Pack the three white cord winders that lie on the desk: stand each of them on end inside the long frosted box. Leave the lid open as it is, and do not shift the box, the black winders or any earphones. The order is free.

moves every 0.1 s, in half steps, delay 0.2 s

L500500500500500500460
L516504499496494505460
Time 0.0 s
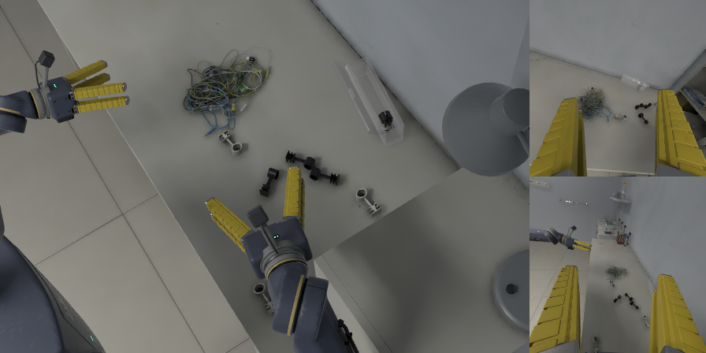C561 R466787402469524592594494533110e503846305 L388839498587524543549456425110e254833446

L538508495493484513460
L556514491490476517500
L559518491489474519460e604570554
L559526493489474519460e618570551
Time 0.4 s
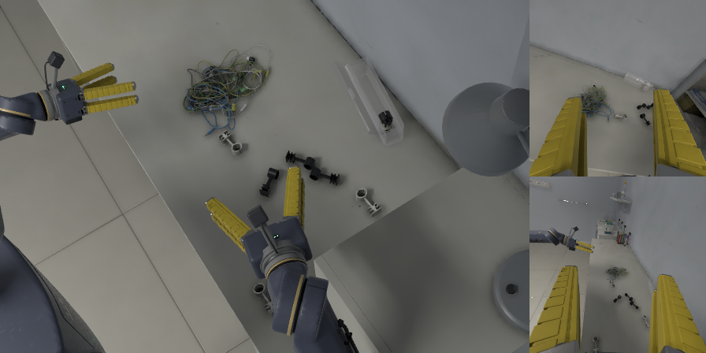C561 R466787402469524592594494533110e503846305 L393841497582529549557457430096e259838448

L562536493489472522465e639584534
L566544491489472522500e661598510
L569552491489470522500e673600487
L570558489489470522500e676592465
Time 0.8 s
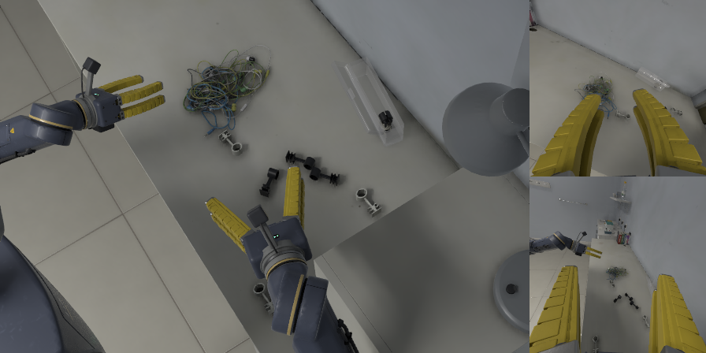C561 R466787402469524592594494533110e503846305 L405847495567544560575461446044e283855457

L570566489491468523500e674582448
L567570489491468523500e663566435
L564574490491468523500
L561576490491468523500
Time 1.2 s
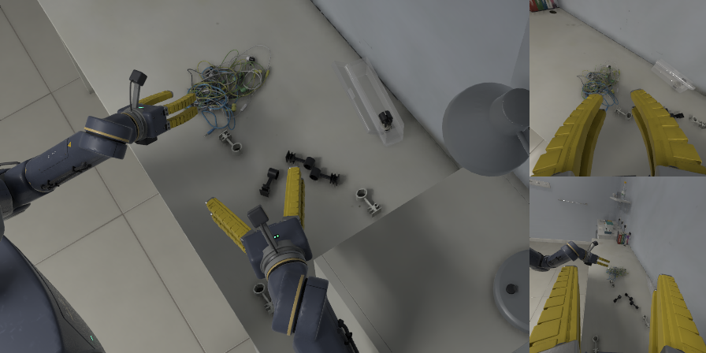C561 R466787402469524592594494533110e503846305 L422861493542558569591471469043e326876448

L557580490492466521500
L553580489492466521500
L546582491492466521500
L540580492495468521500
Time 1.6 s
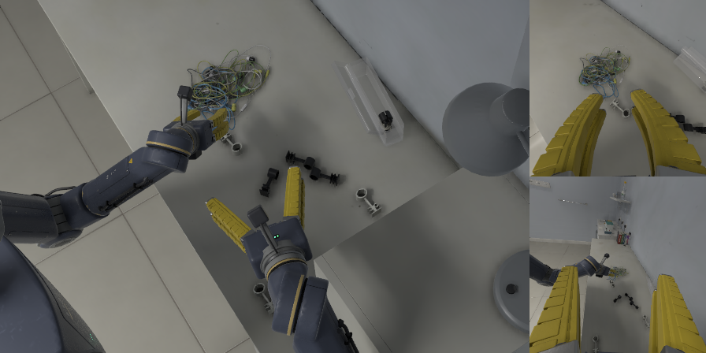C561 R466787402469524592594494533110e503846305 L433875492519566572598483490043e347881438

L532574494496470519500
L525564493495474516500
L512540497497484510500
hold
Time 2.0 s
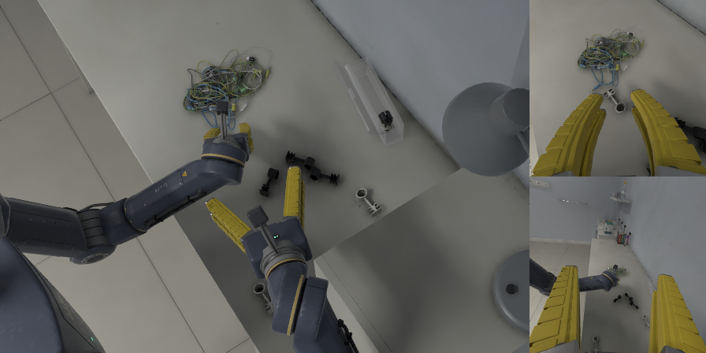C561 R466787402469524592594494533110e503846305 L441890490493570571599497512043e366881428

hold
hold
hold
hold
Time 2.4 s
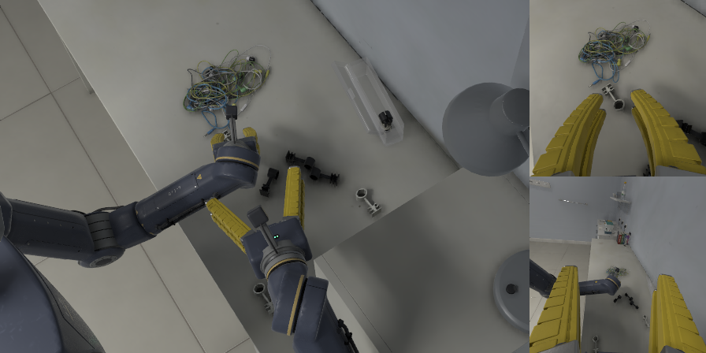C561 R466787401469524592594494533110e503846305 L442893490488570570599500517043e372880425

L499502502
hold
L499502502
hold
hold
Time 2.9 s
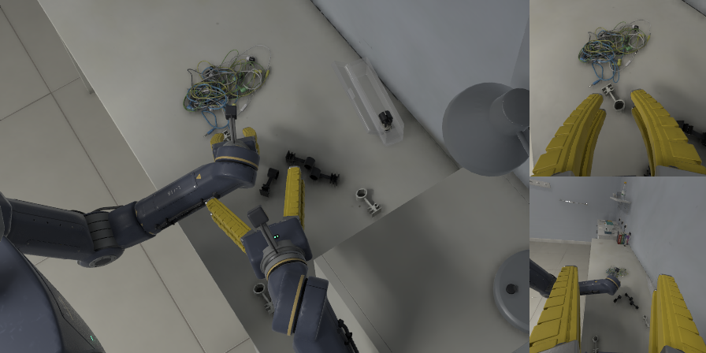C561 R466787402469524592594494533110e503846305 L442893490488570570599500517043e371880426

L500504503
L499522509
L497540518
L495546521
L496538519
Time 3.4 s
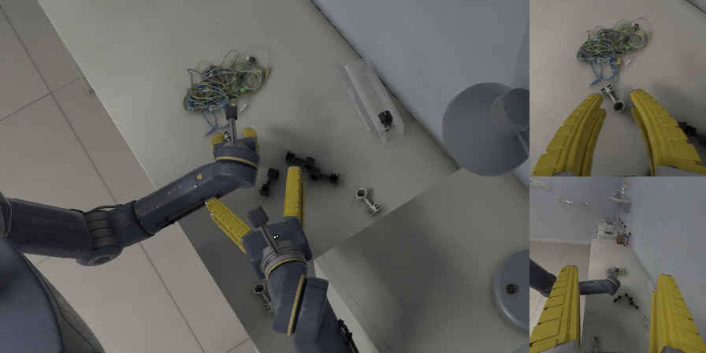C561 R466787402469524592594494533110e503846305 L442898492488570570599500517043e370880427

L499526512
L500516507
L499508504
hold
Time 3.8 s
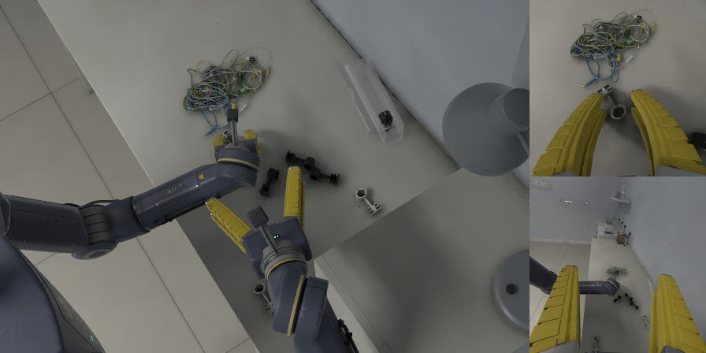C561 R466787402469524592594494533110e503846305 L441904495488570570599500517043e367880430

hold
L501500498498500499478
hold
hold
hold
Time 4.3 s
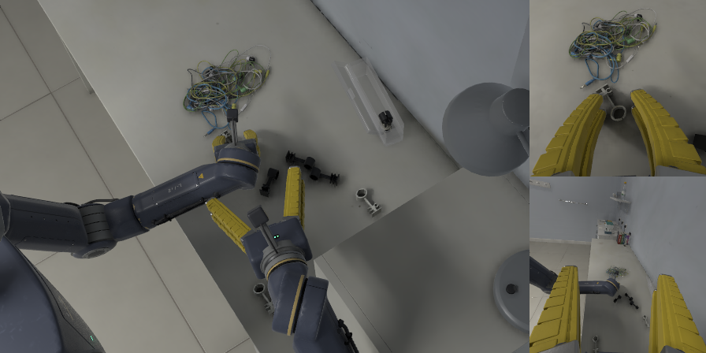C561 R466787402469524592594494533110e503846305 L441904495488571570599500517043e367880430

hold
hold
L500498500
L502484501499500494496
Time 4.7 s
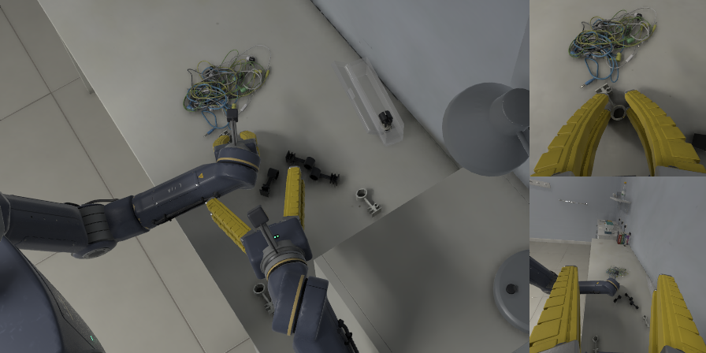C561 R466787402469524592594494533110e503846305 L441904495488571570599500517024e367880430

L504468501495500486500
L513466502489500477500
L520474502485500469500
L528482506483500465500e493498513
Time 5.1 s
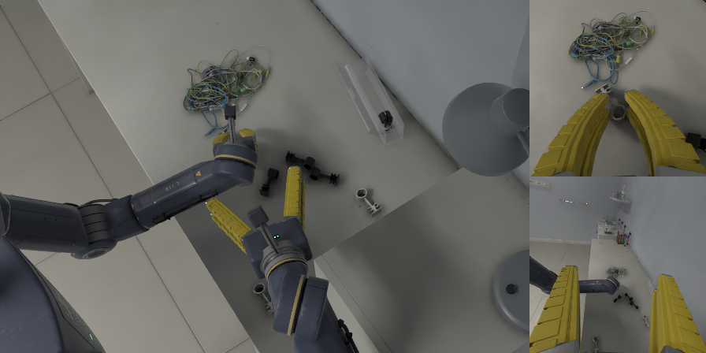C561 R466787402469524592594494533110e503846305 L442901495491572569598495517024e367880430

L533484506483500465500e494496515
L538484505481498464500
L541488505479498465500
L544488507477498466500
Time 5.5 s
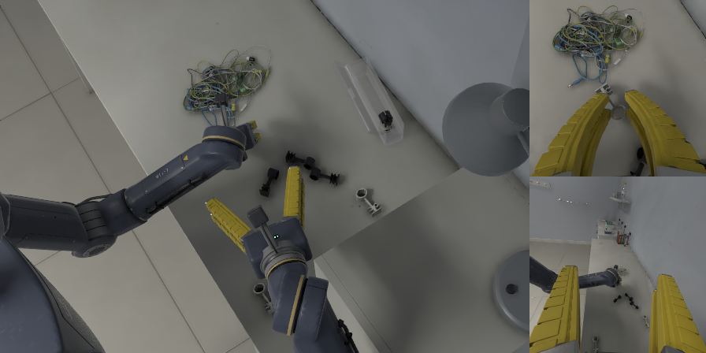C561 R466787402469524592594495533110e503846305 L448896496511580559594473519024e367879432

L549490508479498468500
L551492508476498468500
L551494508475498470500
L552494510474498468500
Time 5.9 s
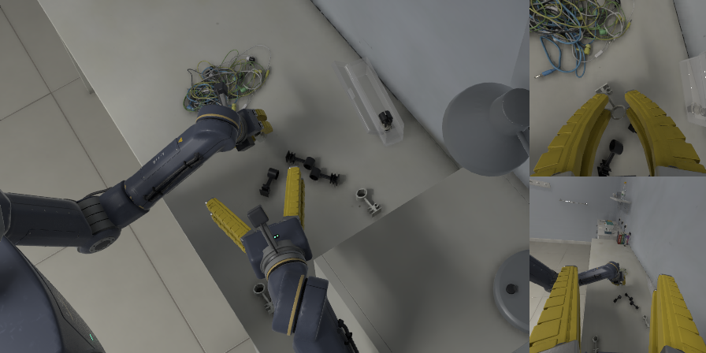C561 R466787401469524592594494533110e503846305 L458894498530583546585455527024e370878434

L553496509475498470500
L551498508474498471500
L551498508471500472500
L549498508470500473500
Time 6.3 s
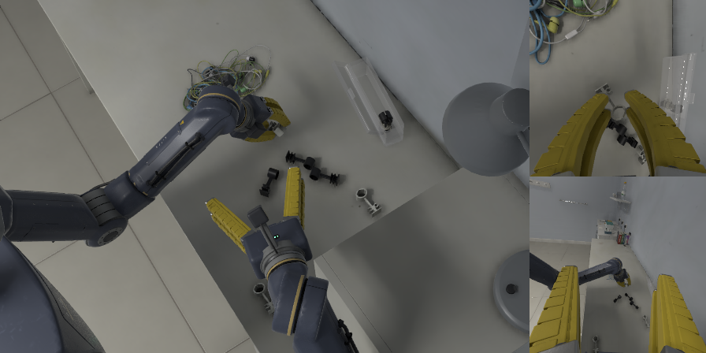C561 R466787402469524592594494533110e503846305 L469893499547582532573443538024e374875438

L546502508469498475500
L543502506469498475500
L538504505468500477500e521486512
L533504506468500477500
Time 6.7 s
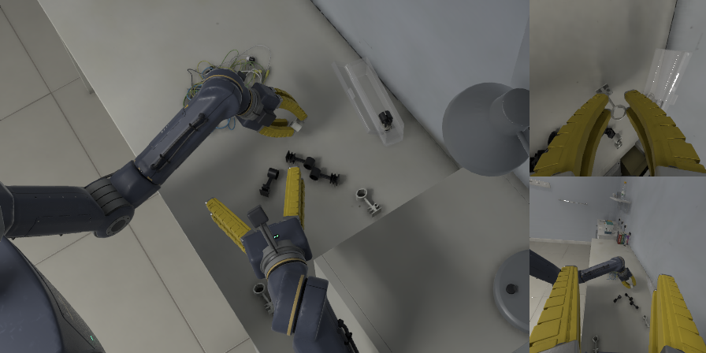C561 R466787402469524592594494533110e503846305 L478893501560578517563440550024e377872441

L529506504466500478500
L523506502467502481500
L519506501469502482500
L509504501479500488500
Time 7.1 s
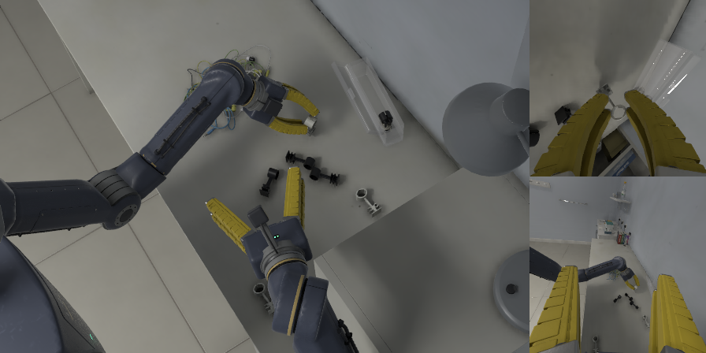C561 R466787402469524592594494533110e503846305 L485894502573569499553444564024e381869444

hold
L500502500
hold
hold
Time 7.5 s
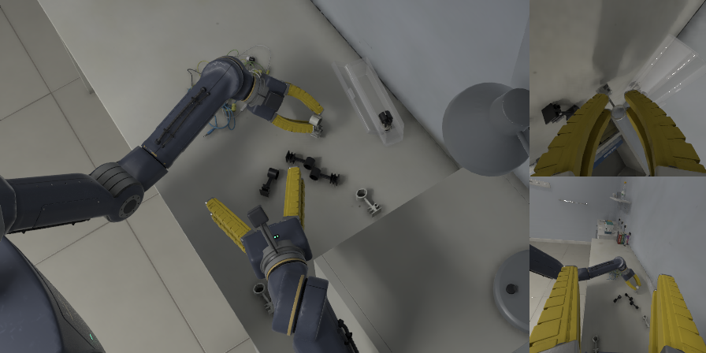C561 R466787402469524592594494533110e503846305 L487894502579561489549450571024e382867446

hold
hold
L500500497
hold
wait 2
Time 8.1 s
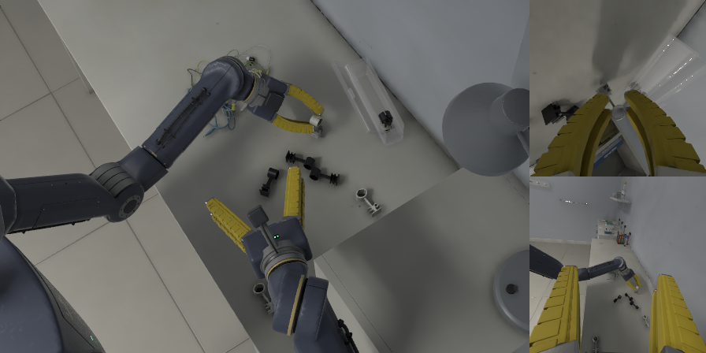C561 R466787402469524592594494533110e503846305 L488894502578561489549450571024e382867446

L500504500
L500510500
L500516500
L500518500
L500514500499500502500
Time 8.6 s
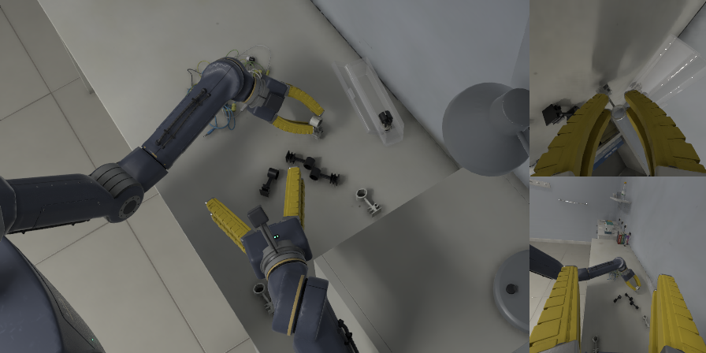C561 R466787402469524592594494533110e503846305 L488895502578561489549450571024e382867446

L500508500499500502518
L500504500
hold
hold
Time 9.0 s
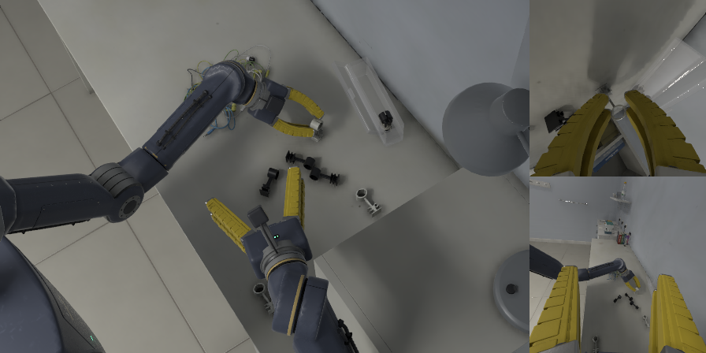C561 R466787402469524592594494533110e503846305 L488898502578561489549450572024e382867446

hold
hold
L497496500
L486476502
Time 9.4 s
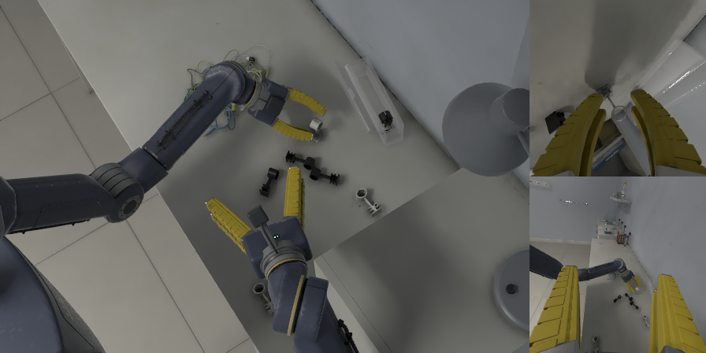C561 R466787402469524592594494533110e503846305 L488898502578562489549451572043e382867446

L475456504503502500500e486508499
L479456505516504499500
L493470503527506500500
L502480501534508500500
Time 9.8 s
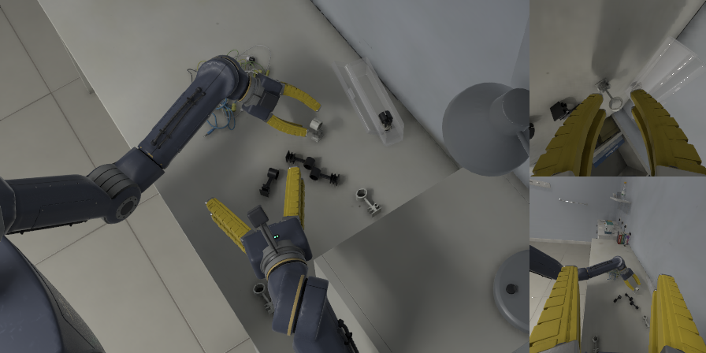C561 R466787402469524592594494533110e503846305 L484893503578562490550449570043e381868446

L504482501536510501493
L504484501538510503500
L506484499538510505500
L506488499538510505500
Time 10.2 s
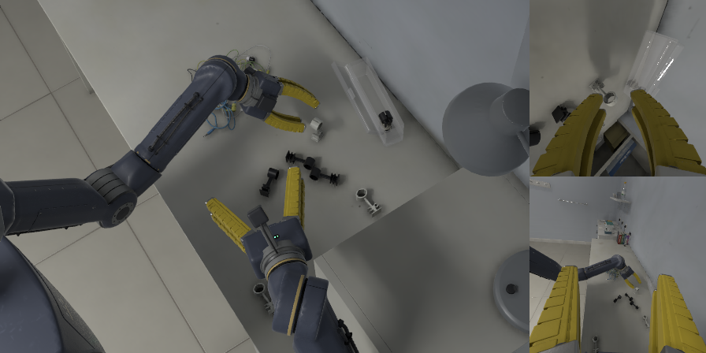C561 R466787402469524592594495533110e503846305 L484888503577564500554434552043e378870444

L507488500538510505500e497506490
L506490499537508507500
L507490497536508509500
L506492499536510509500
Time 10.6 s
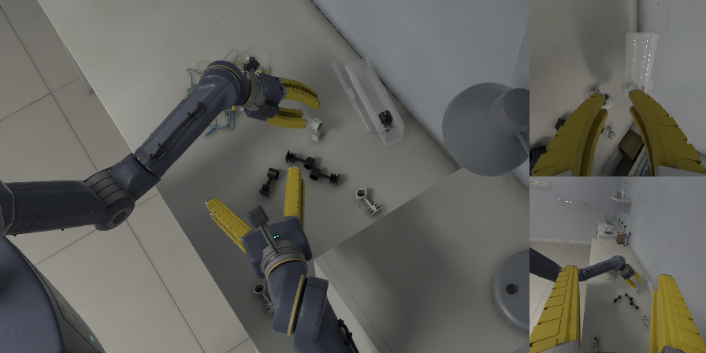C561 R466787402469524592594495533110e503846305 L486885503574565515561425526038e377871443

L507494500535510510500
L508494499536510511500
L508494499535510513500e501500498
L507496500535510513500e502500497
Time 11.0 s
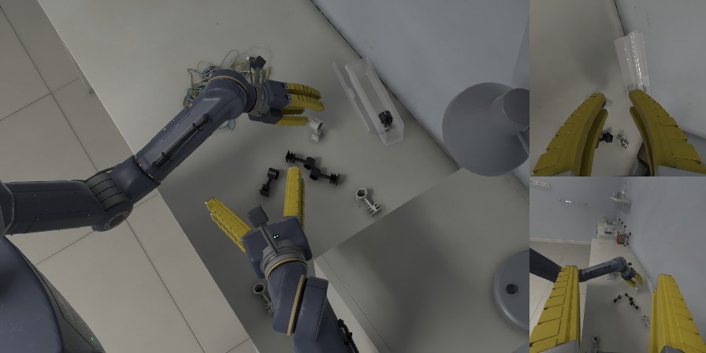C561 R466787402469524592594494533110e503846305 L487884502571566526568426502038e376871443

L507498500534508515500
L507498500534508515500
L507498500533510516500
L506500499534510517500
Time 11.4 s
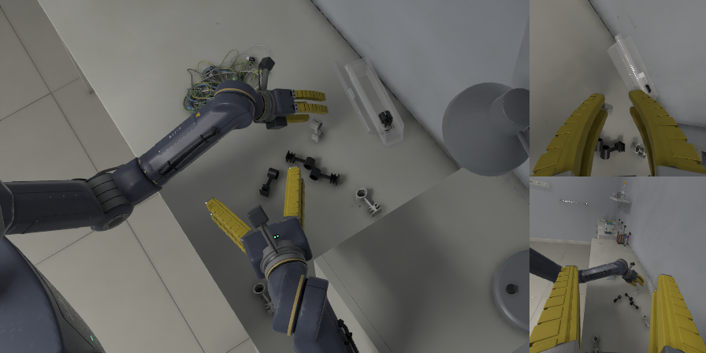C561 R466787402469524592594494533110e503846305 L489883502566565538575436480038e376871443

L506502499533508519500
L507502497533508519500
L506502499530510520500
L506504499531510522500
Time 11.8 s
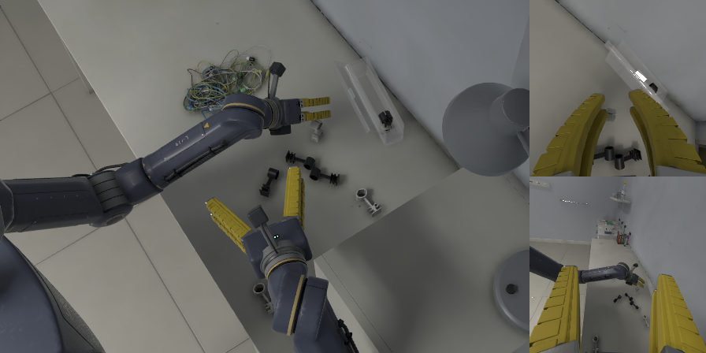C561 R466787402469524592594494533110e503846305 L490883502560563549580454462038e377870445

L504504501531508522500
L504504501530508524500
L502506501528508523500e511496498
L502506501527506524500e512496497
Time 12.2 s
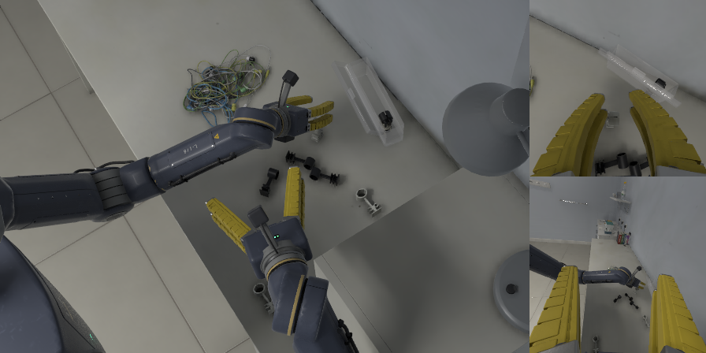C561 R466787401469524592594495533110e503846305 L491884502554561558583474450038e378869446

L501506498527506524500
L503502500518504516500
hold
hold
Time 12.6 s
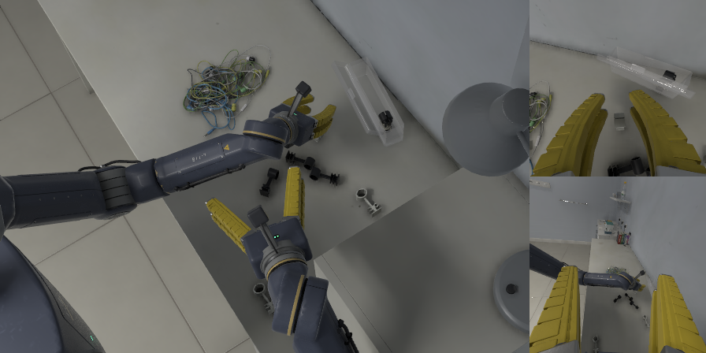C561 R466787402469524592594494533110e503846305 L491885502547557567582499443038e380868446

L498500499
L498502499
L500512500
L501520498500502500500
L501524498500504500500
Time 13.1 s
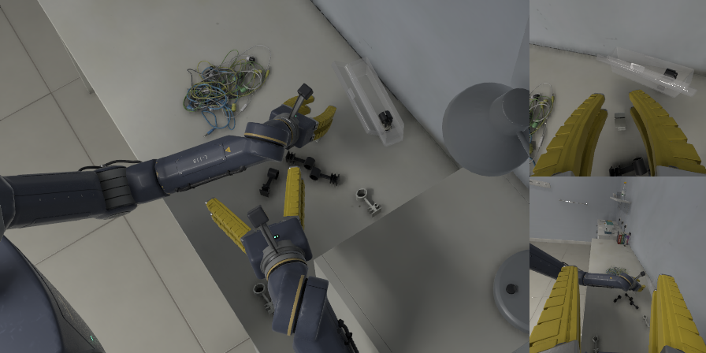C561 R466787401469524592594494533110e503846305 L491886502547557567582500443038e380868447

L501522498
L500516500
L500508500
hold
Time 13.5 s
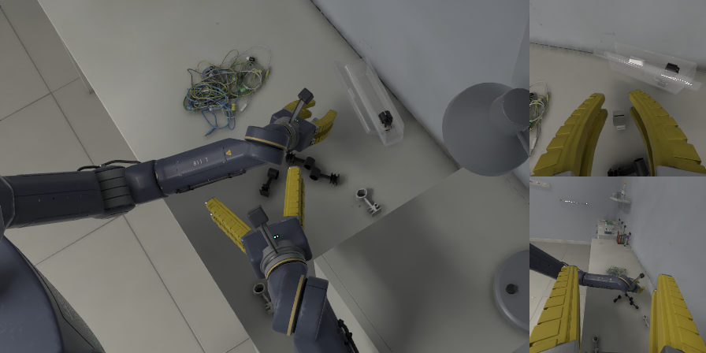C561 R466787402469524592594494533110e503846305 L492890502548557567581500442038e379868447

hold
L501500498500500500477
hold
L500500500
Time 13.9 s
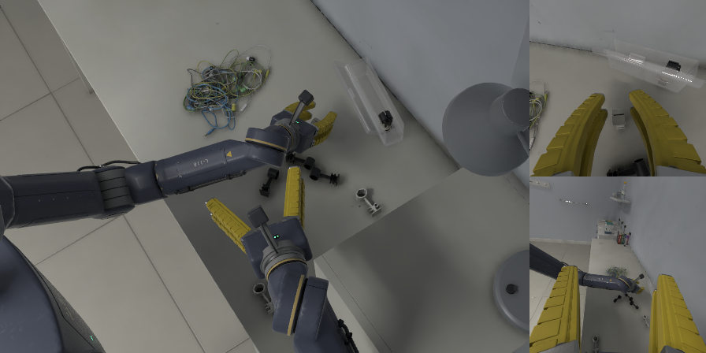C561 R466787402469524592594494533110e503846305 L492891502548557567581500442038e379868447

hold
hold
hold
L502496501
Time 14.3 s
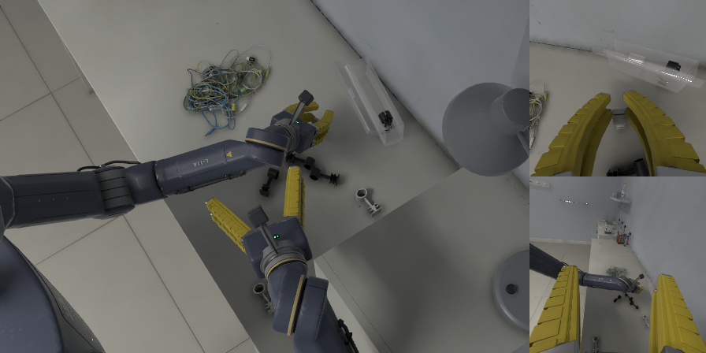C561 R466787402469524592594494533110e503846305 L492891502548557567581500442019e379868447

L502474501500502500494
L505446504500504500500
L510418510499508502500
L519406519499512502500
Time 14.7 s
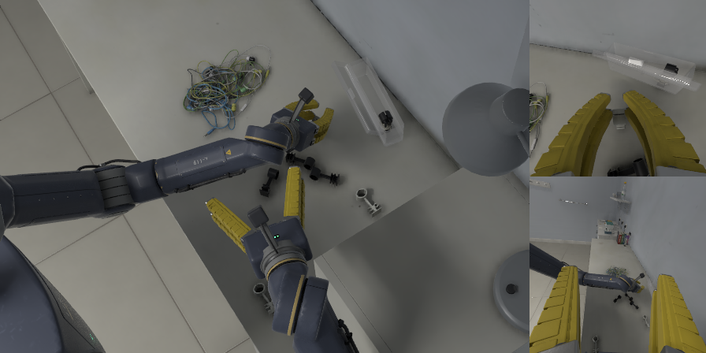C561 R466787402469524592594494533110e503846305 L492886502549557566580500441018e380867448

L531402532499514502500
L541410542497516500500
L552424555498518499500
L560440563500522500500e537428554
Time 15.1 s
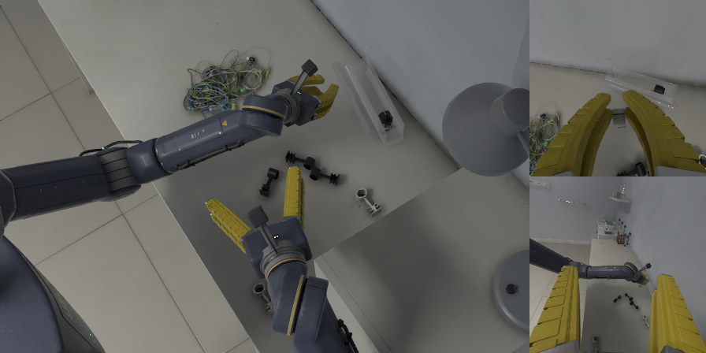C561 R466787402469524592594494533110e503846305 L497869507553558562575501434018e383862454

L567466571500524500500e541424549
L573490573498524499500
L567520571500524497500
L560542563501524498500
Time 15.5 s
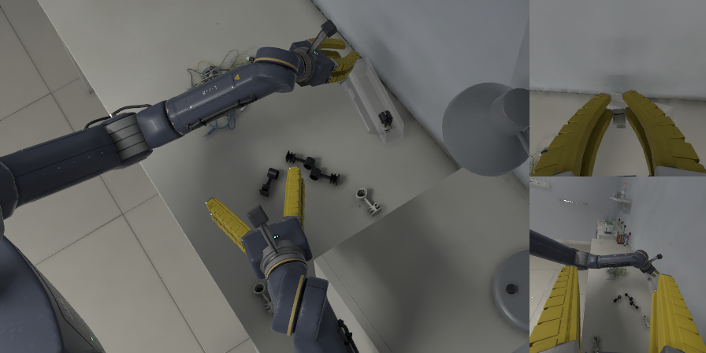C561 R466787401469524592594494533110e503846305 L510858520562559553565501424018e392847465

L542558548501520498500
L526560529501516498500
L511544513501510498500
hold
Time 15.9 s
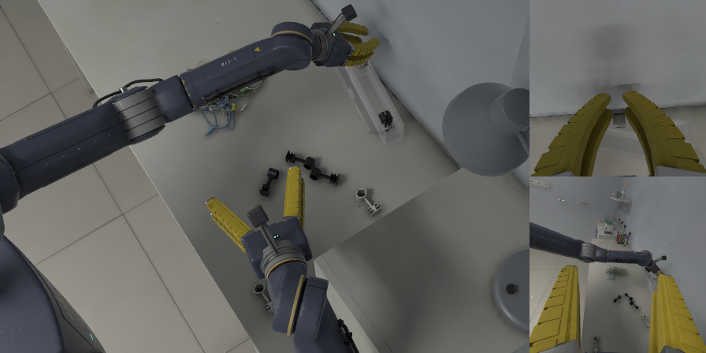C561 R466787402469524592594494533110e503846305 L521868533570558542551500414018e402830470

hold
hold
L500518500
L500534500
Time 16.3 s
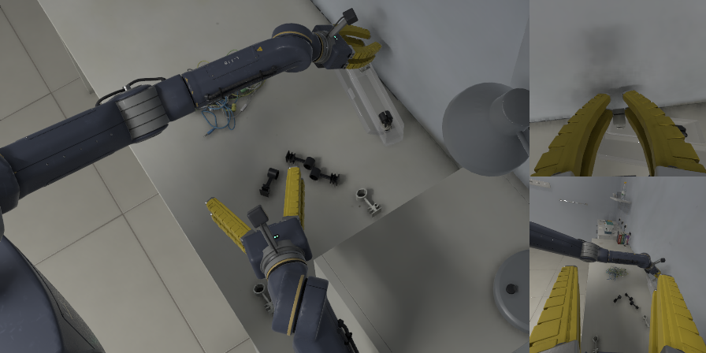C561 R466787402469524592594494533110e503846305 L521870533571557541550500413018e403830470

L501550498
L501556498
L501552498
L500542500
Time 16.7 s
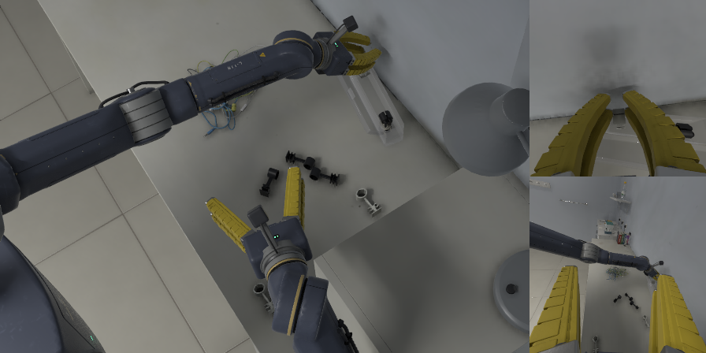C561 R466787402469524592594494533110e503846305 L522879533571557541550500413018e406830467

L498530499
L498524499
L501516498
L503508500500500500510
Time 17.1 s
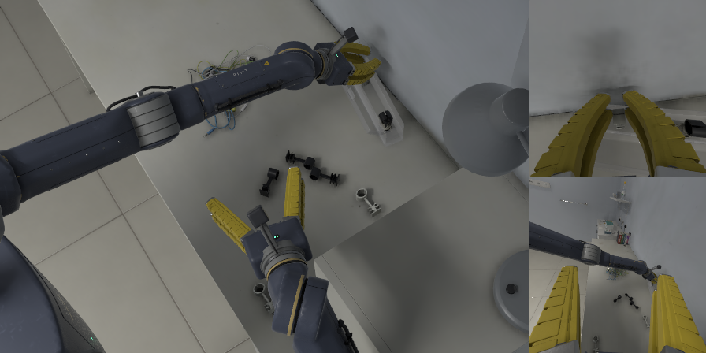C561 R466787402469524592594494533110e503846305 L521887533571557541550500413018e410828464

L500502503500500500505
hold
L500500500
L501496498
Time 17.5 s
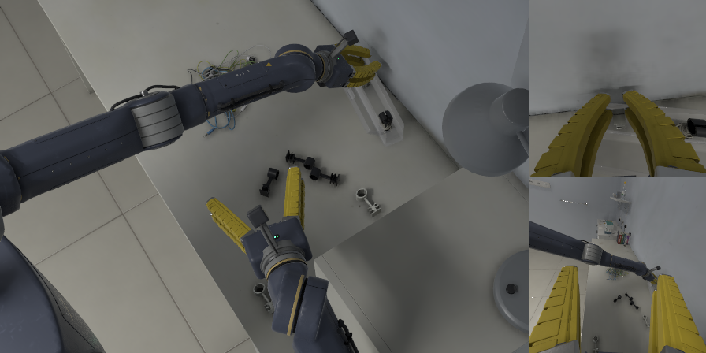C561 R466787402469524592594494533110e503846305 L522888533571557541550500413023e412827463

L500472500
L498448499500502500500
L497440490499512494500e442512549
L497448473498522489517e437506553
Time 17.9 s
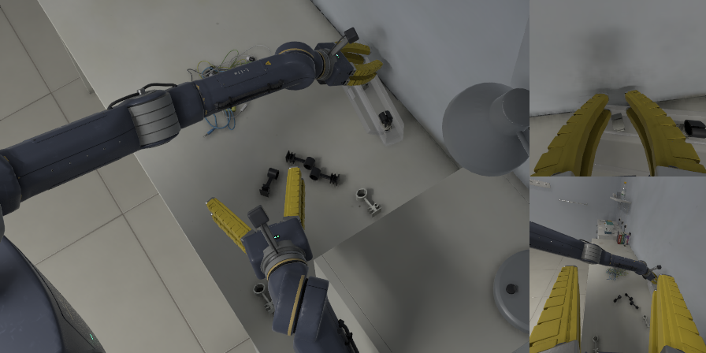C561 R466787401469524592594495533110e503846305 L522884533571557541550500413025e410827465

L494462454498530486500e429504557
L493472435499536484500e430498555
L491480424499536487500e436484555
L489486420501532488500e448462554
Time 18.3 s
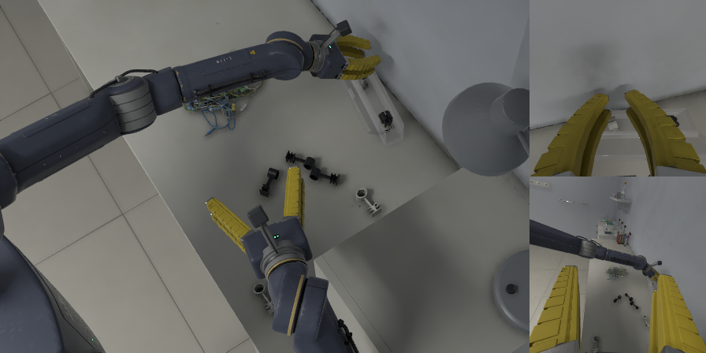C561 R466787401469524592594495533110e503846305 L521873525582551526533497406032e393829478

L486490413503532492500e460448552
L483496404504532495500e468446544
L482500393504534498500e479448536
L482508385506534502500e490446527
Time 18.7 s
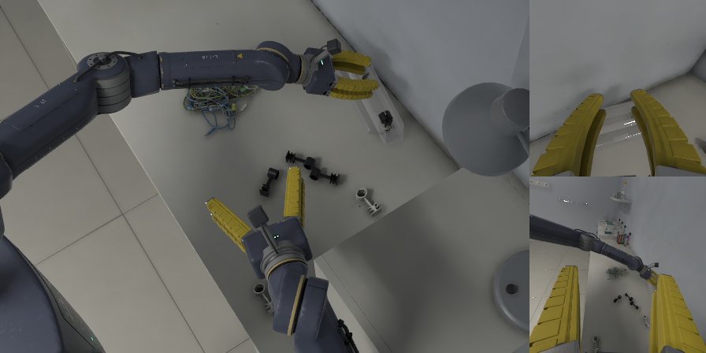C561 R466787401469524592594495533110e503846304 L519871510588546511514497401043e386823485

L481514387506532505500e506442519
L481520387507530510500e521434512
L483528391507530515500e542418503
L483536394507532517500e570400489
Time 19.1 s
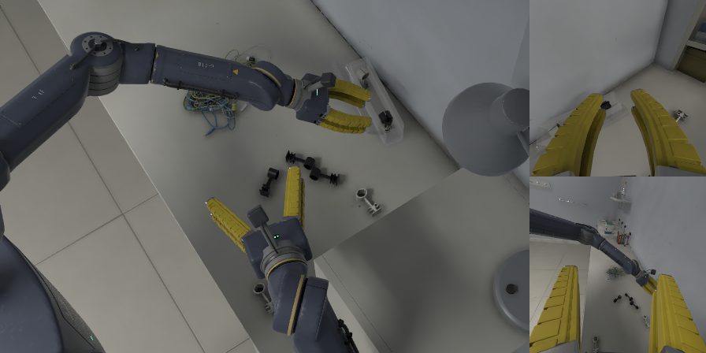C561 R466787402469524592594495533110e503846305 L515874485587548492490503401043e384812491

L484544407506530522500e593390471
L485550422505528524500e608392450
L489552440505526524500e609412435
L494548461504522522500e598440430
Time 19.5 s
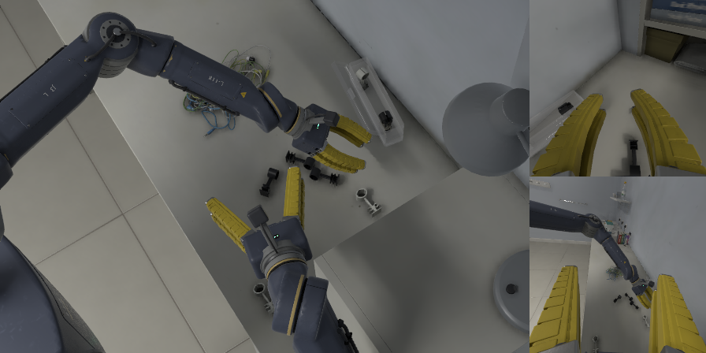C561 R466787402469524592594494533110e503846305 L512883465577560477469504405043e400794487

L496544472502518521500e576470436
L499536482503514517500e547494455
L498522489e524502478
Le507500493
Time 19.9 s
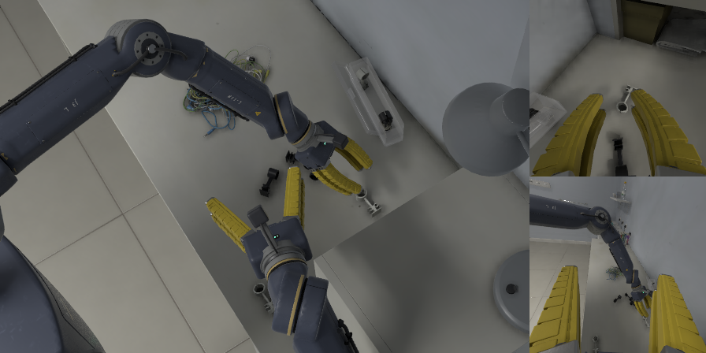C561 R466787402469524592594494533110e503846305 L511892459566569469457501410043e412788477

hold
hold
hold
L508520496
L516540492e509546484
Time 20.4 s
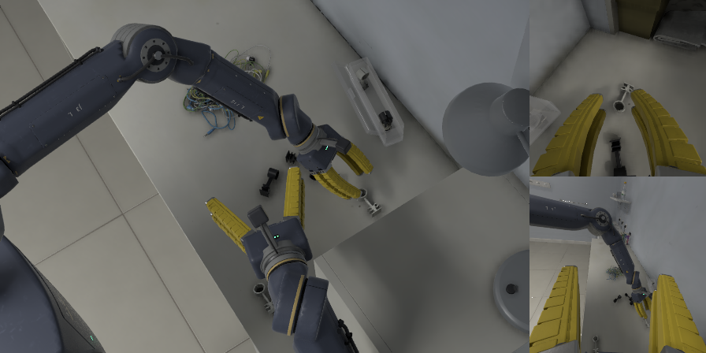C561 R466787401469524592594494533110e503846305 L511893458564571469456500410043e415788474

L515548489e507556483
L514538495e502548487
L511526495e503534490
L508516496e500524493
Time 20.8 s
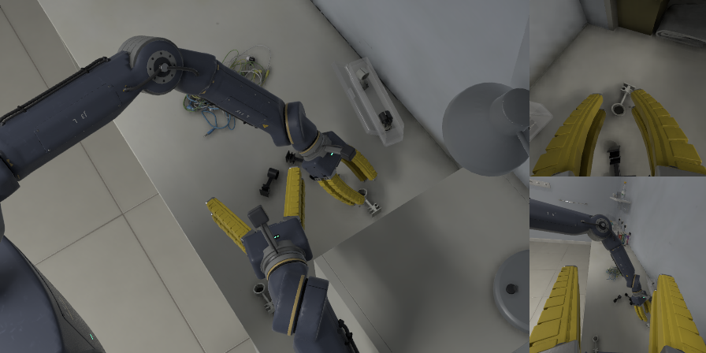C561 R466787402469524592594495533110e503846305 L513900457563571468455500410043e417795472

L503508500
hold
hold
L500500500500500500478
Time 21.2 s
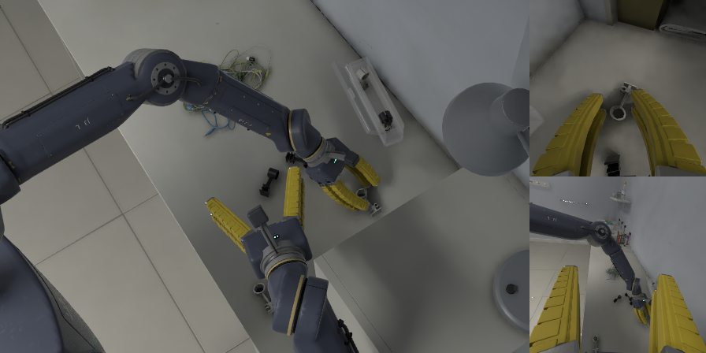C561 R466787402469524592594494533110e503846305 L515904456563571469455500410043e417800470

hold
hold
hold
hold
hold
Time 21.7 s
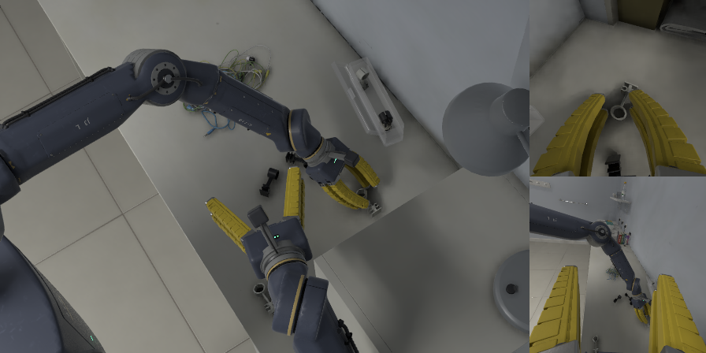C561 R466787402469524592594494533110e503846305 L515904456563571469456500410025e417800470

L500496500
L499482502507500500495
L498468506514500501500
L493466513524502500500
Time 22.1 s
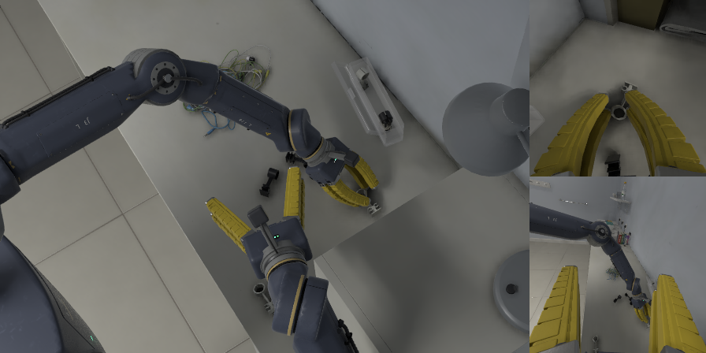C561 R466787402469524592594495533110e503846305 L515903456564571470456502410024e417799471

L488474521534504500500
L482480529540504502500
L481484533539502504500
L477486538538502505500e508454496
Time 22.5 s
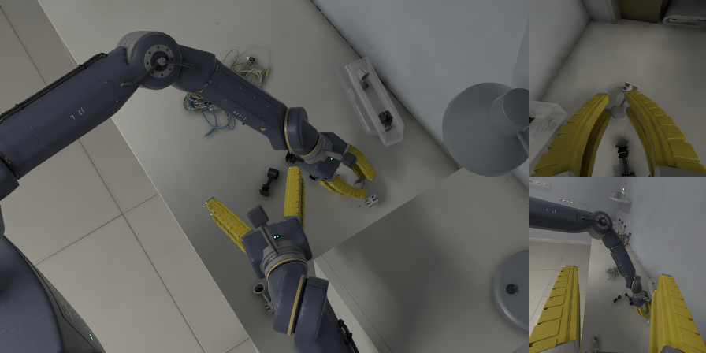C561 R466787402469524592594494533110e503846305 L513897459563576483454518413024e417791473

L475488541540504507500e502464501
L469490546540504509500e498470503
L469490549539504511500e496476505
L467492553539504511500e496482505
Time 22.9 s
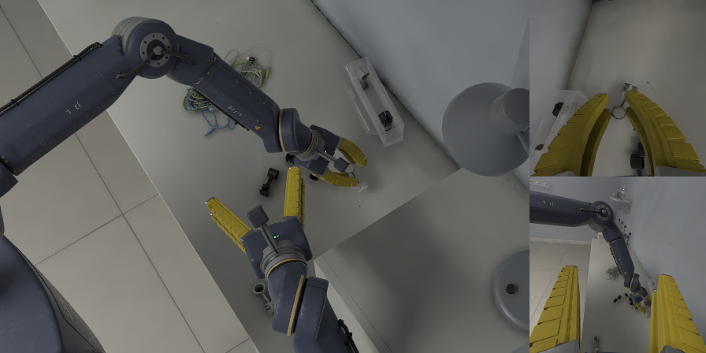C561 R466787402469524592594495533110e503846305 L507894469559580506450542424024e417781473

L468494554538504513500e496486505
L466496554538504513500e496492505
L466496554538504515500e498496503
L466498554537504517500e498502503
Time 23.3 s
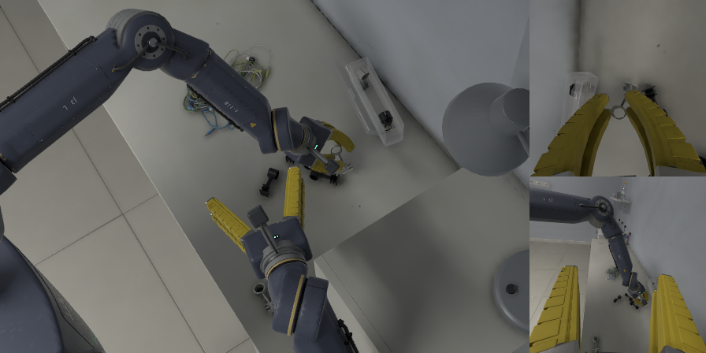C561 R466787401469524592594495533110e503846305 L501893478554581523445555437024e416778474

L468498554537504517500e499506502
L468500551536502519500e501510498
L470502548535502520500e502516497
L473504544535502520500e507520493
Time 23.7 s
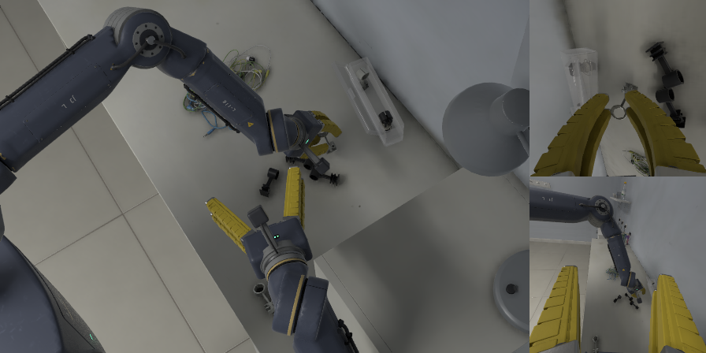C561 R466787402469524592594494533110e503846305 L493892491544577545435562457024e415778476

L474504543535502520500e505526494
L476504537535502523500e501536498
L479506532534500525500e498548499
L484506525531500525500e499554494
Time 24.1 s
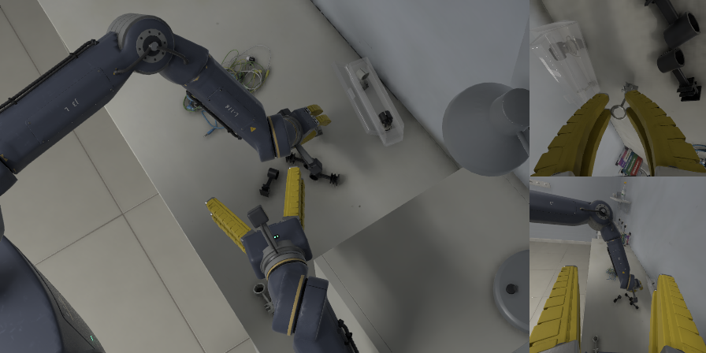C561 R466787401469524592594494533110e503846305 L487893500534570562424560474024e415784475

L489508519530500524500e500556493
L492504511520500517500e500540493
L496502505
hold
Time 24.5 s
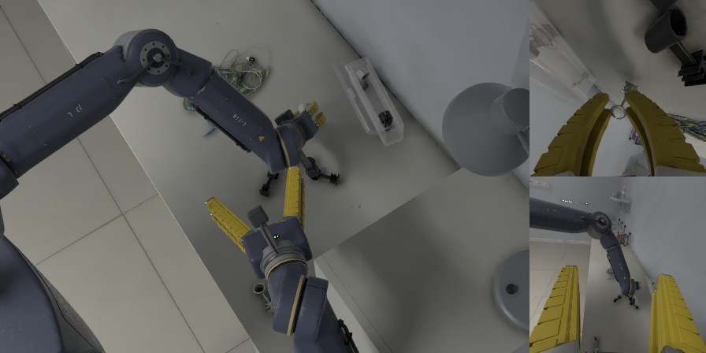C561 R466787402469524592594494533110e503846305 L485894504523562575415550484024e415794474

hold
L500506500
L500510500501500498500e492520504
L500514500e488530506
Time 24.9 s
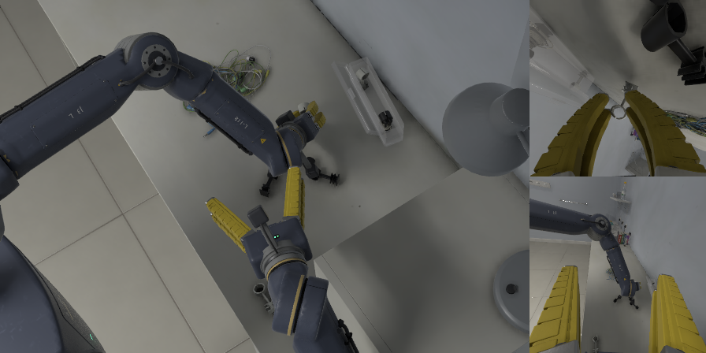C561 R466787402469524592594494533110e503846305 L485894504522561576415550485024e415794474

L497516500501500498500e485530507
L498514499500500497500e488524506
L500510500500500497518e489520505
Le493512503
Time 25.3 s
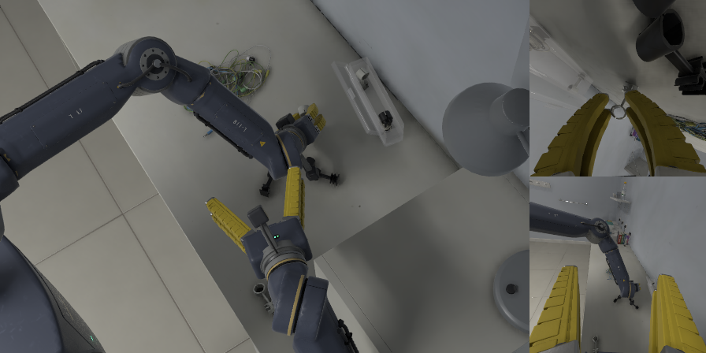C561 R466787401469524592594494533110e503846305 L484897504523561576415551485024e412800475

hold
hold
hold
hold
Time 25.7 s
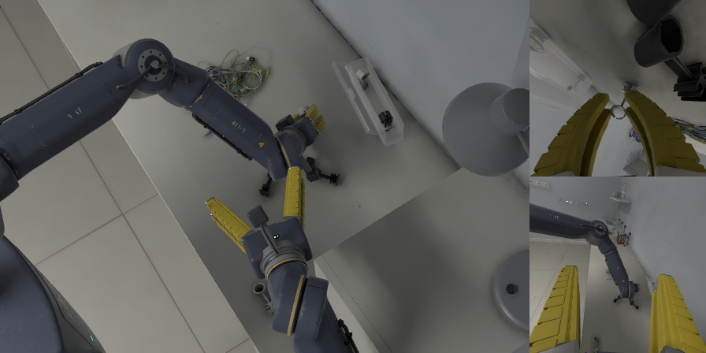C561 R466787402469524592594494533110e503846305 L485898504523561576416552484035e411801476

L500496497
L496476485
L492456474498500499500
L494456481492496487500
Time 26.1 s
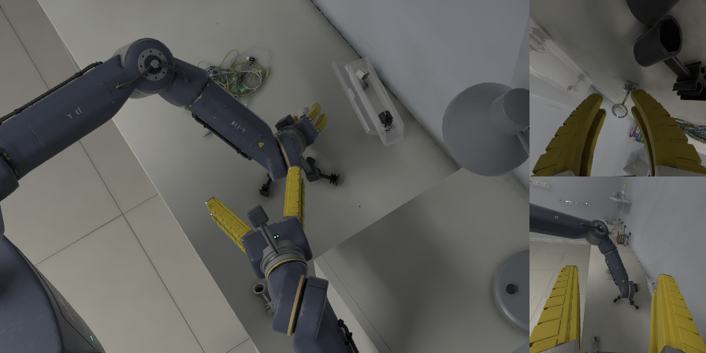C561 R466787402469524592594495533110e503846305 L484897504523561576416552485043e411801476

L499470494484492474500
L500482503481490469500
L502482504479490468492
L502484504479490468500
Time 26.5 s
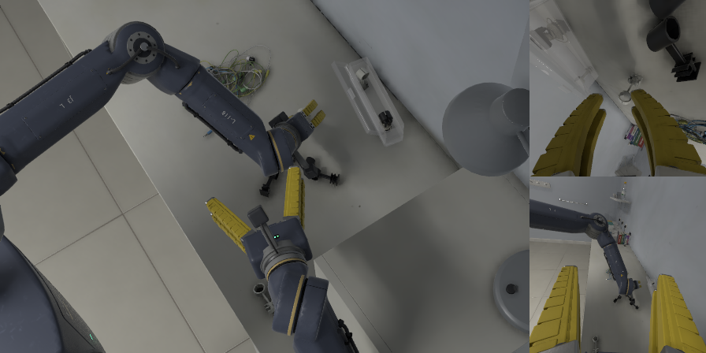C561 R466787402469524592594494533110e503846305 L483889501529563572425562476043e406794482

L503486507476490468500
L504490505475490470500
L503490507475488470500
L503490507475488470500
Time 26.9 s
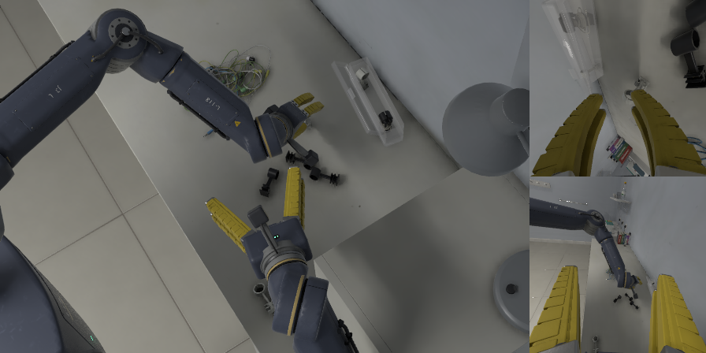C561 R466787401469524592594494533110e503846305 L484886502538566565441571462043e400793487

L503490507474490471500
L503492507473490473500
L503496507473490473500
L503496510473488473500
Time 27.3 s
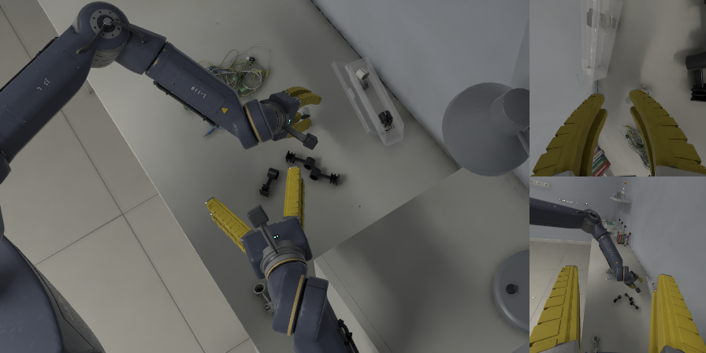C561 R466787401469524592594494533110e503846305 L485884503548569555462572442037e389795493

L504498508470488473500
L504496508469488475500
L501500508469490478500
L503500507469488478500
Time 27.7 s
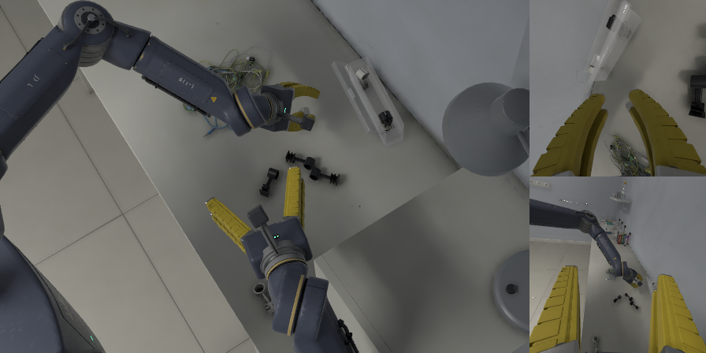C561 R466787401469524592594494533110e503846305 L485883504555569547479565427037e382797496

L503500507469488478500
L501502506468488479500
L503502507467490481500
L504504505467490481500
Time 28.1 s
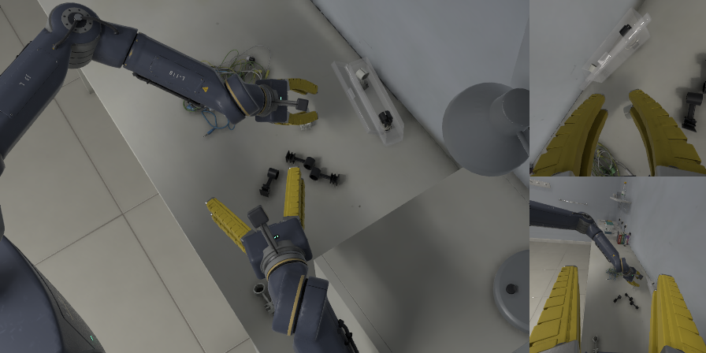C561 R466787401469524592594494533110e503846305 L486883506562569536496550413037e375801498

L502504504466488483500
L500506503465488484500
L502506504465488484500
L500506503465490484500
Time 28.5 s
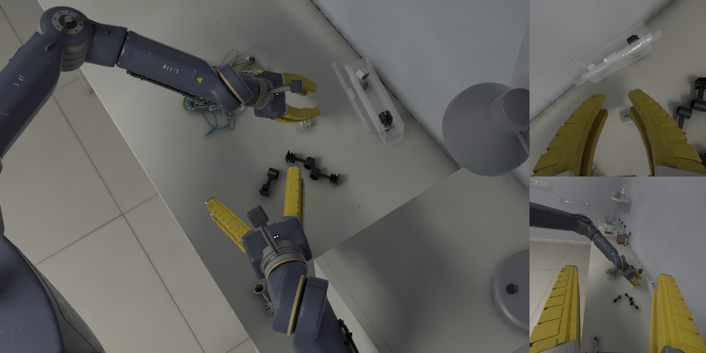C561 R466787401469524592594494533110e503846305 L487884507569568524510523403037e369805499

L500506503466490485500
L500504500479494492500
hold
L500498500498500499500
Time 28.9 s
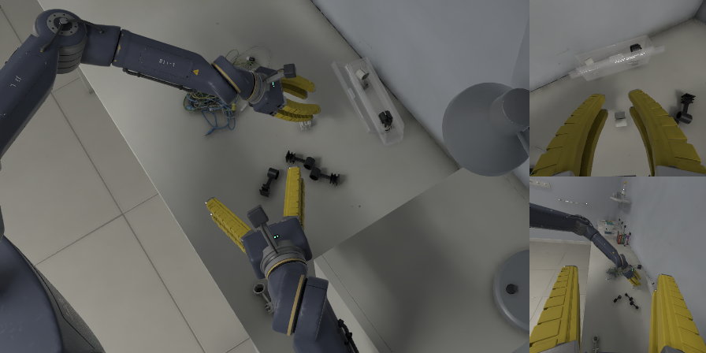C561 R466787402469524592594494533110e503846305 L487885507574566514518501402037e366807500

hold
hold
L500512500500498500500
L497524500500496500500
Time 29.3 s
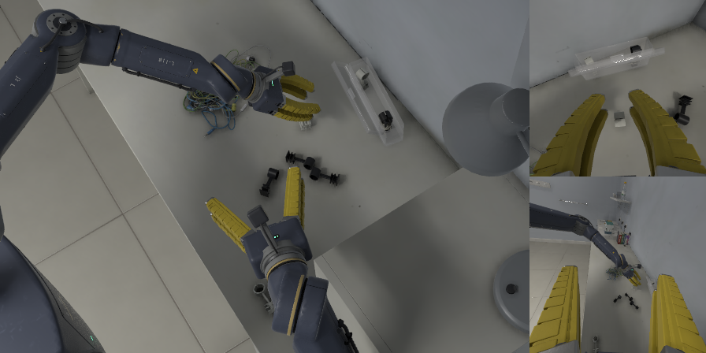C561 R466787402469524592594494533110e503846305 L487885507575565513518500402037e366806500

L497528500500494500500
L497522500
L500514500
L500510500
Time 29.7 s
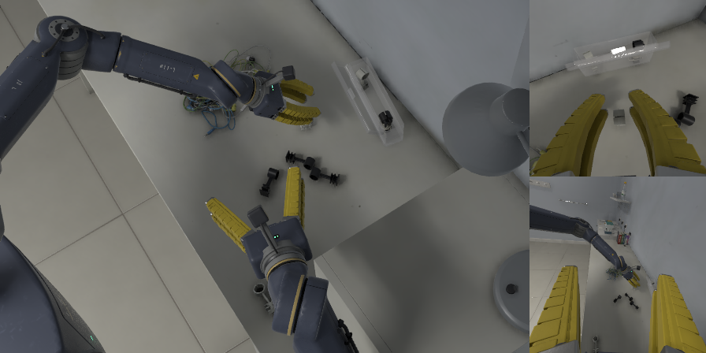C561 R466787402469524592594494533110e503846305 L486889507574565515521499402037e366810499

hold
hold
hold
L500500500500498500478
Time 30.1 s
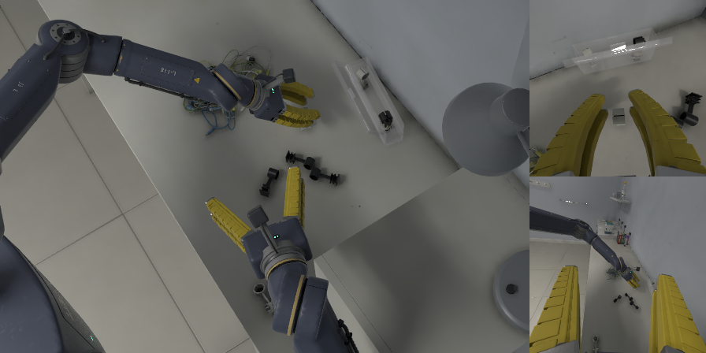C561 R466787402469524592594494533110e503846305 L486891507574565516521500402037e366812498

hold
hold
hold
hold
hold
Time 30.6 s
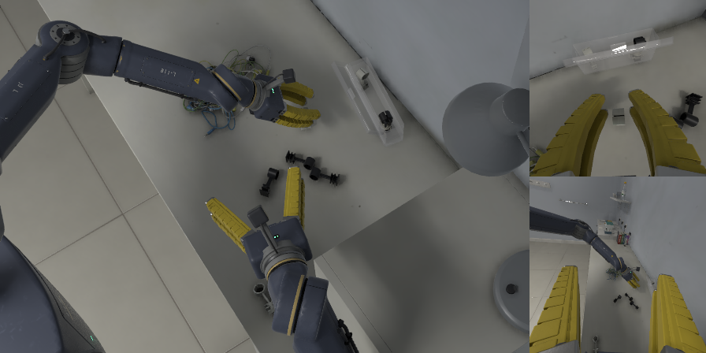C561 R466787402469524592594494533110e503846305 L486891507574565516522500402030e366813498

hold
hold
L500494500500500500494
L502474501
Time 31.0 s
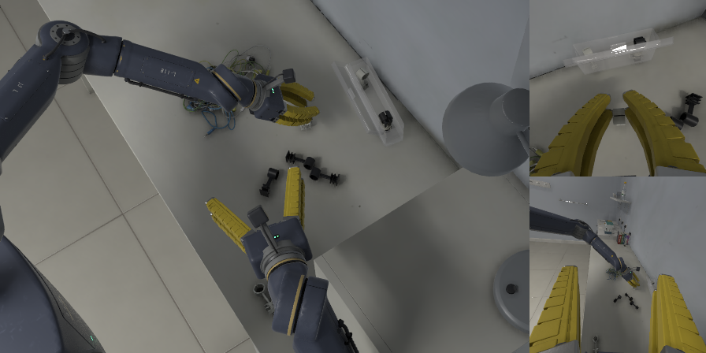C561 R466787402469524592594494533110e503846305 L486891507574565516522500402019e366813498

L503446502500498500500
L513420507500494503500
L523406509500492503500
L539404514499490502500
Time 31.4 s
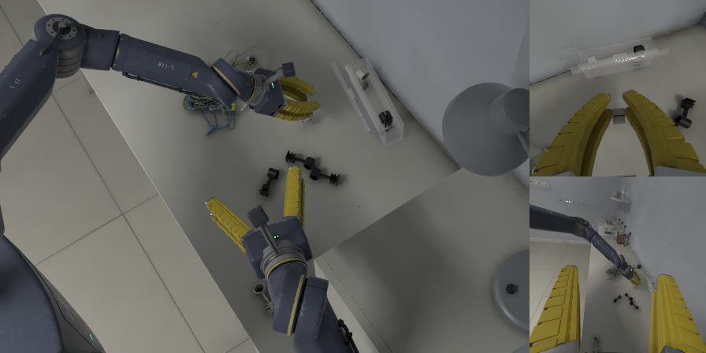C561 R466787402469524592594494533110e503846305 L487884508574565517523500403019e365809499

L552410520500488500500e542448496
L569422528500486500500e562458486
L581440532500486500500e579468476
L593464535502484501500
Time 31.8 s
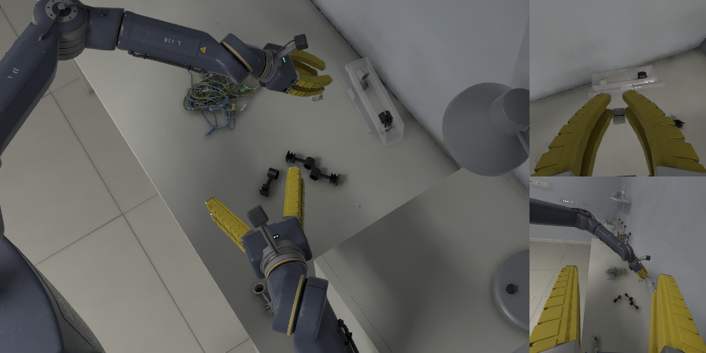C561 R466787402469524592594494533110e503846305 L495865511572566523530500405018e371797500

L596488538502484501500
L593522535500482500500
L583546533501482498500
L558564522504484498500
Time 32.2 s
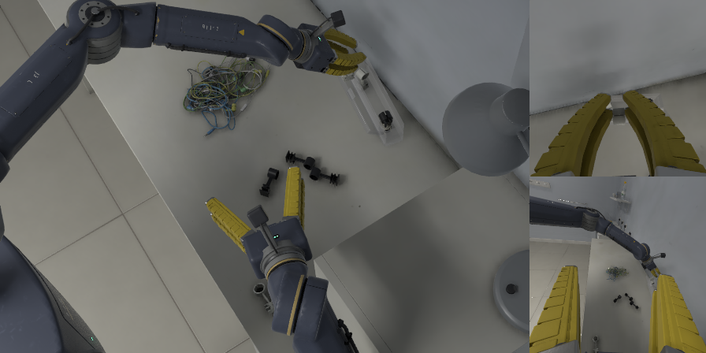C561 R466787402469524592594494533110e503846305 L514858519569566530540500408018e389792493

L534562515504486498500
L514542508
hold
hold
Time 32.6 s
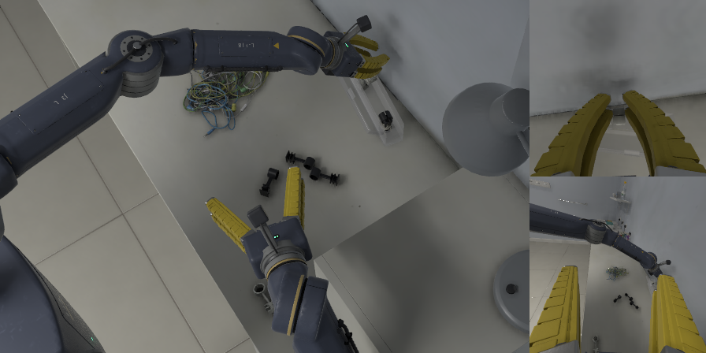C561 R466787402469524592594494533110e503846305 L525870523566566537550500413018e408803478

hold
L500504500
hold
L500514500
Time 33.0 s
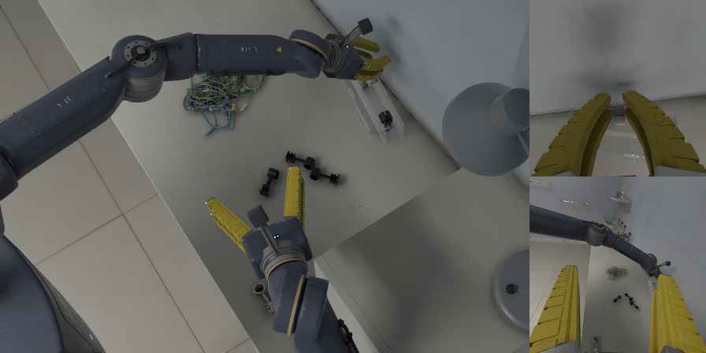C561 R466787402469524592594494533110e503846305 L525870523566565538550500413018e409803478

L499534502
L500552500
L502558501
L501556498
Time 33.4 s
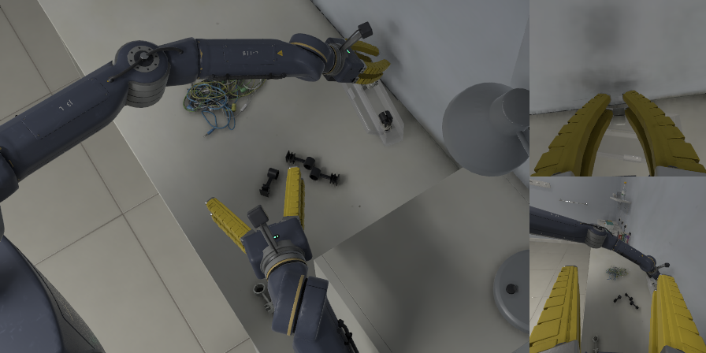C561 R466787402469524592594495533110e503846305 L525877524566566538550500413018e410808475

L500548500
L500536500
L502526501
L502518501
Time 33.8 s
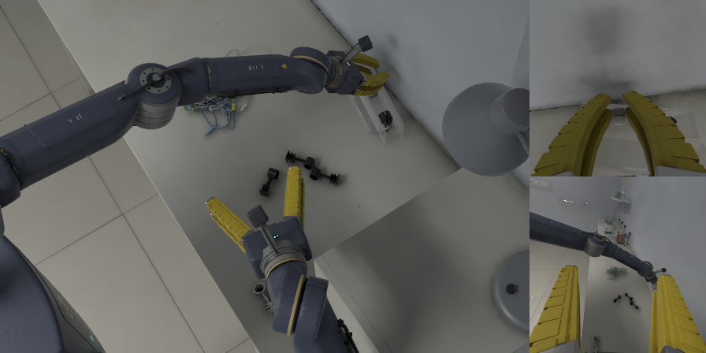C561 R466787402469524592594494533110e503846305 L525887523566565537550500413018e414816467

L500514500
L500508500500498500510
L500502500500500500505
L500498500500500500500
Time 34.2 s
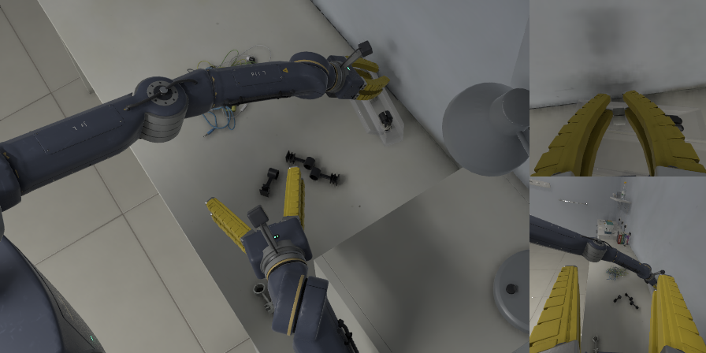C561 R466787402469524592594494533110e503846305 L526890523566565538550500413018e416818463

L499500502
hold
L500500500
hold
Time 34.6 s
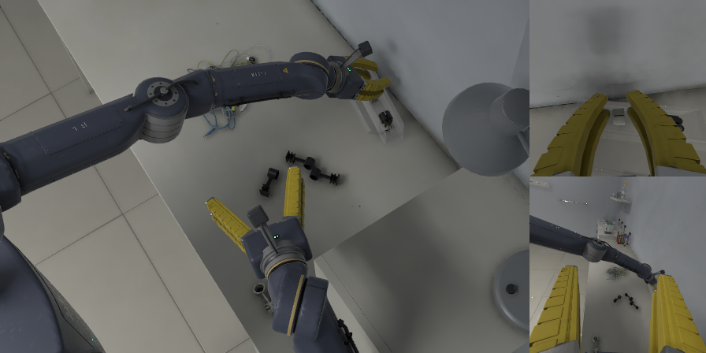C561 R466787401469524592594494533110e503846305 L525890523566565538550500413025e416818463

hold
L500484500
L500454500
L494434491499506502500
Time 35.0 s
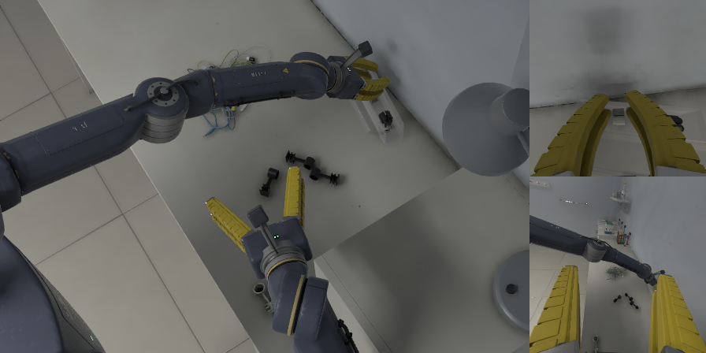C561 R466787402469524592594495533110e503846305 L526890523566565538550500413025e416818463

L481436469499514504500e444430583
L468446452498522506517
L456454431497526508500
L448462415497528508500
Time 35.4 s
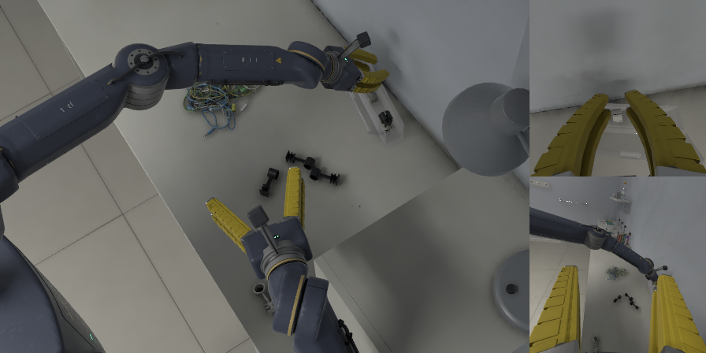C561 R466787401469524592594495533110e503846304 L523877520567566534545501411025e408808476

L442470403497526508500
L438478401497524508500
L440484399496522505500
L440490399496522505500
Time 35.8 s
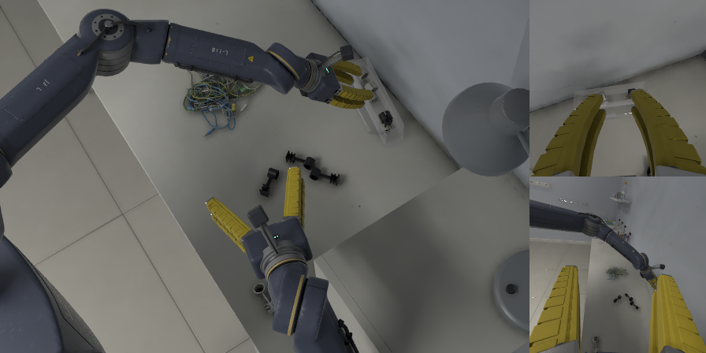C561 R466787402469524592594495533110e503846304 L511869500568570521527502404043e390796492

L440494399498520503500
L441496398498520503500
L439500397498520503500
L440502399498520503500
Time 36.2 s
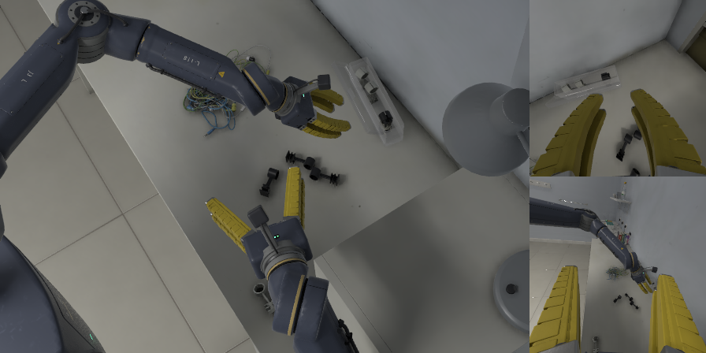C561 R466787401469524592594495533110e503846304 L500867482569571512515502401043e383795496

L438506398498520503500
L438508401498518503500
L440512399499518502500
L441514401499520502500
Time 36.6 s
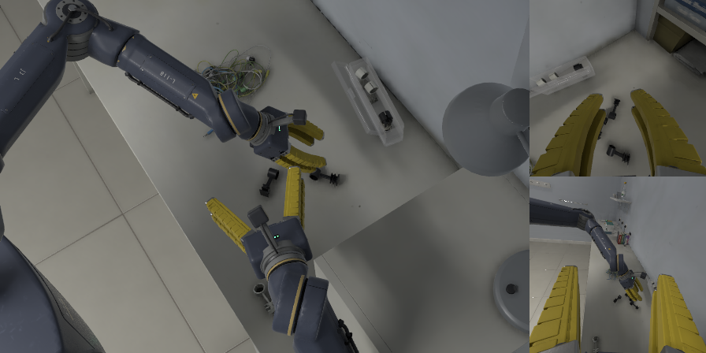C561 R466787402469524592594495533110e503846304 L488867461569572502502502400043e376796499

L440518399499520502500
L440522402499520502500
L440528402497520500500
L442532403497520500500
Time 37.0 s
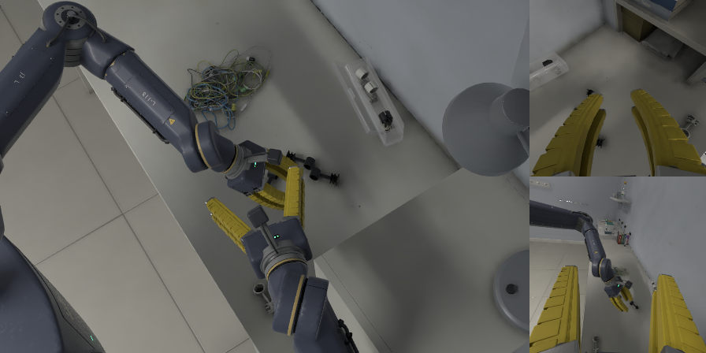C561 R466787402469524592594495533110e503846305 L475870441568573493489501401043e373801499

L442538406498522499500
L445542408498522499500
L448552415498524499500e491564481
L452562420497526498500e488564479
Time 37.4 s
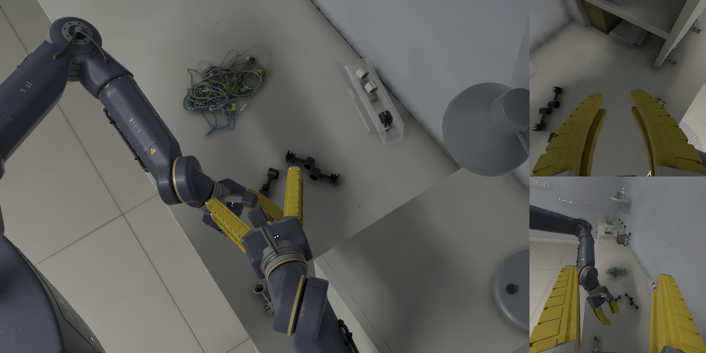C561 R466787401469524592594495533110e503846305 L463877421567573483474501403043e372810497

L462566440497524498500
L473562458498520496500
L486540478500514497500
hold
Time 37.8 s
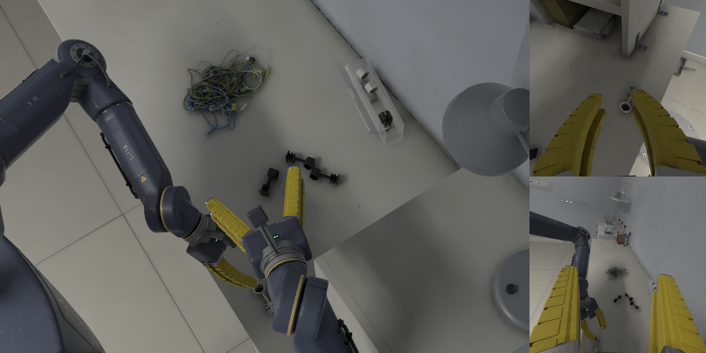C561 R466787402469524592594495533110e503846305 L454891406564571470457500410043e370824492

L500500500
hold
hold
hold
hold
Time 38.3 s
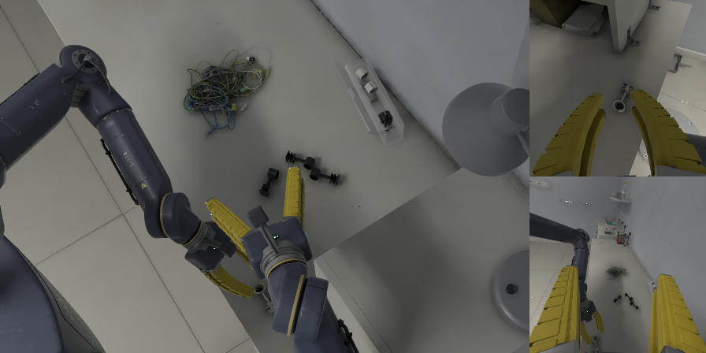C561 R466787402469524592594494533110e503846305 L454893405563571468454500411043e370825492

hold
L502500501
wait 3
L508522496
L517542490
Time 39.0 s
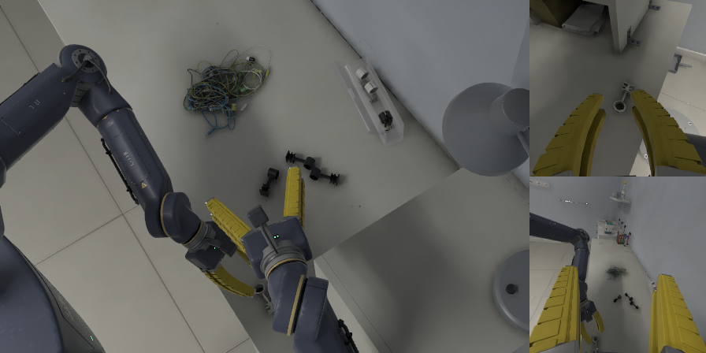C561 R466787402469524592594494533110e503846305 L454893405563571468454500411043e370825492

L518548489
L516538492
L510528497
L505516496
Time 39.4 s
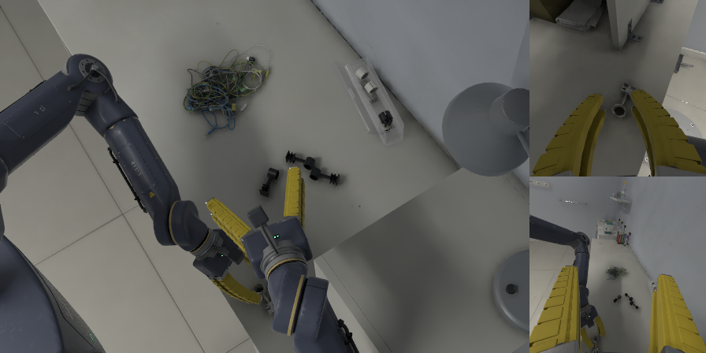C561 R466787402469524592594494533110e503846305 L457902403563571468454500411043e373830488

L503506500
L501502498
hold
L500500500500498500478
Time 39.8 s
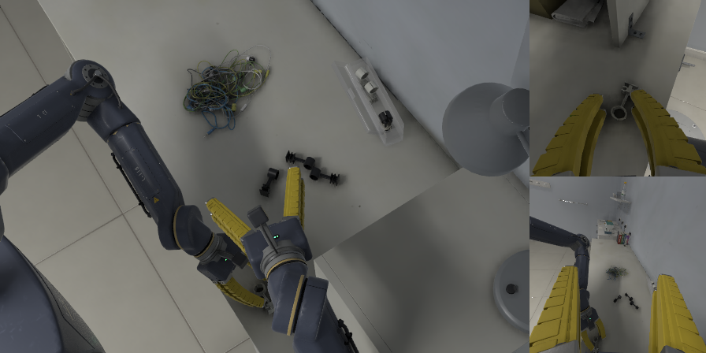C561 R466787402469524592594494533110e503846305 L458904403563571468454500411043e373831487

hold
hold
hold
hold
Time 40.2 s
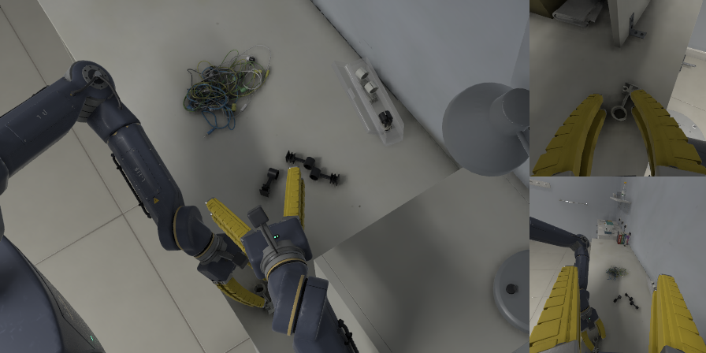C561 R466787402469524592594494533110e503846305 L458904403563571468455500411036e373832487

hold
L500498500
L502484501506502499495
L502468504513504499500
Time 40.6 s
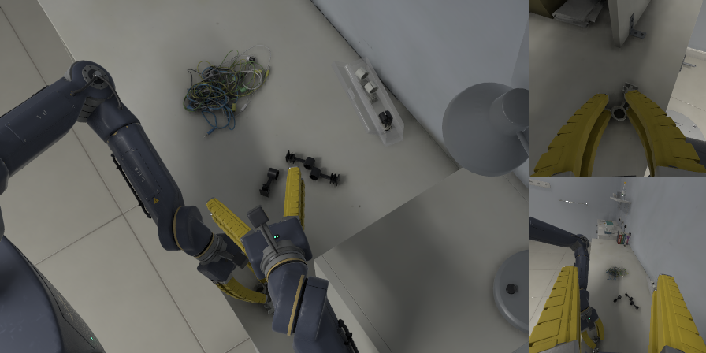C561 R466787402469524592594494533110e503846305 L458904403563571468455500411025e373832487

L509468509524504498500
L515476516532506496500
L522482521538506495500
L525482523540508497500
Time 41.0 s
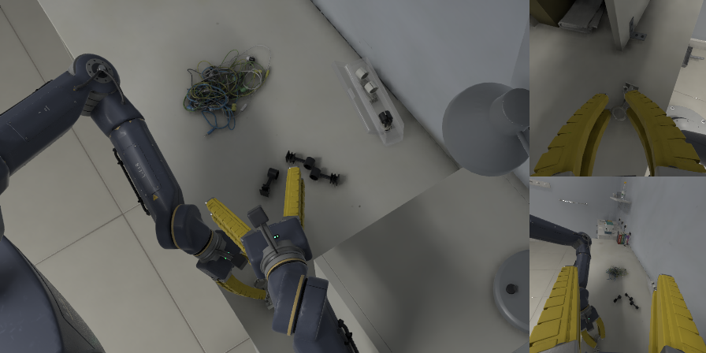C561 R466787402469524592594494533110e503846305 L459899404564573475453512413024e377828488

L527486527538508498500
L531486532537506500500
L534488535538506503500e552466483
L539490535539508504500
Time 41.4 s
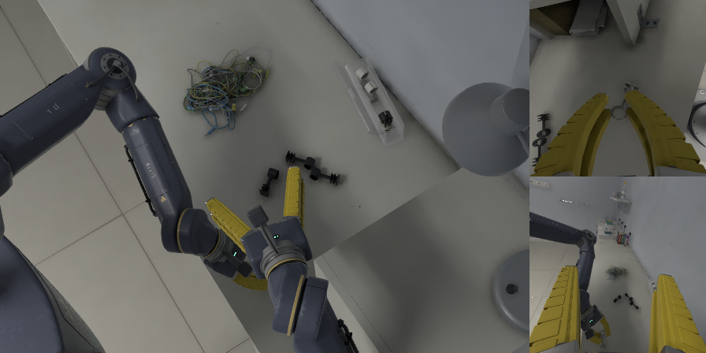C561 R466787402469524592594494533110e503846305 L465895410564576494448538423024e389819485

L541492539539508504500
L541492539538508505500
L541494539537506507500
L541496539537506507500
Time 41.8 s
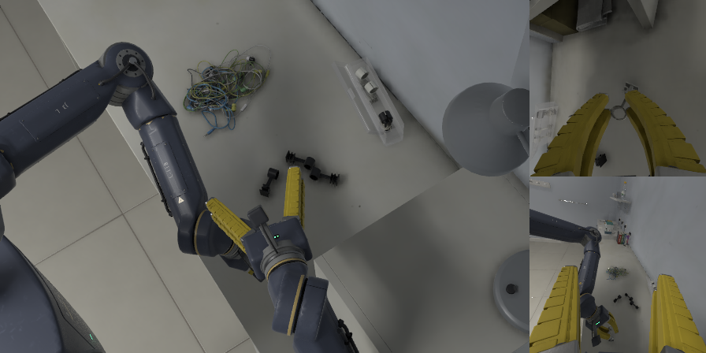C561 R466787402469524592594494533110e503846305 L472893417563577509443554437024e398814482

L541496542536508509500
L541496542537508510500
L542498541536508511500
L539500538538506513500
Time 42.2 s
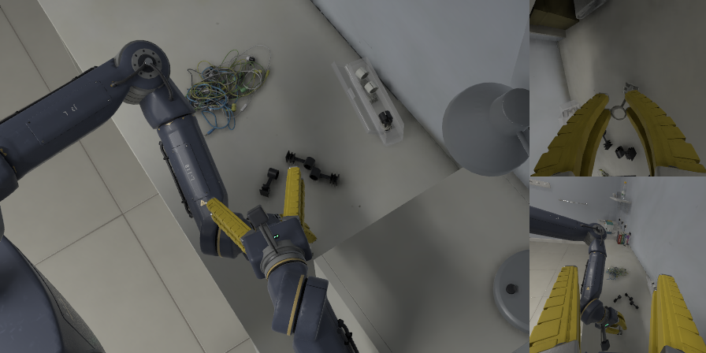C561 R466787402469524592594494533110e503846305 L481892426560576526437564456024e408806477

L537500537537506514500
L535500533535506516500
L534502532534506517500
L528504530534506517500
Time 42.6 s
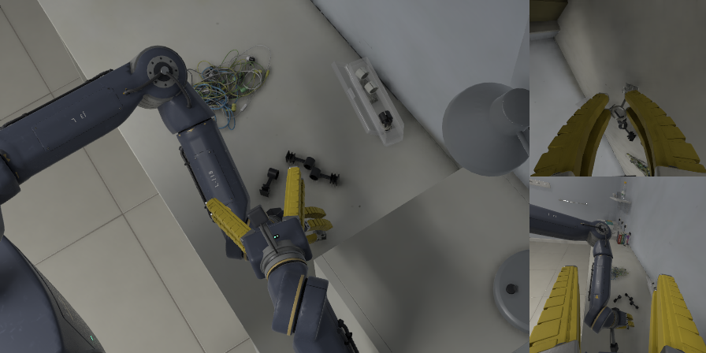C561 R466787402469524592594494533110e503846305 L490892435553572545428566480024e420799467

L524504528534504517500
L521504522531504518500
L519506519532504521500e528510454
L514506515530504520500e518524461
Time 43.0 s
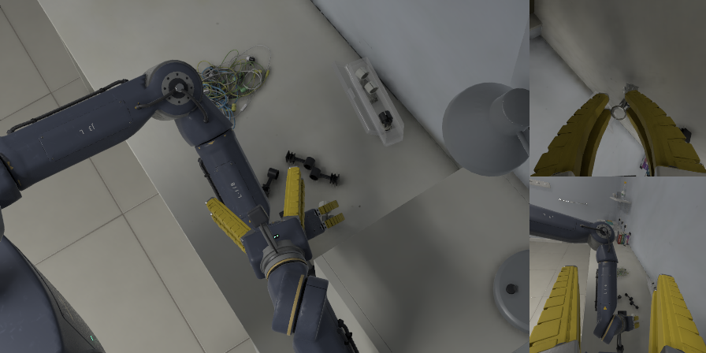C561 R466787402469524592594494533110e503846305 L495893441546566559419559498024e428798457

L505504506519502514500e509522477
hold
L500500500
hold
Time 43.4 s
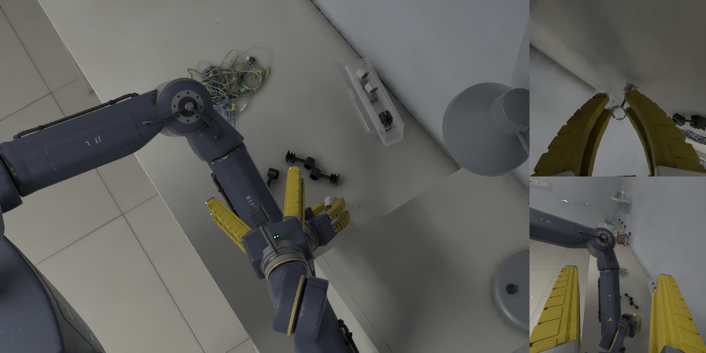C561 R466787402469524592594494533110e503846305 L497894443541561568414550507024e430801452

L500502500
L500504500500500497500
L500510500
L500516500500500497500
L501518498501500496500
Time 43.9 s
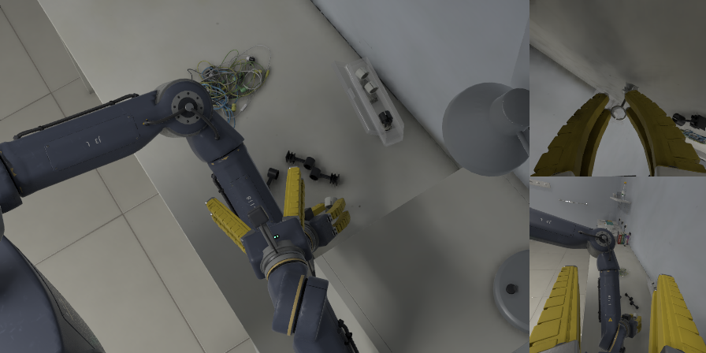C561 R466787401469524592594494533110e503846305 L497895443542561567414551507024e430802452

L500514500
L500508500500500500518
hold
hold
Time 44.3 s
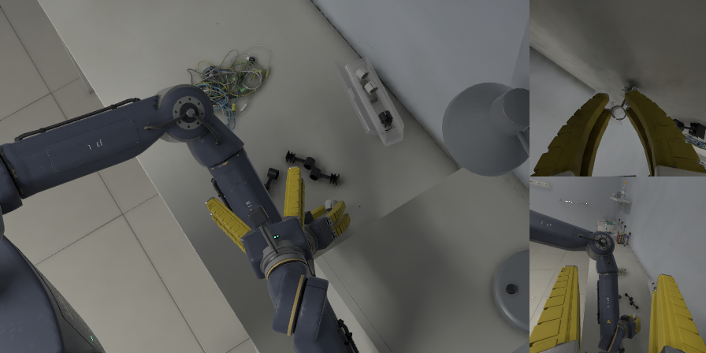C561 R466787402469524592594495533110e503846305 L497898443543560568415552507024e430805451

hold
L498496499
L492476487
L486456478498500496500
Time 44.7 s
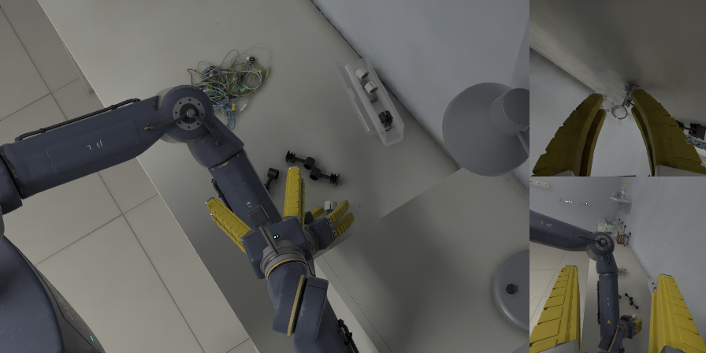C561 R466787402469524592594494533110e503846305 L497898442542560568415552507043e430804451

L490458483488496489500
L498470496479492482500
L502480501472490477500
L502482504472490474492
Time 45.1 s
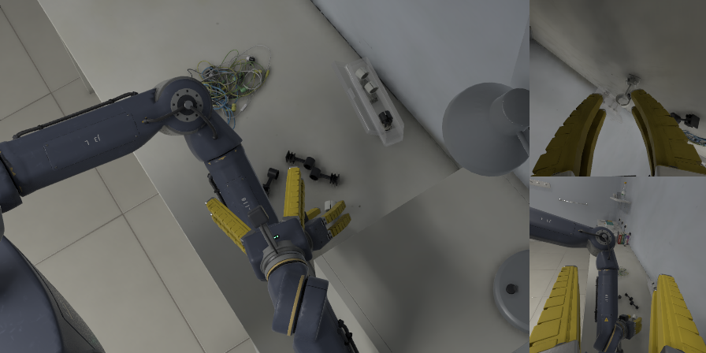C561 R466787401469524592594494533110e503846305 L495891439544562565418557503043e429799456

L504486505470488476500
L504488505469488478500
L505488504469488478500
L504488505469490478500
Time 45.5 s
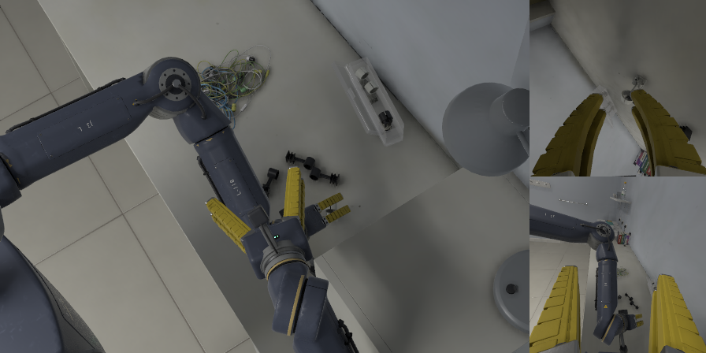C561 R466787402469524592594495533110e503846304 L496887440551566556429568483043e423798464

L505490506468490479500
L505492506467488481500
L505494506467488481500
L503494507467488484500
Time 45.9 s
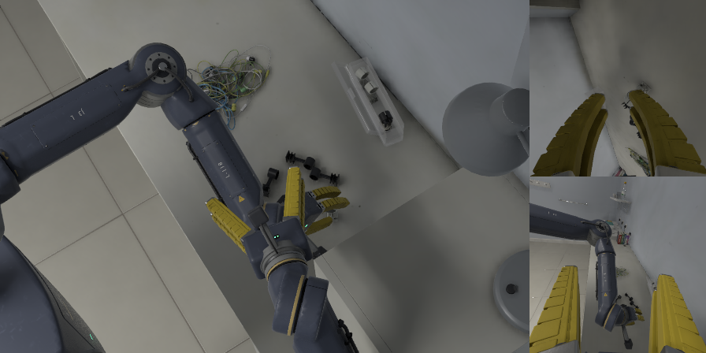C561 R466787402469524592594494533110e503846304 L497885441557569545442572462037e415799472

L504496508467488484500
L505496506466488485500
L505498506466488485500
L505498506465486487500
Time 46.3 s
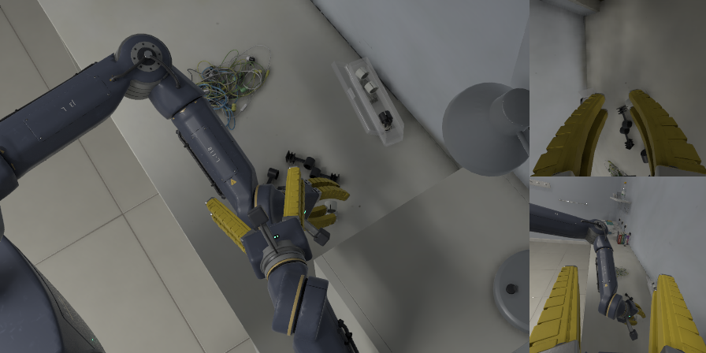C561 R466787401469524592594494533110e503846304 L498884442561571534456567440037e408802479

L504500508464486489500
L505500506464488489500
L504502505464488489500
L504504505464486491500
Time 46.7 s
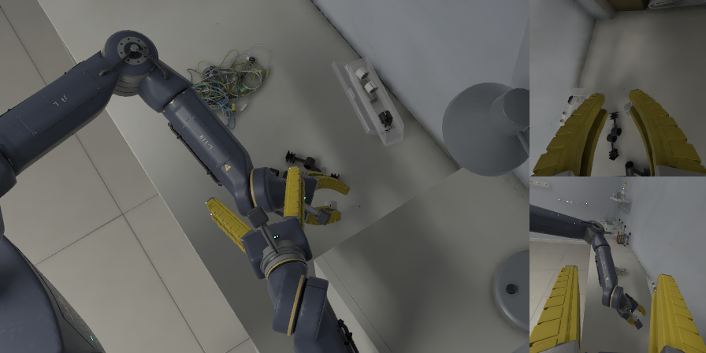C561 R466787401469524592594494533110e503846304 L498883443564573523467555423037e402805482

L504504505464486491500
L504504505463486493500
L502506504463488493500
L502506504464488496500
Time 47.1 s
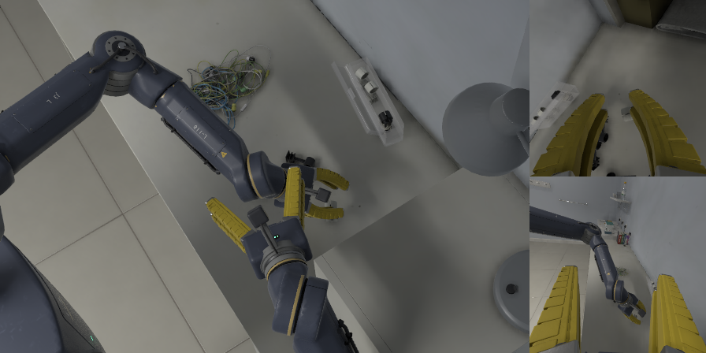C561 R466787401469524592594494533110e503846305 L499884445568572510480532407037e393810487

L500506503464488496500
L502506501465488497500
L500506500478492499500
hold
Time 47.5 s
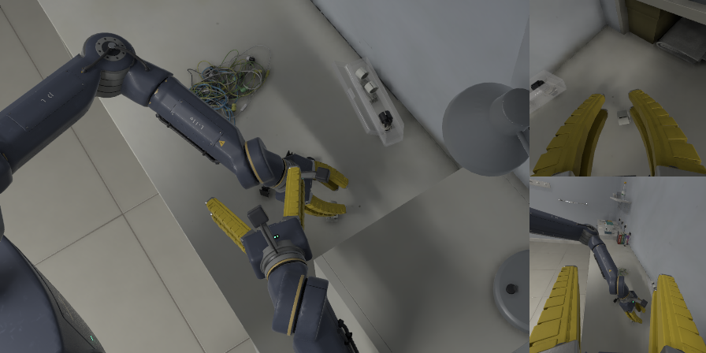C561 R466787401469524592594494533110e503846304 L500885445570571499488510401037e389813488

hold
hold
hold
hold
hold
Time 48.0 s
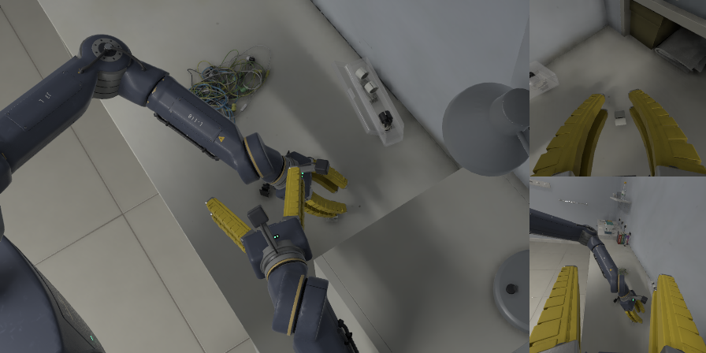C561 R466787402469524592594494533110e503846305 L500886445570571494492500400037e388814488

hold
L498500499
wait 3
L500512500498496499500
L500524500498494499500
L499528502500494500500
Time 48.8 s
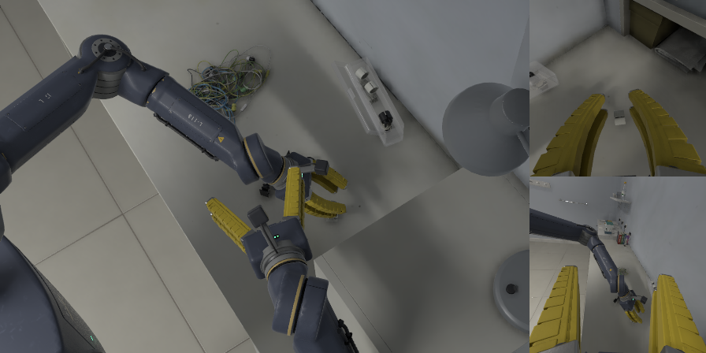C561 R466787402469524592594494533110e503846305 L500886445570571494492500400037e387815488

L500520503500494500500
L500514500
L500508500
hold
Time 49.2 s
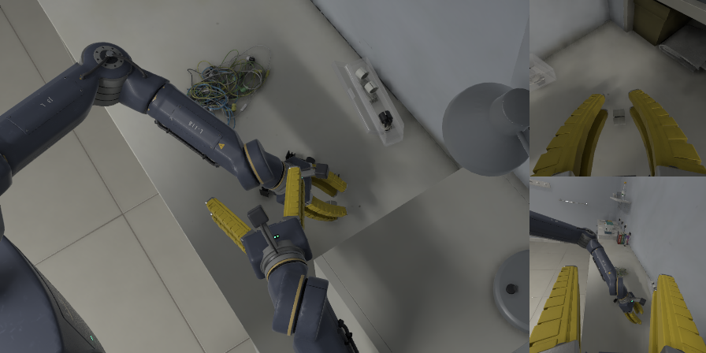C561 R466787402469524592594494533110e503846305 L500890445571571497496500400037e387819487

hold
L500502500500500500478
hold
hold
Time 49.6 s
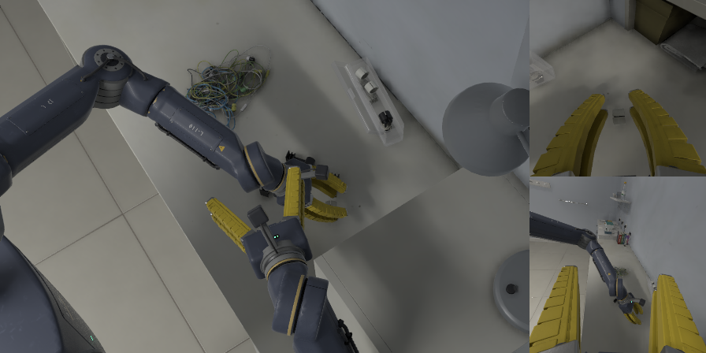C561 R466787402469524592594494533110e503846305 L500891445571571497496500400037e387820486

hold
hold
hold
hold
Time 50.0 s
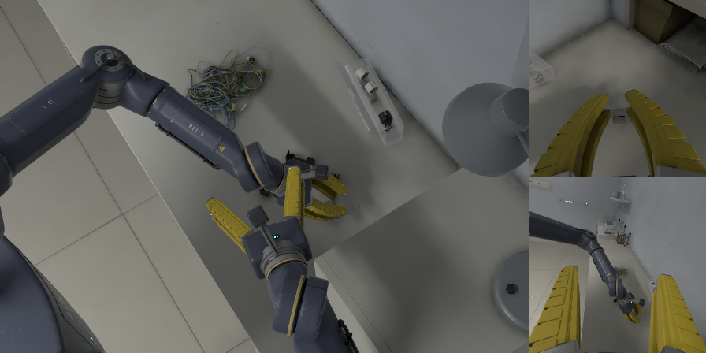C561 R466787402469524592594494533110e503846305 L500892445571571497496500400020e387820486

hold
L500494500500500500495
L500472503500498500500
L504446508502496501500
L511420523502490501500e504452518
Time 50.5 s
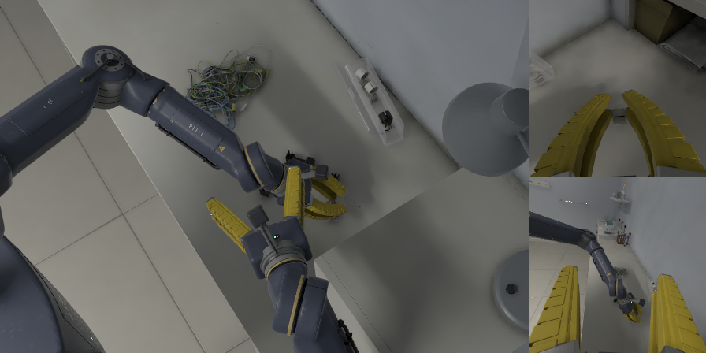C561 R466787402469524592594494533110e503846305 L500891445571571497497500400019e387819487

L516408539499488502500e506442519
L525410558499486502500
L533420571499484502500
L538436580502484501500
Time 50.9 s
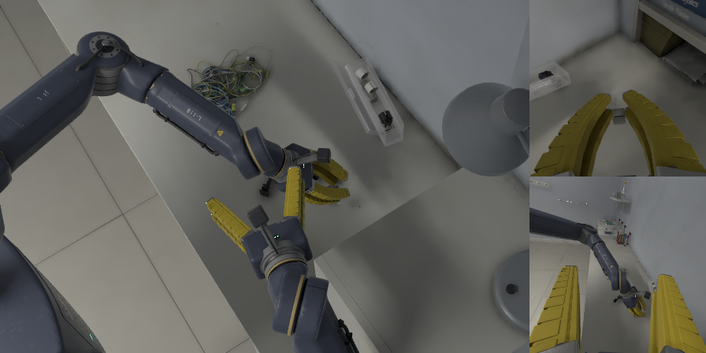C561 R466787402469524592594494533110e503846305 L502874451571571502503500400018e388808491

L541446589502484501500
L544460596500486500500
L544470599500486500500
L545482602500484500500
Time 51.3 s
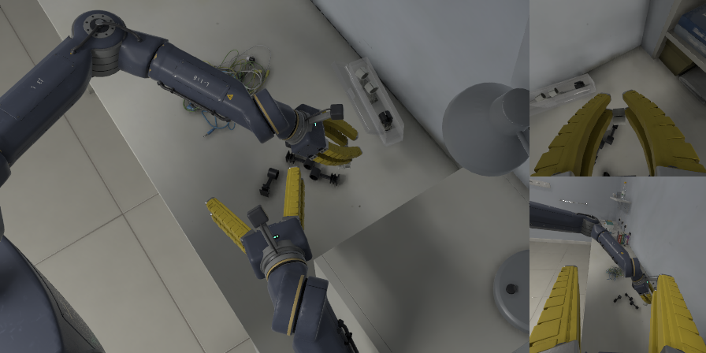C561 R466787402469524592594494533110e503846305 L509862466569572509513500401018e390799492

L546492603501484498500
L546504603501484498500
L545514602503482500500
L544530596503482500500
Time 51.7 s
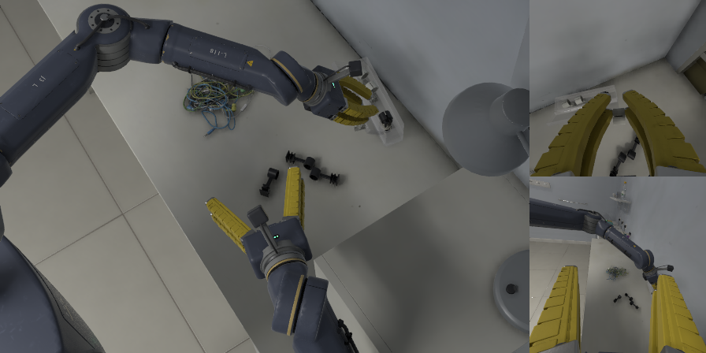C561 R466787402469524592594494533110e503846305 L519858490568572517525500403018e397795488

L541546587501482498500
L529558568502482497500
L520556547502482497500
L510538524
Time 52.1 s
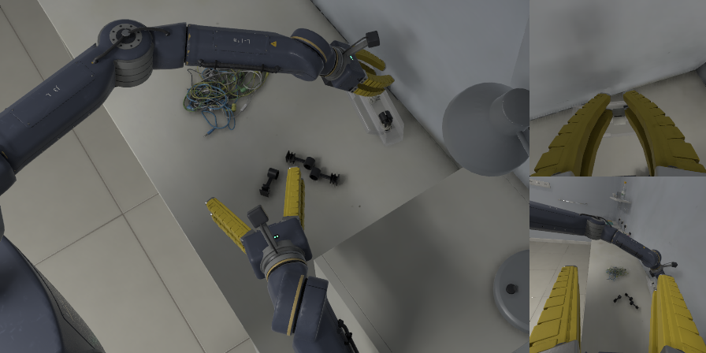C561 R466787402469524592594494533110e503846305 L528865509565572525536499407018e408801478

hold
hold
hold
L501524498
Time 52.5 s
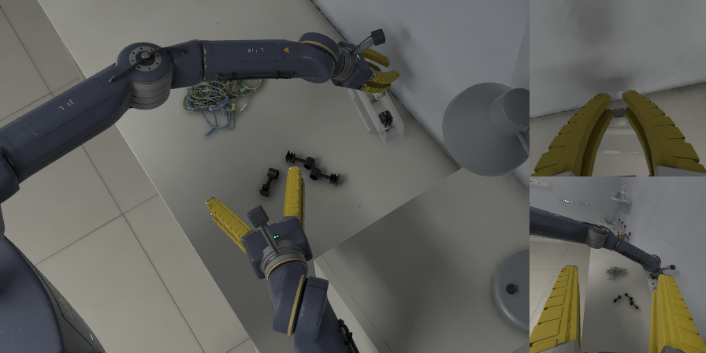C561 R466787402469524592594494533110e503846305 L530871514564571530542500409018e411805474

L500546500
L501560498
L500558500
L500552500
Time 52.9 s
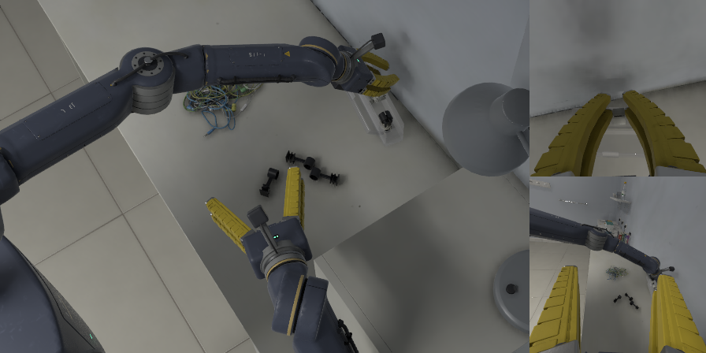C561 R466787402469524592594495533110e503846305 L530877514564571529542500409018e414810470

L501542498
L500532500
L500522500
L500516500
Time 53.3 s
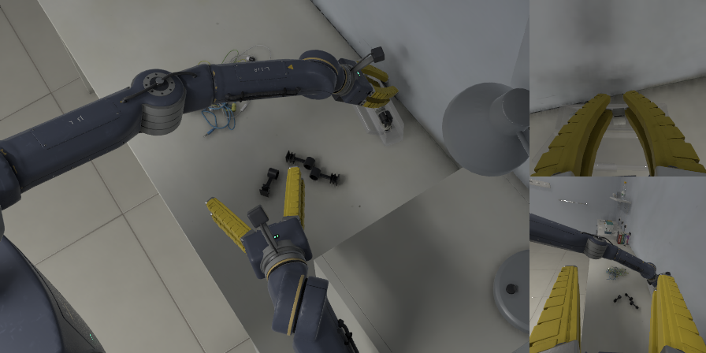C561 R466787402469524592594494533110e503846305 L530886513564571529542500409018e416815465

L503508500500500500510
L502504501500498500505
hold
hold
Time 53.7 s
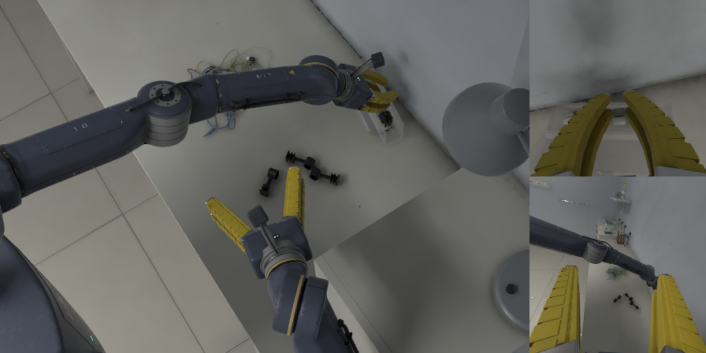C561 R466787402469524592594494533110e503846305 L530890513564571529542500409018e419818460

L500496500
L500476500
L500450500
L497426500
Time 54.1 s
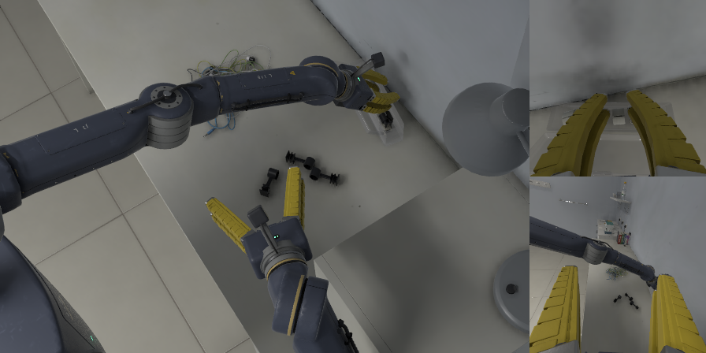C561 R466787401469524592594494533110e503846304 L530890513564571530543500410026e419818460

L492416494500502500535e462434569
L481410491
L472412484
L458424477
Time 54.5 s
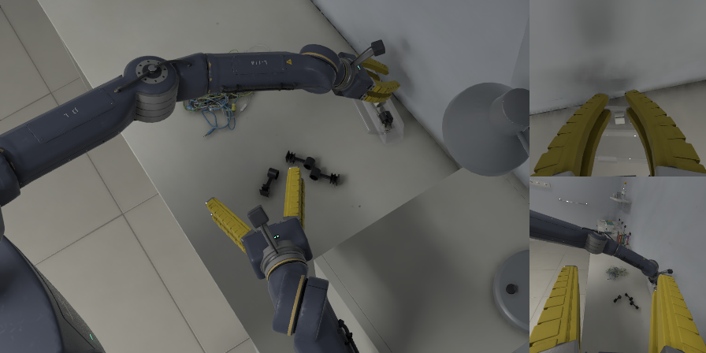C561 R466787401469524592594495533110e503846304 L529876513564570530543500410025e412808472

L448436470
L445458467499500502500
L451476469
L470494480
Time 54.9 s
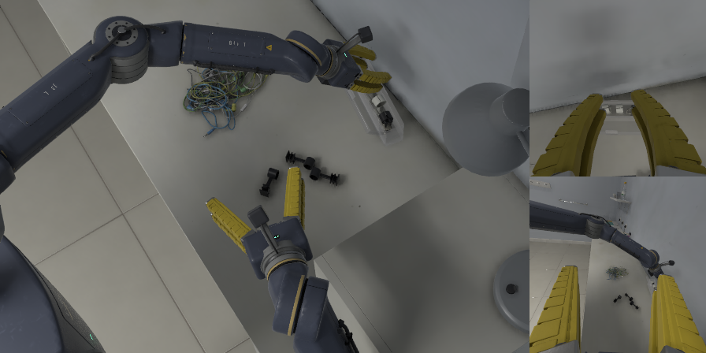C561 R466787402469524592594495533110e503846304 L520859508565570531542500409056e397795488

hold
hold
hold
hold
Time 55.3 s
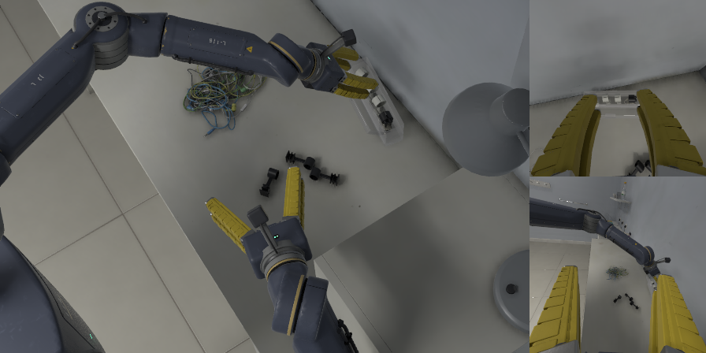C561 R466787402469524592594495533110e503846304 L515857504564570530542500409061e393794491

hold
hold
hold
hold
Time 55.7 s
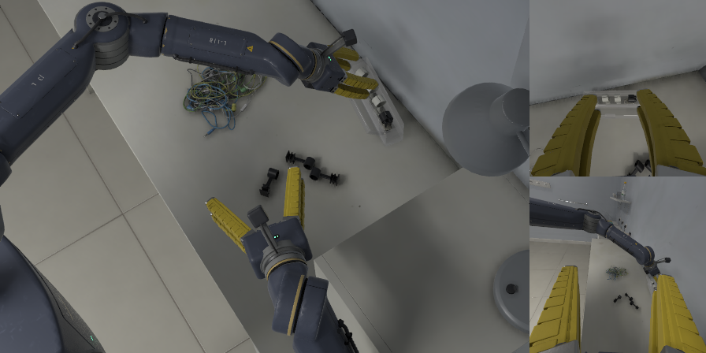C561 R466787402469524592594495533110e503846305 L515858504564571530542500409061e393794491

hold
hold
hold
hold
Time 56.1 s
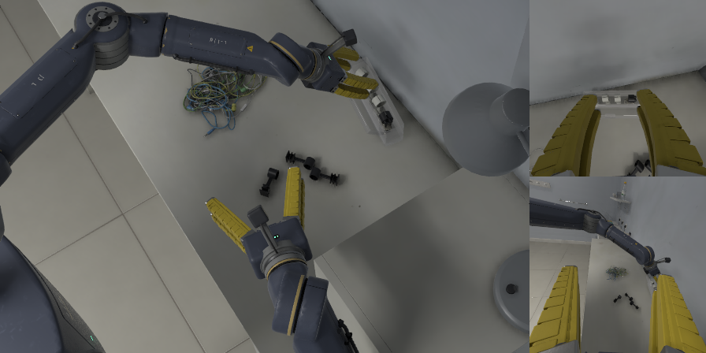C561 R466787402469524592594494533110e503846304 L515857504564571530542500409061e393794491

done
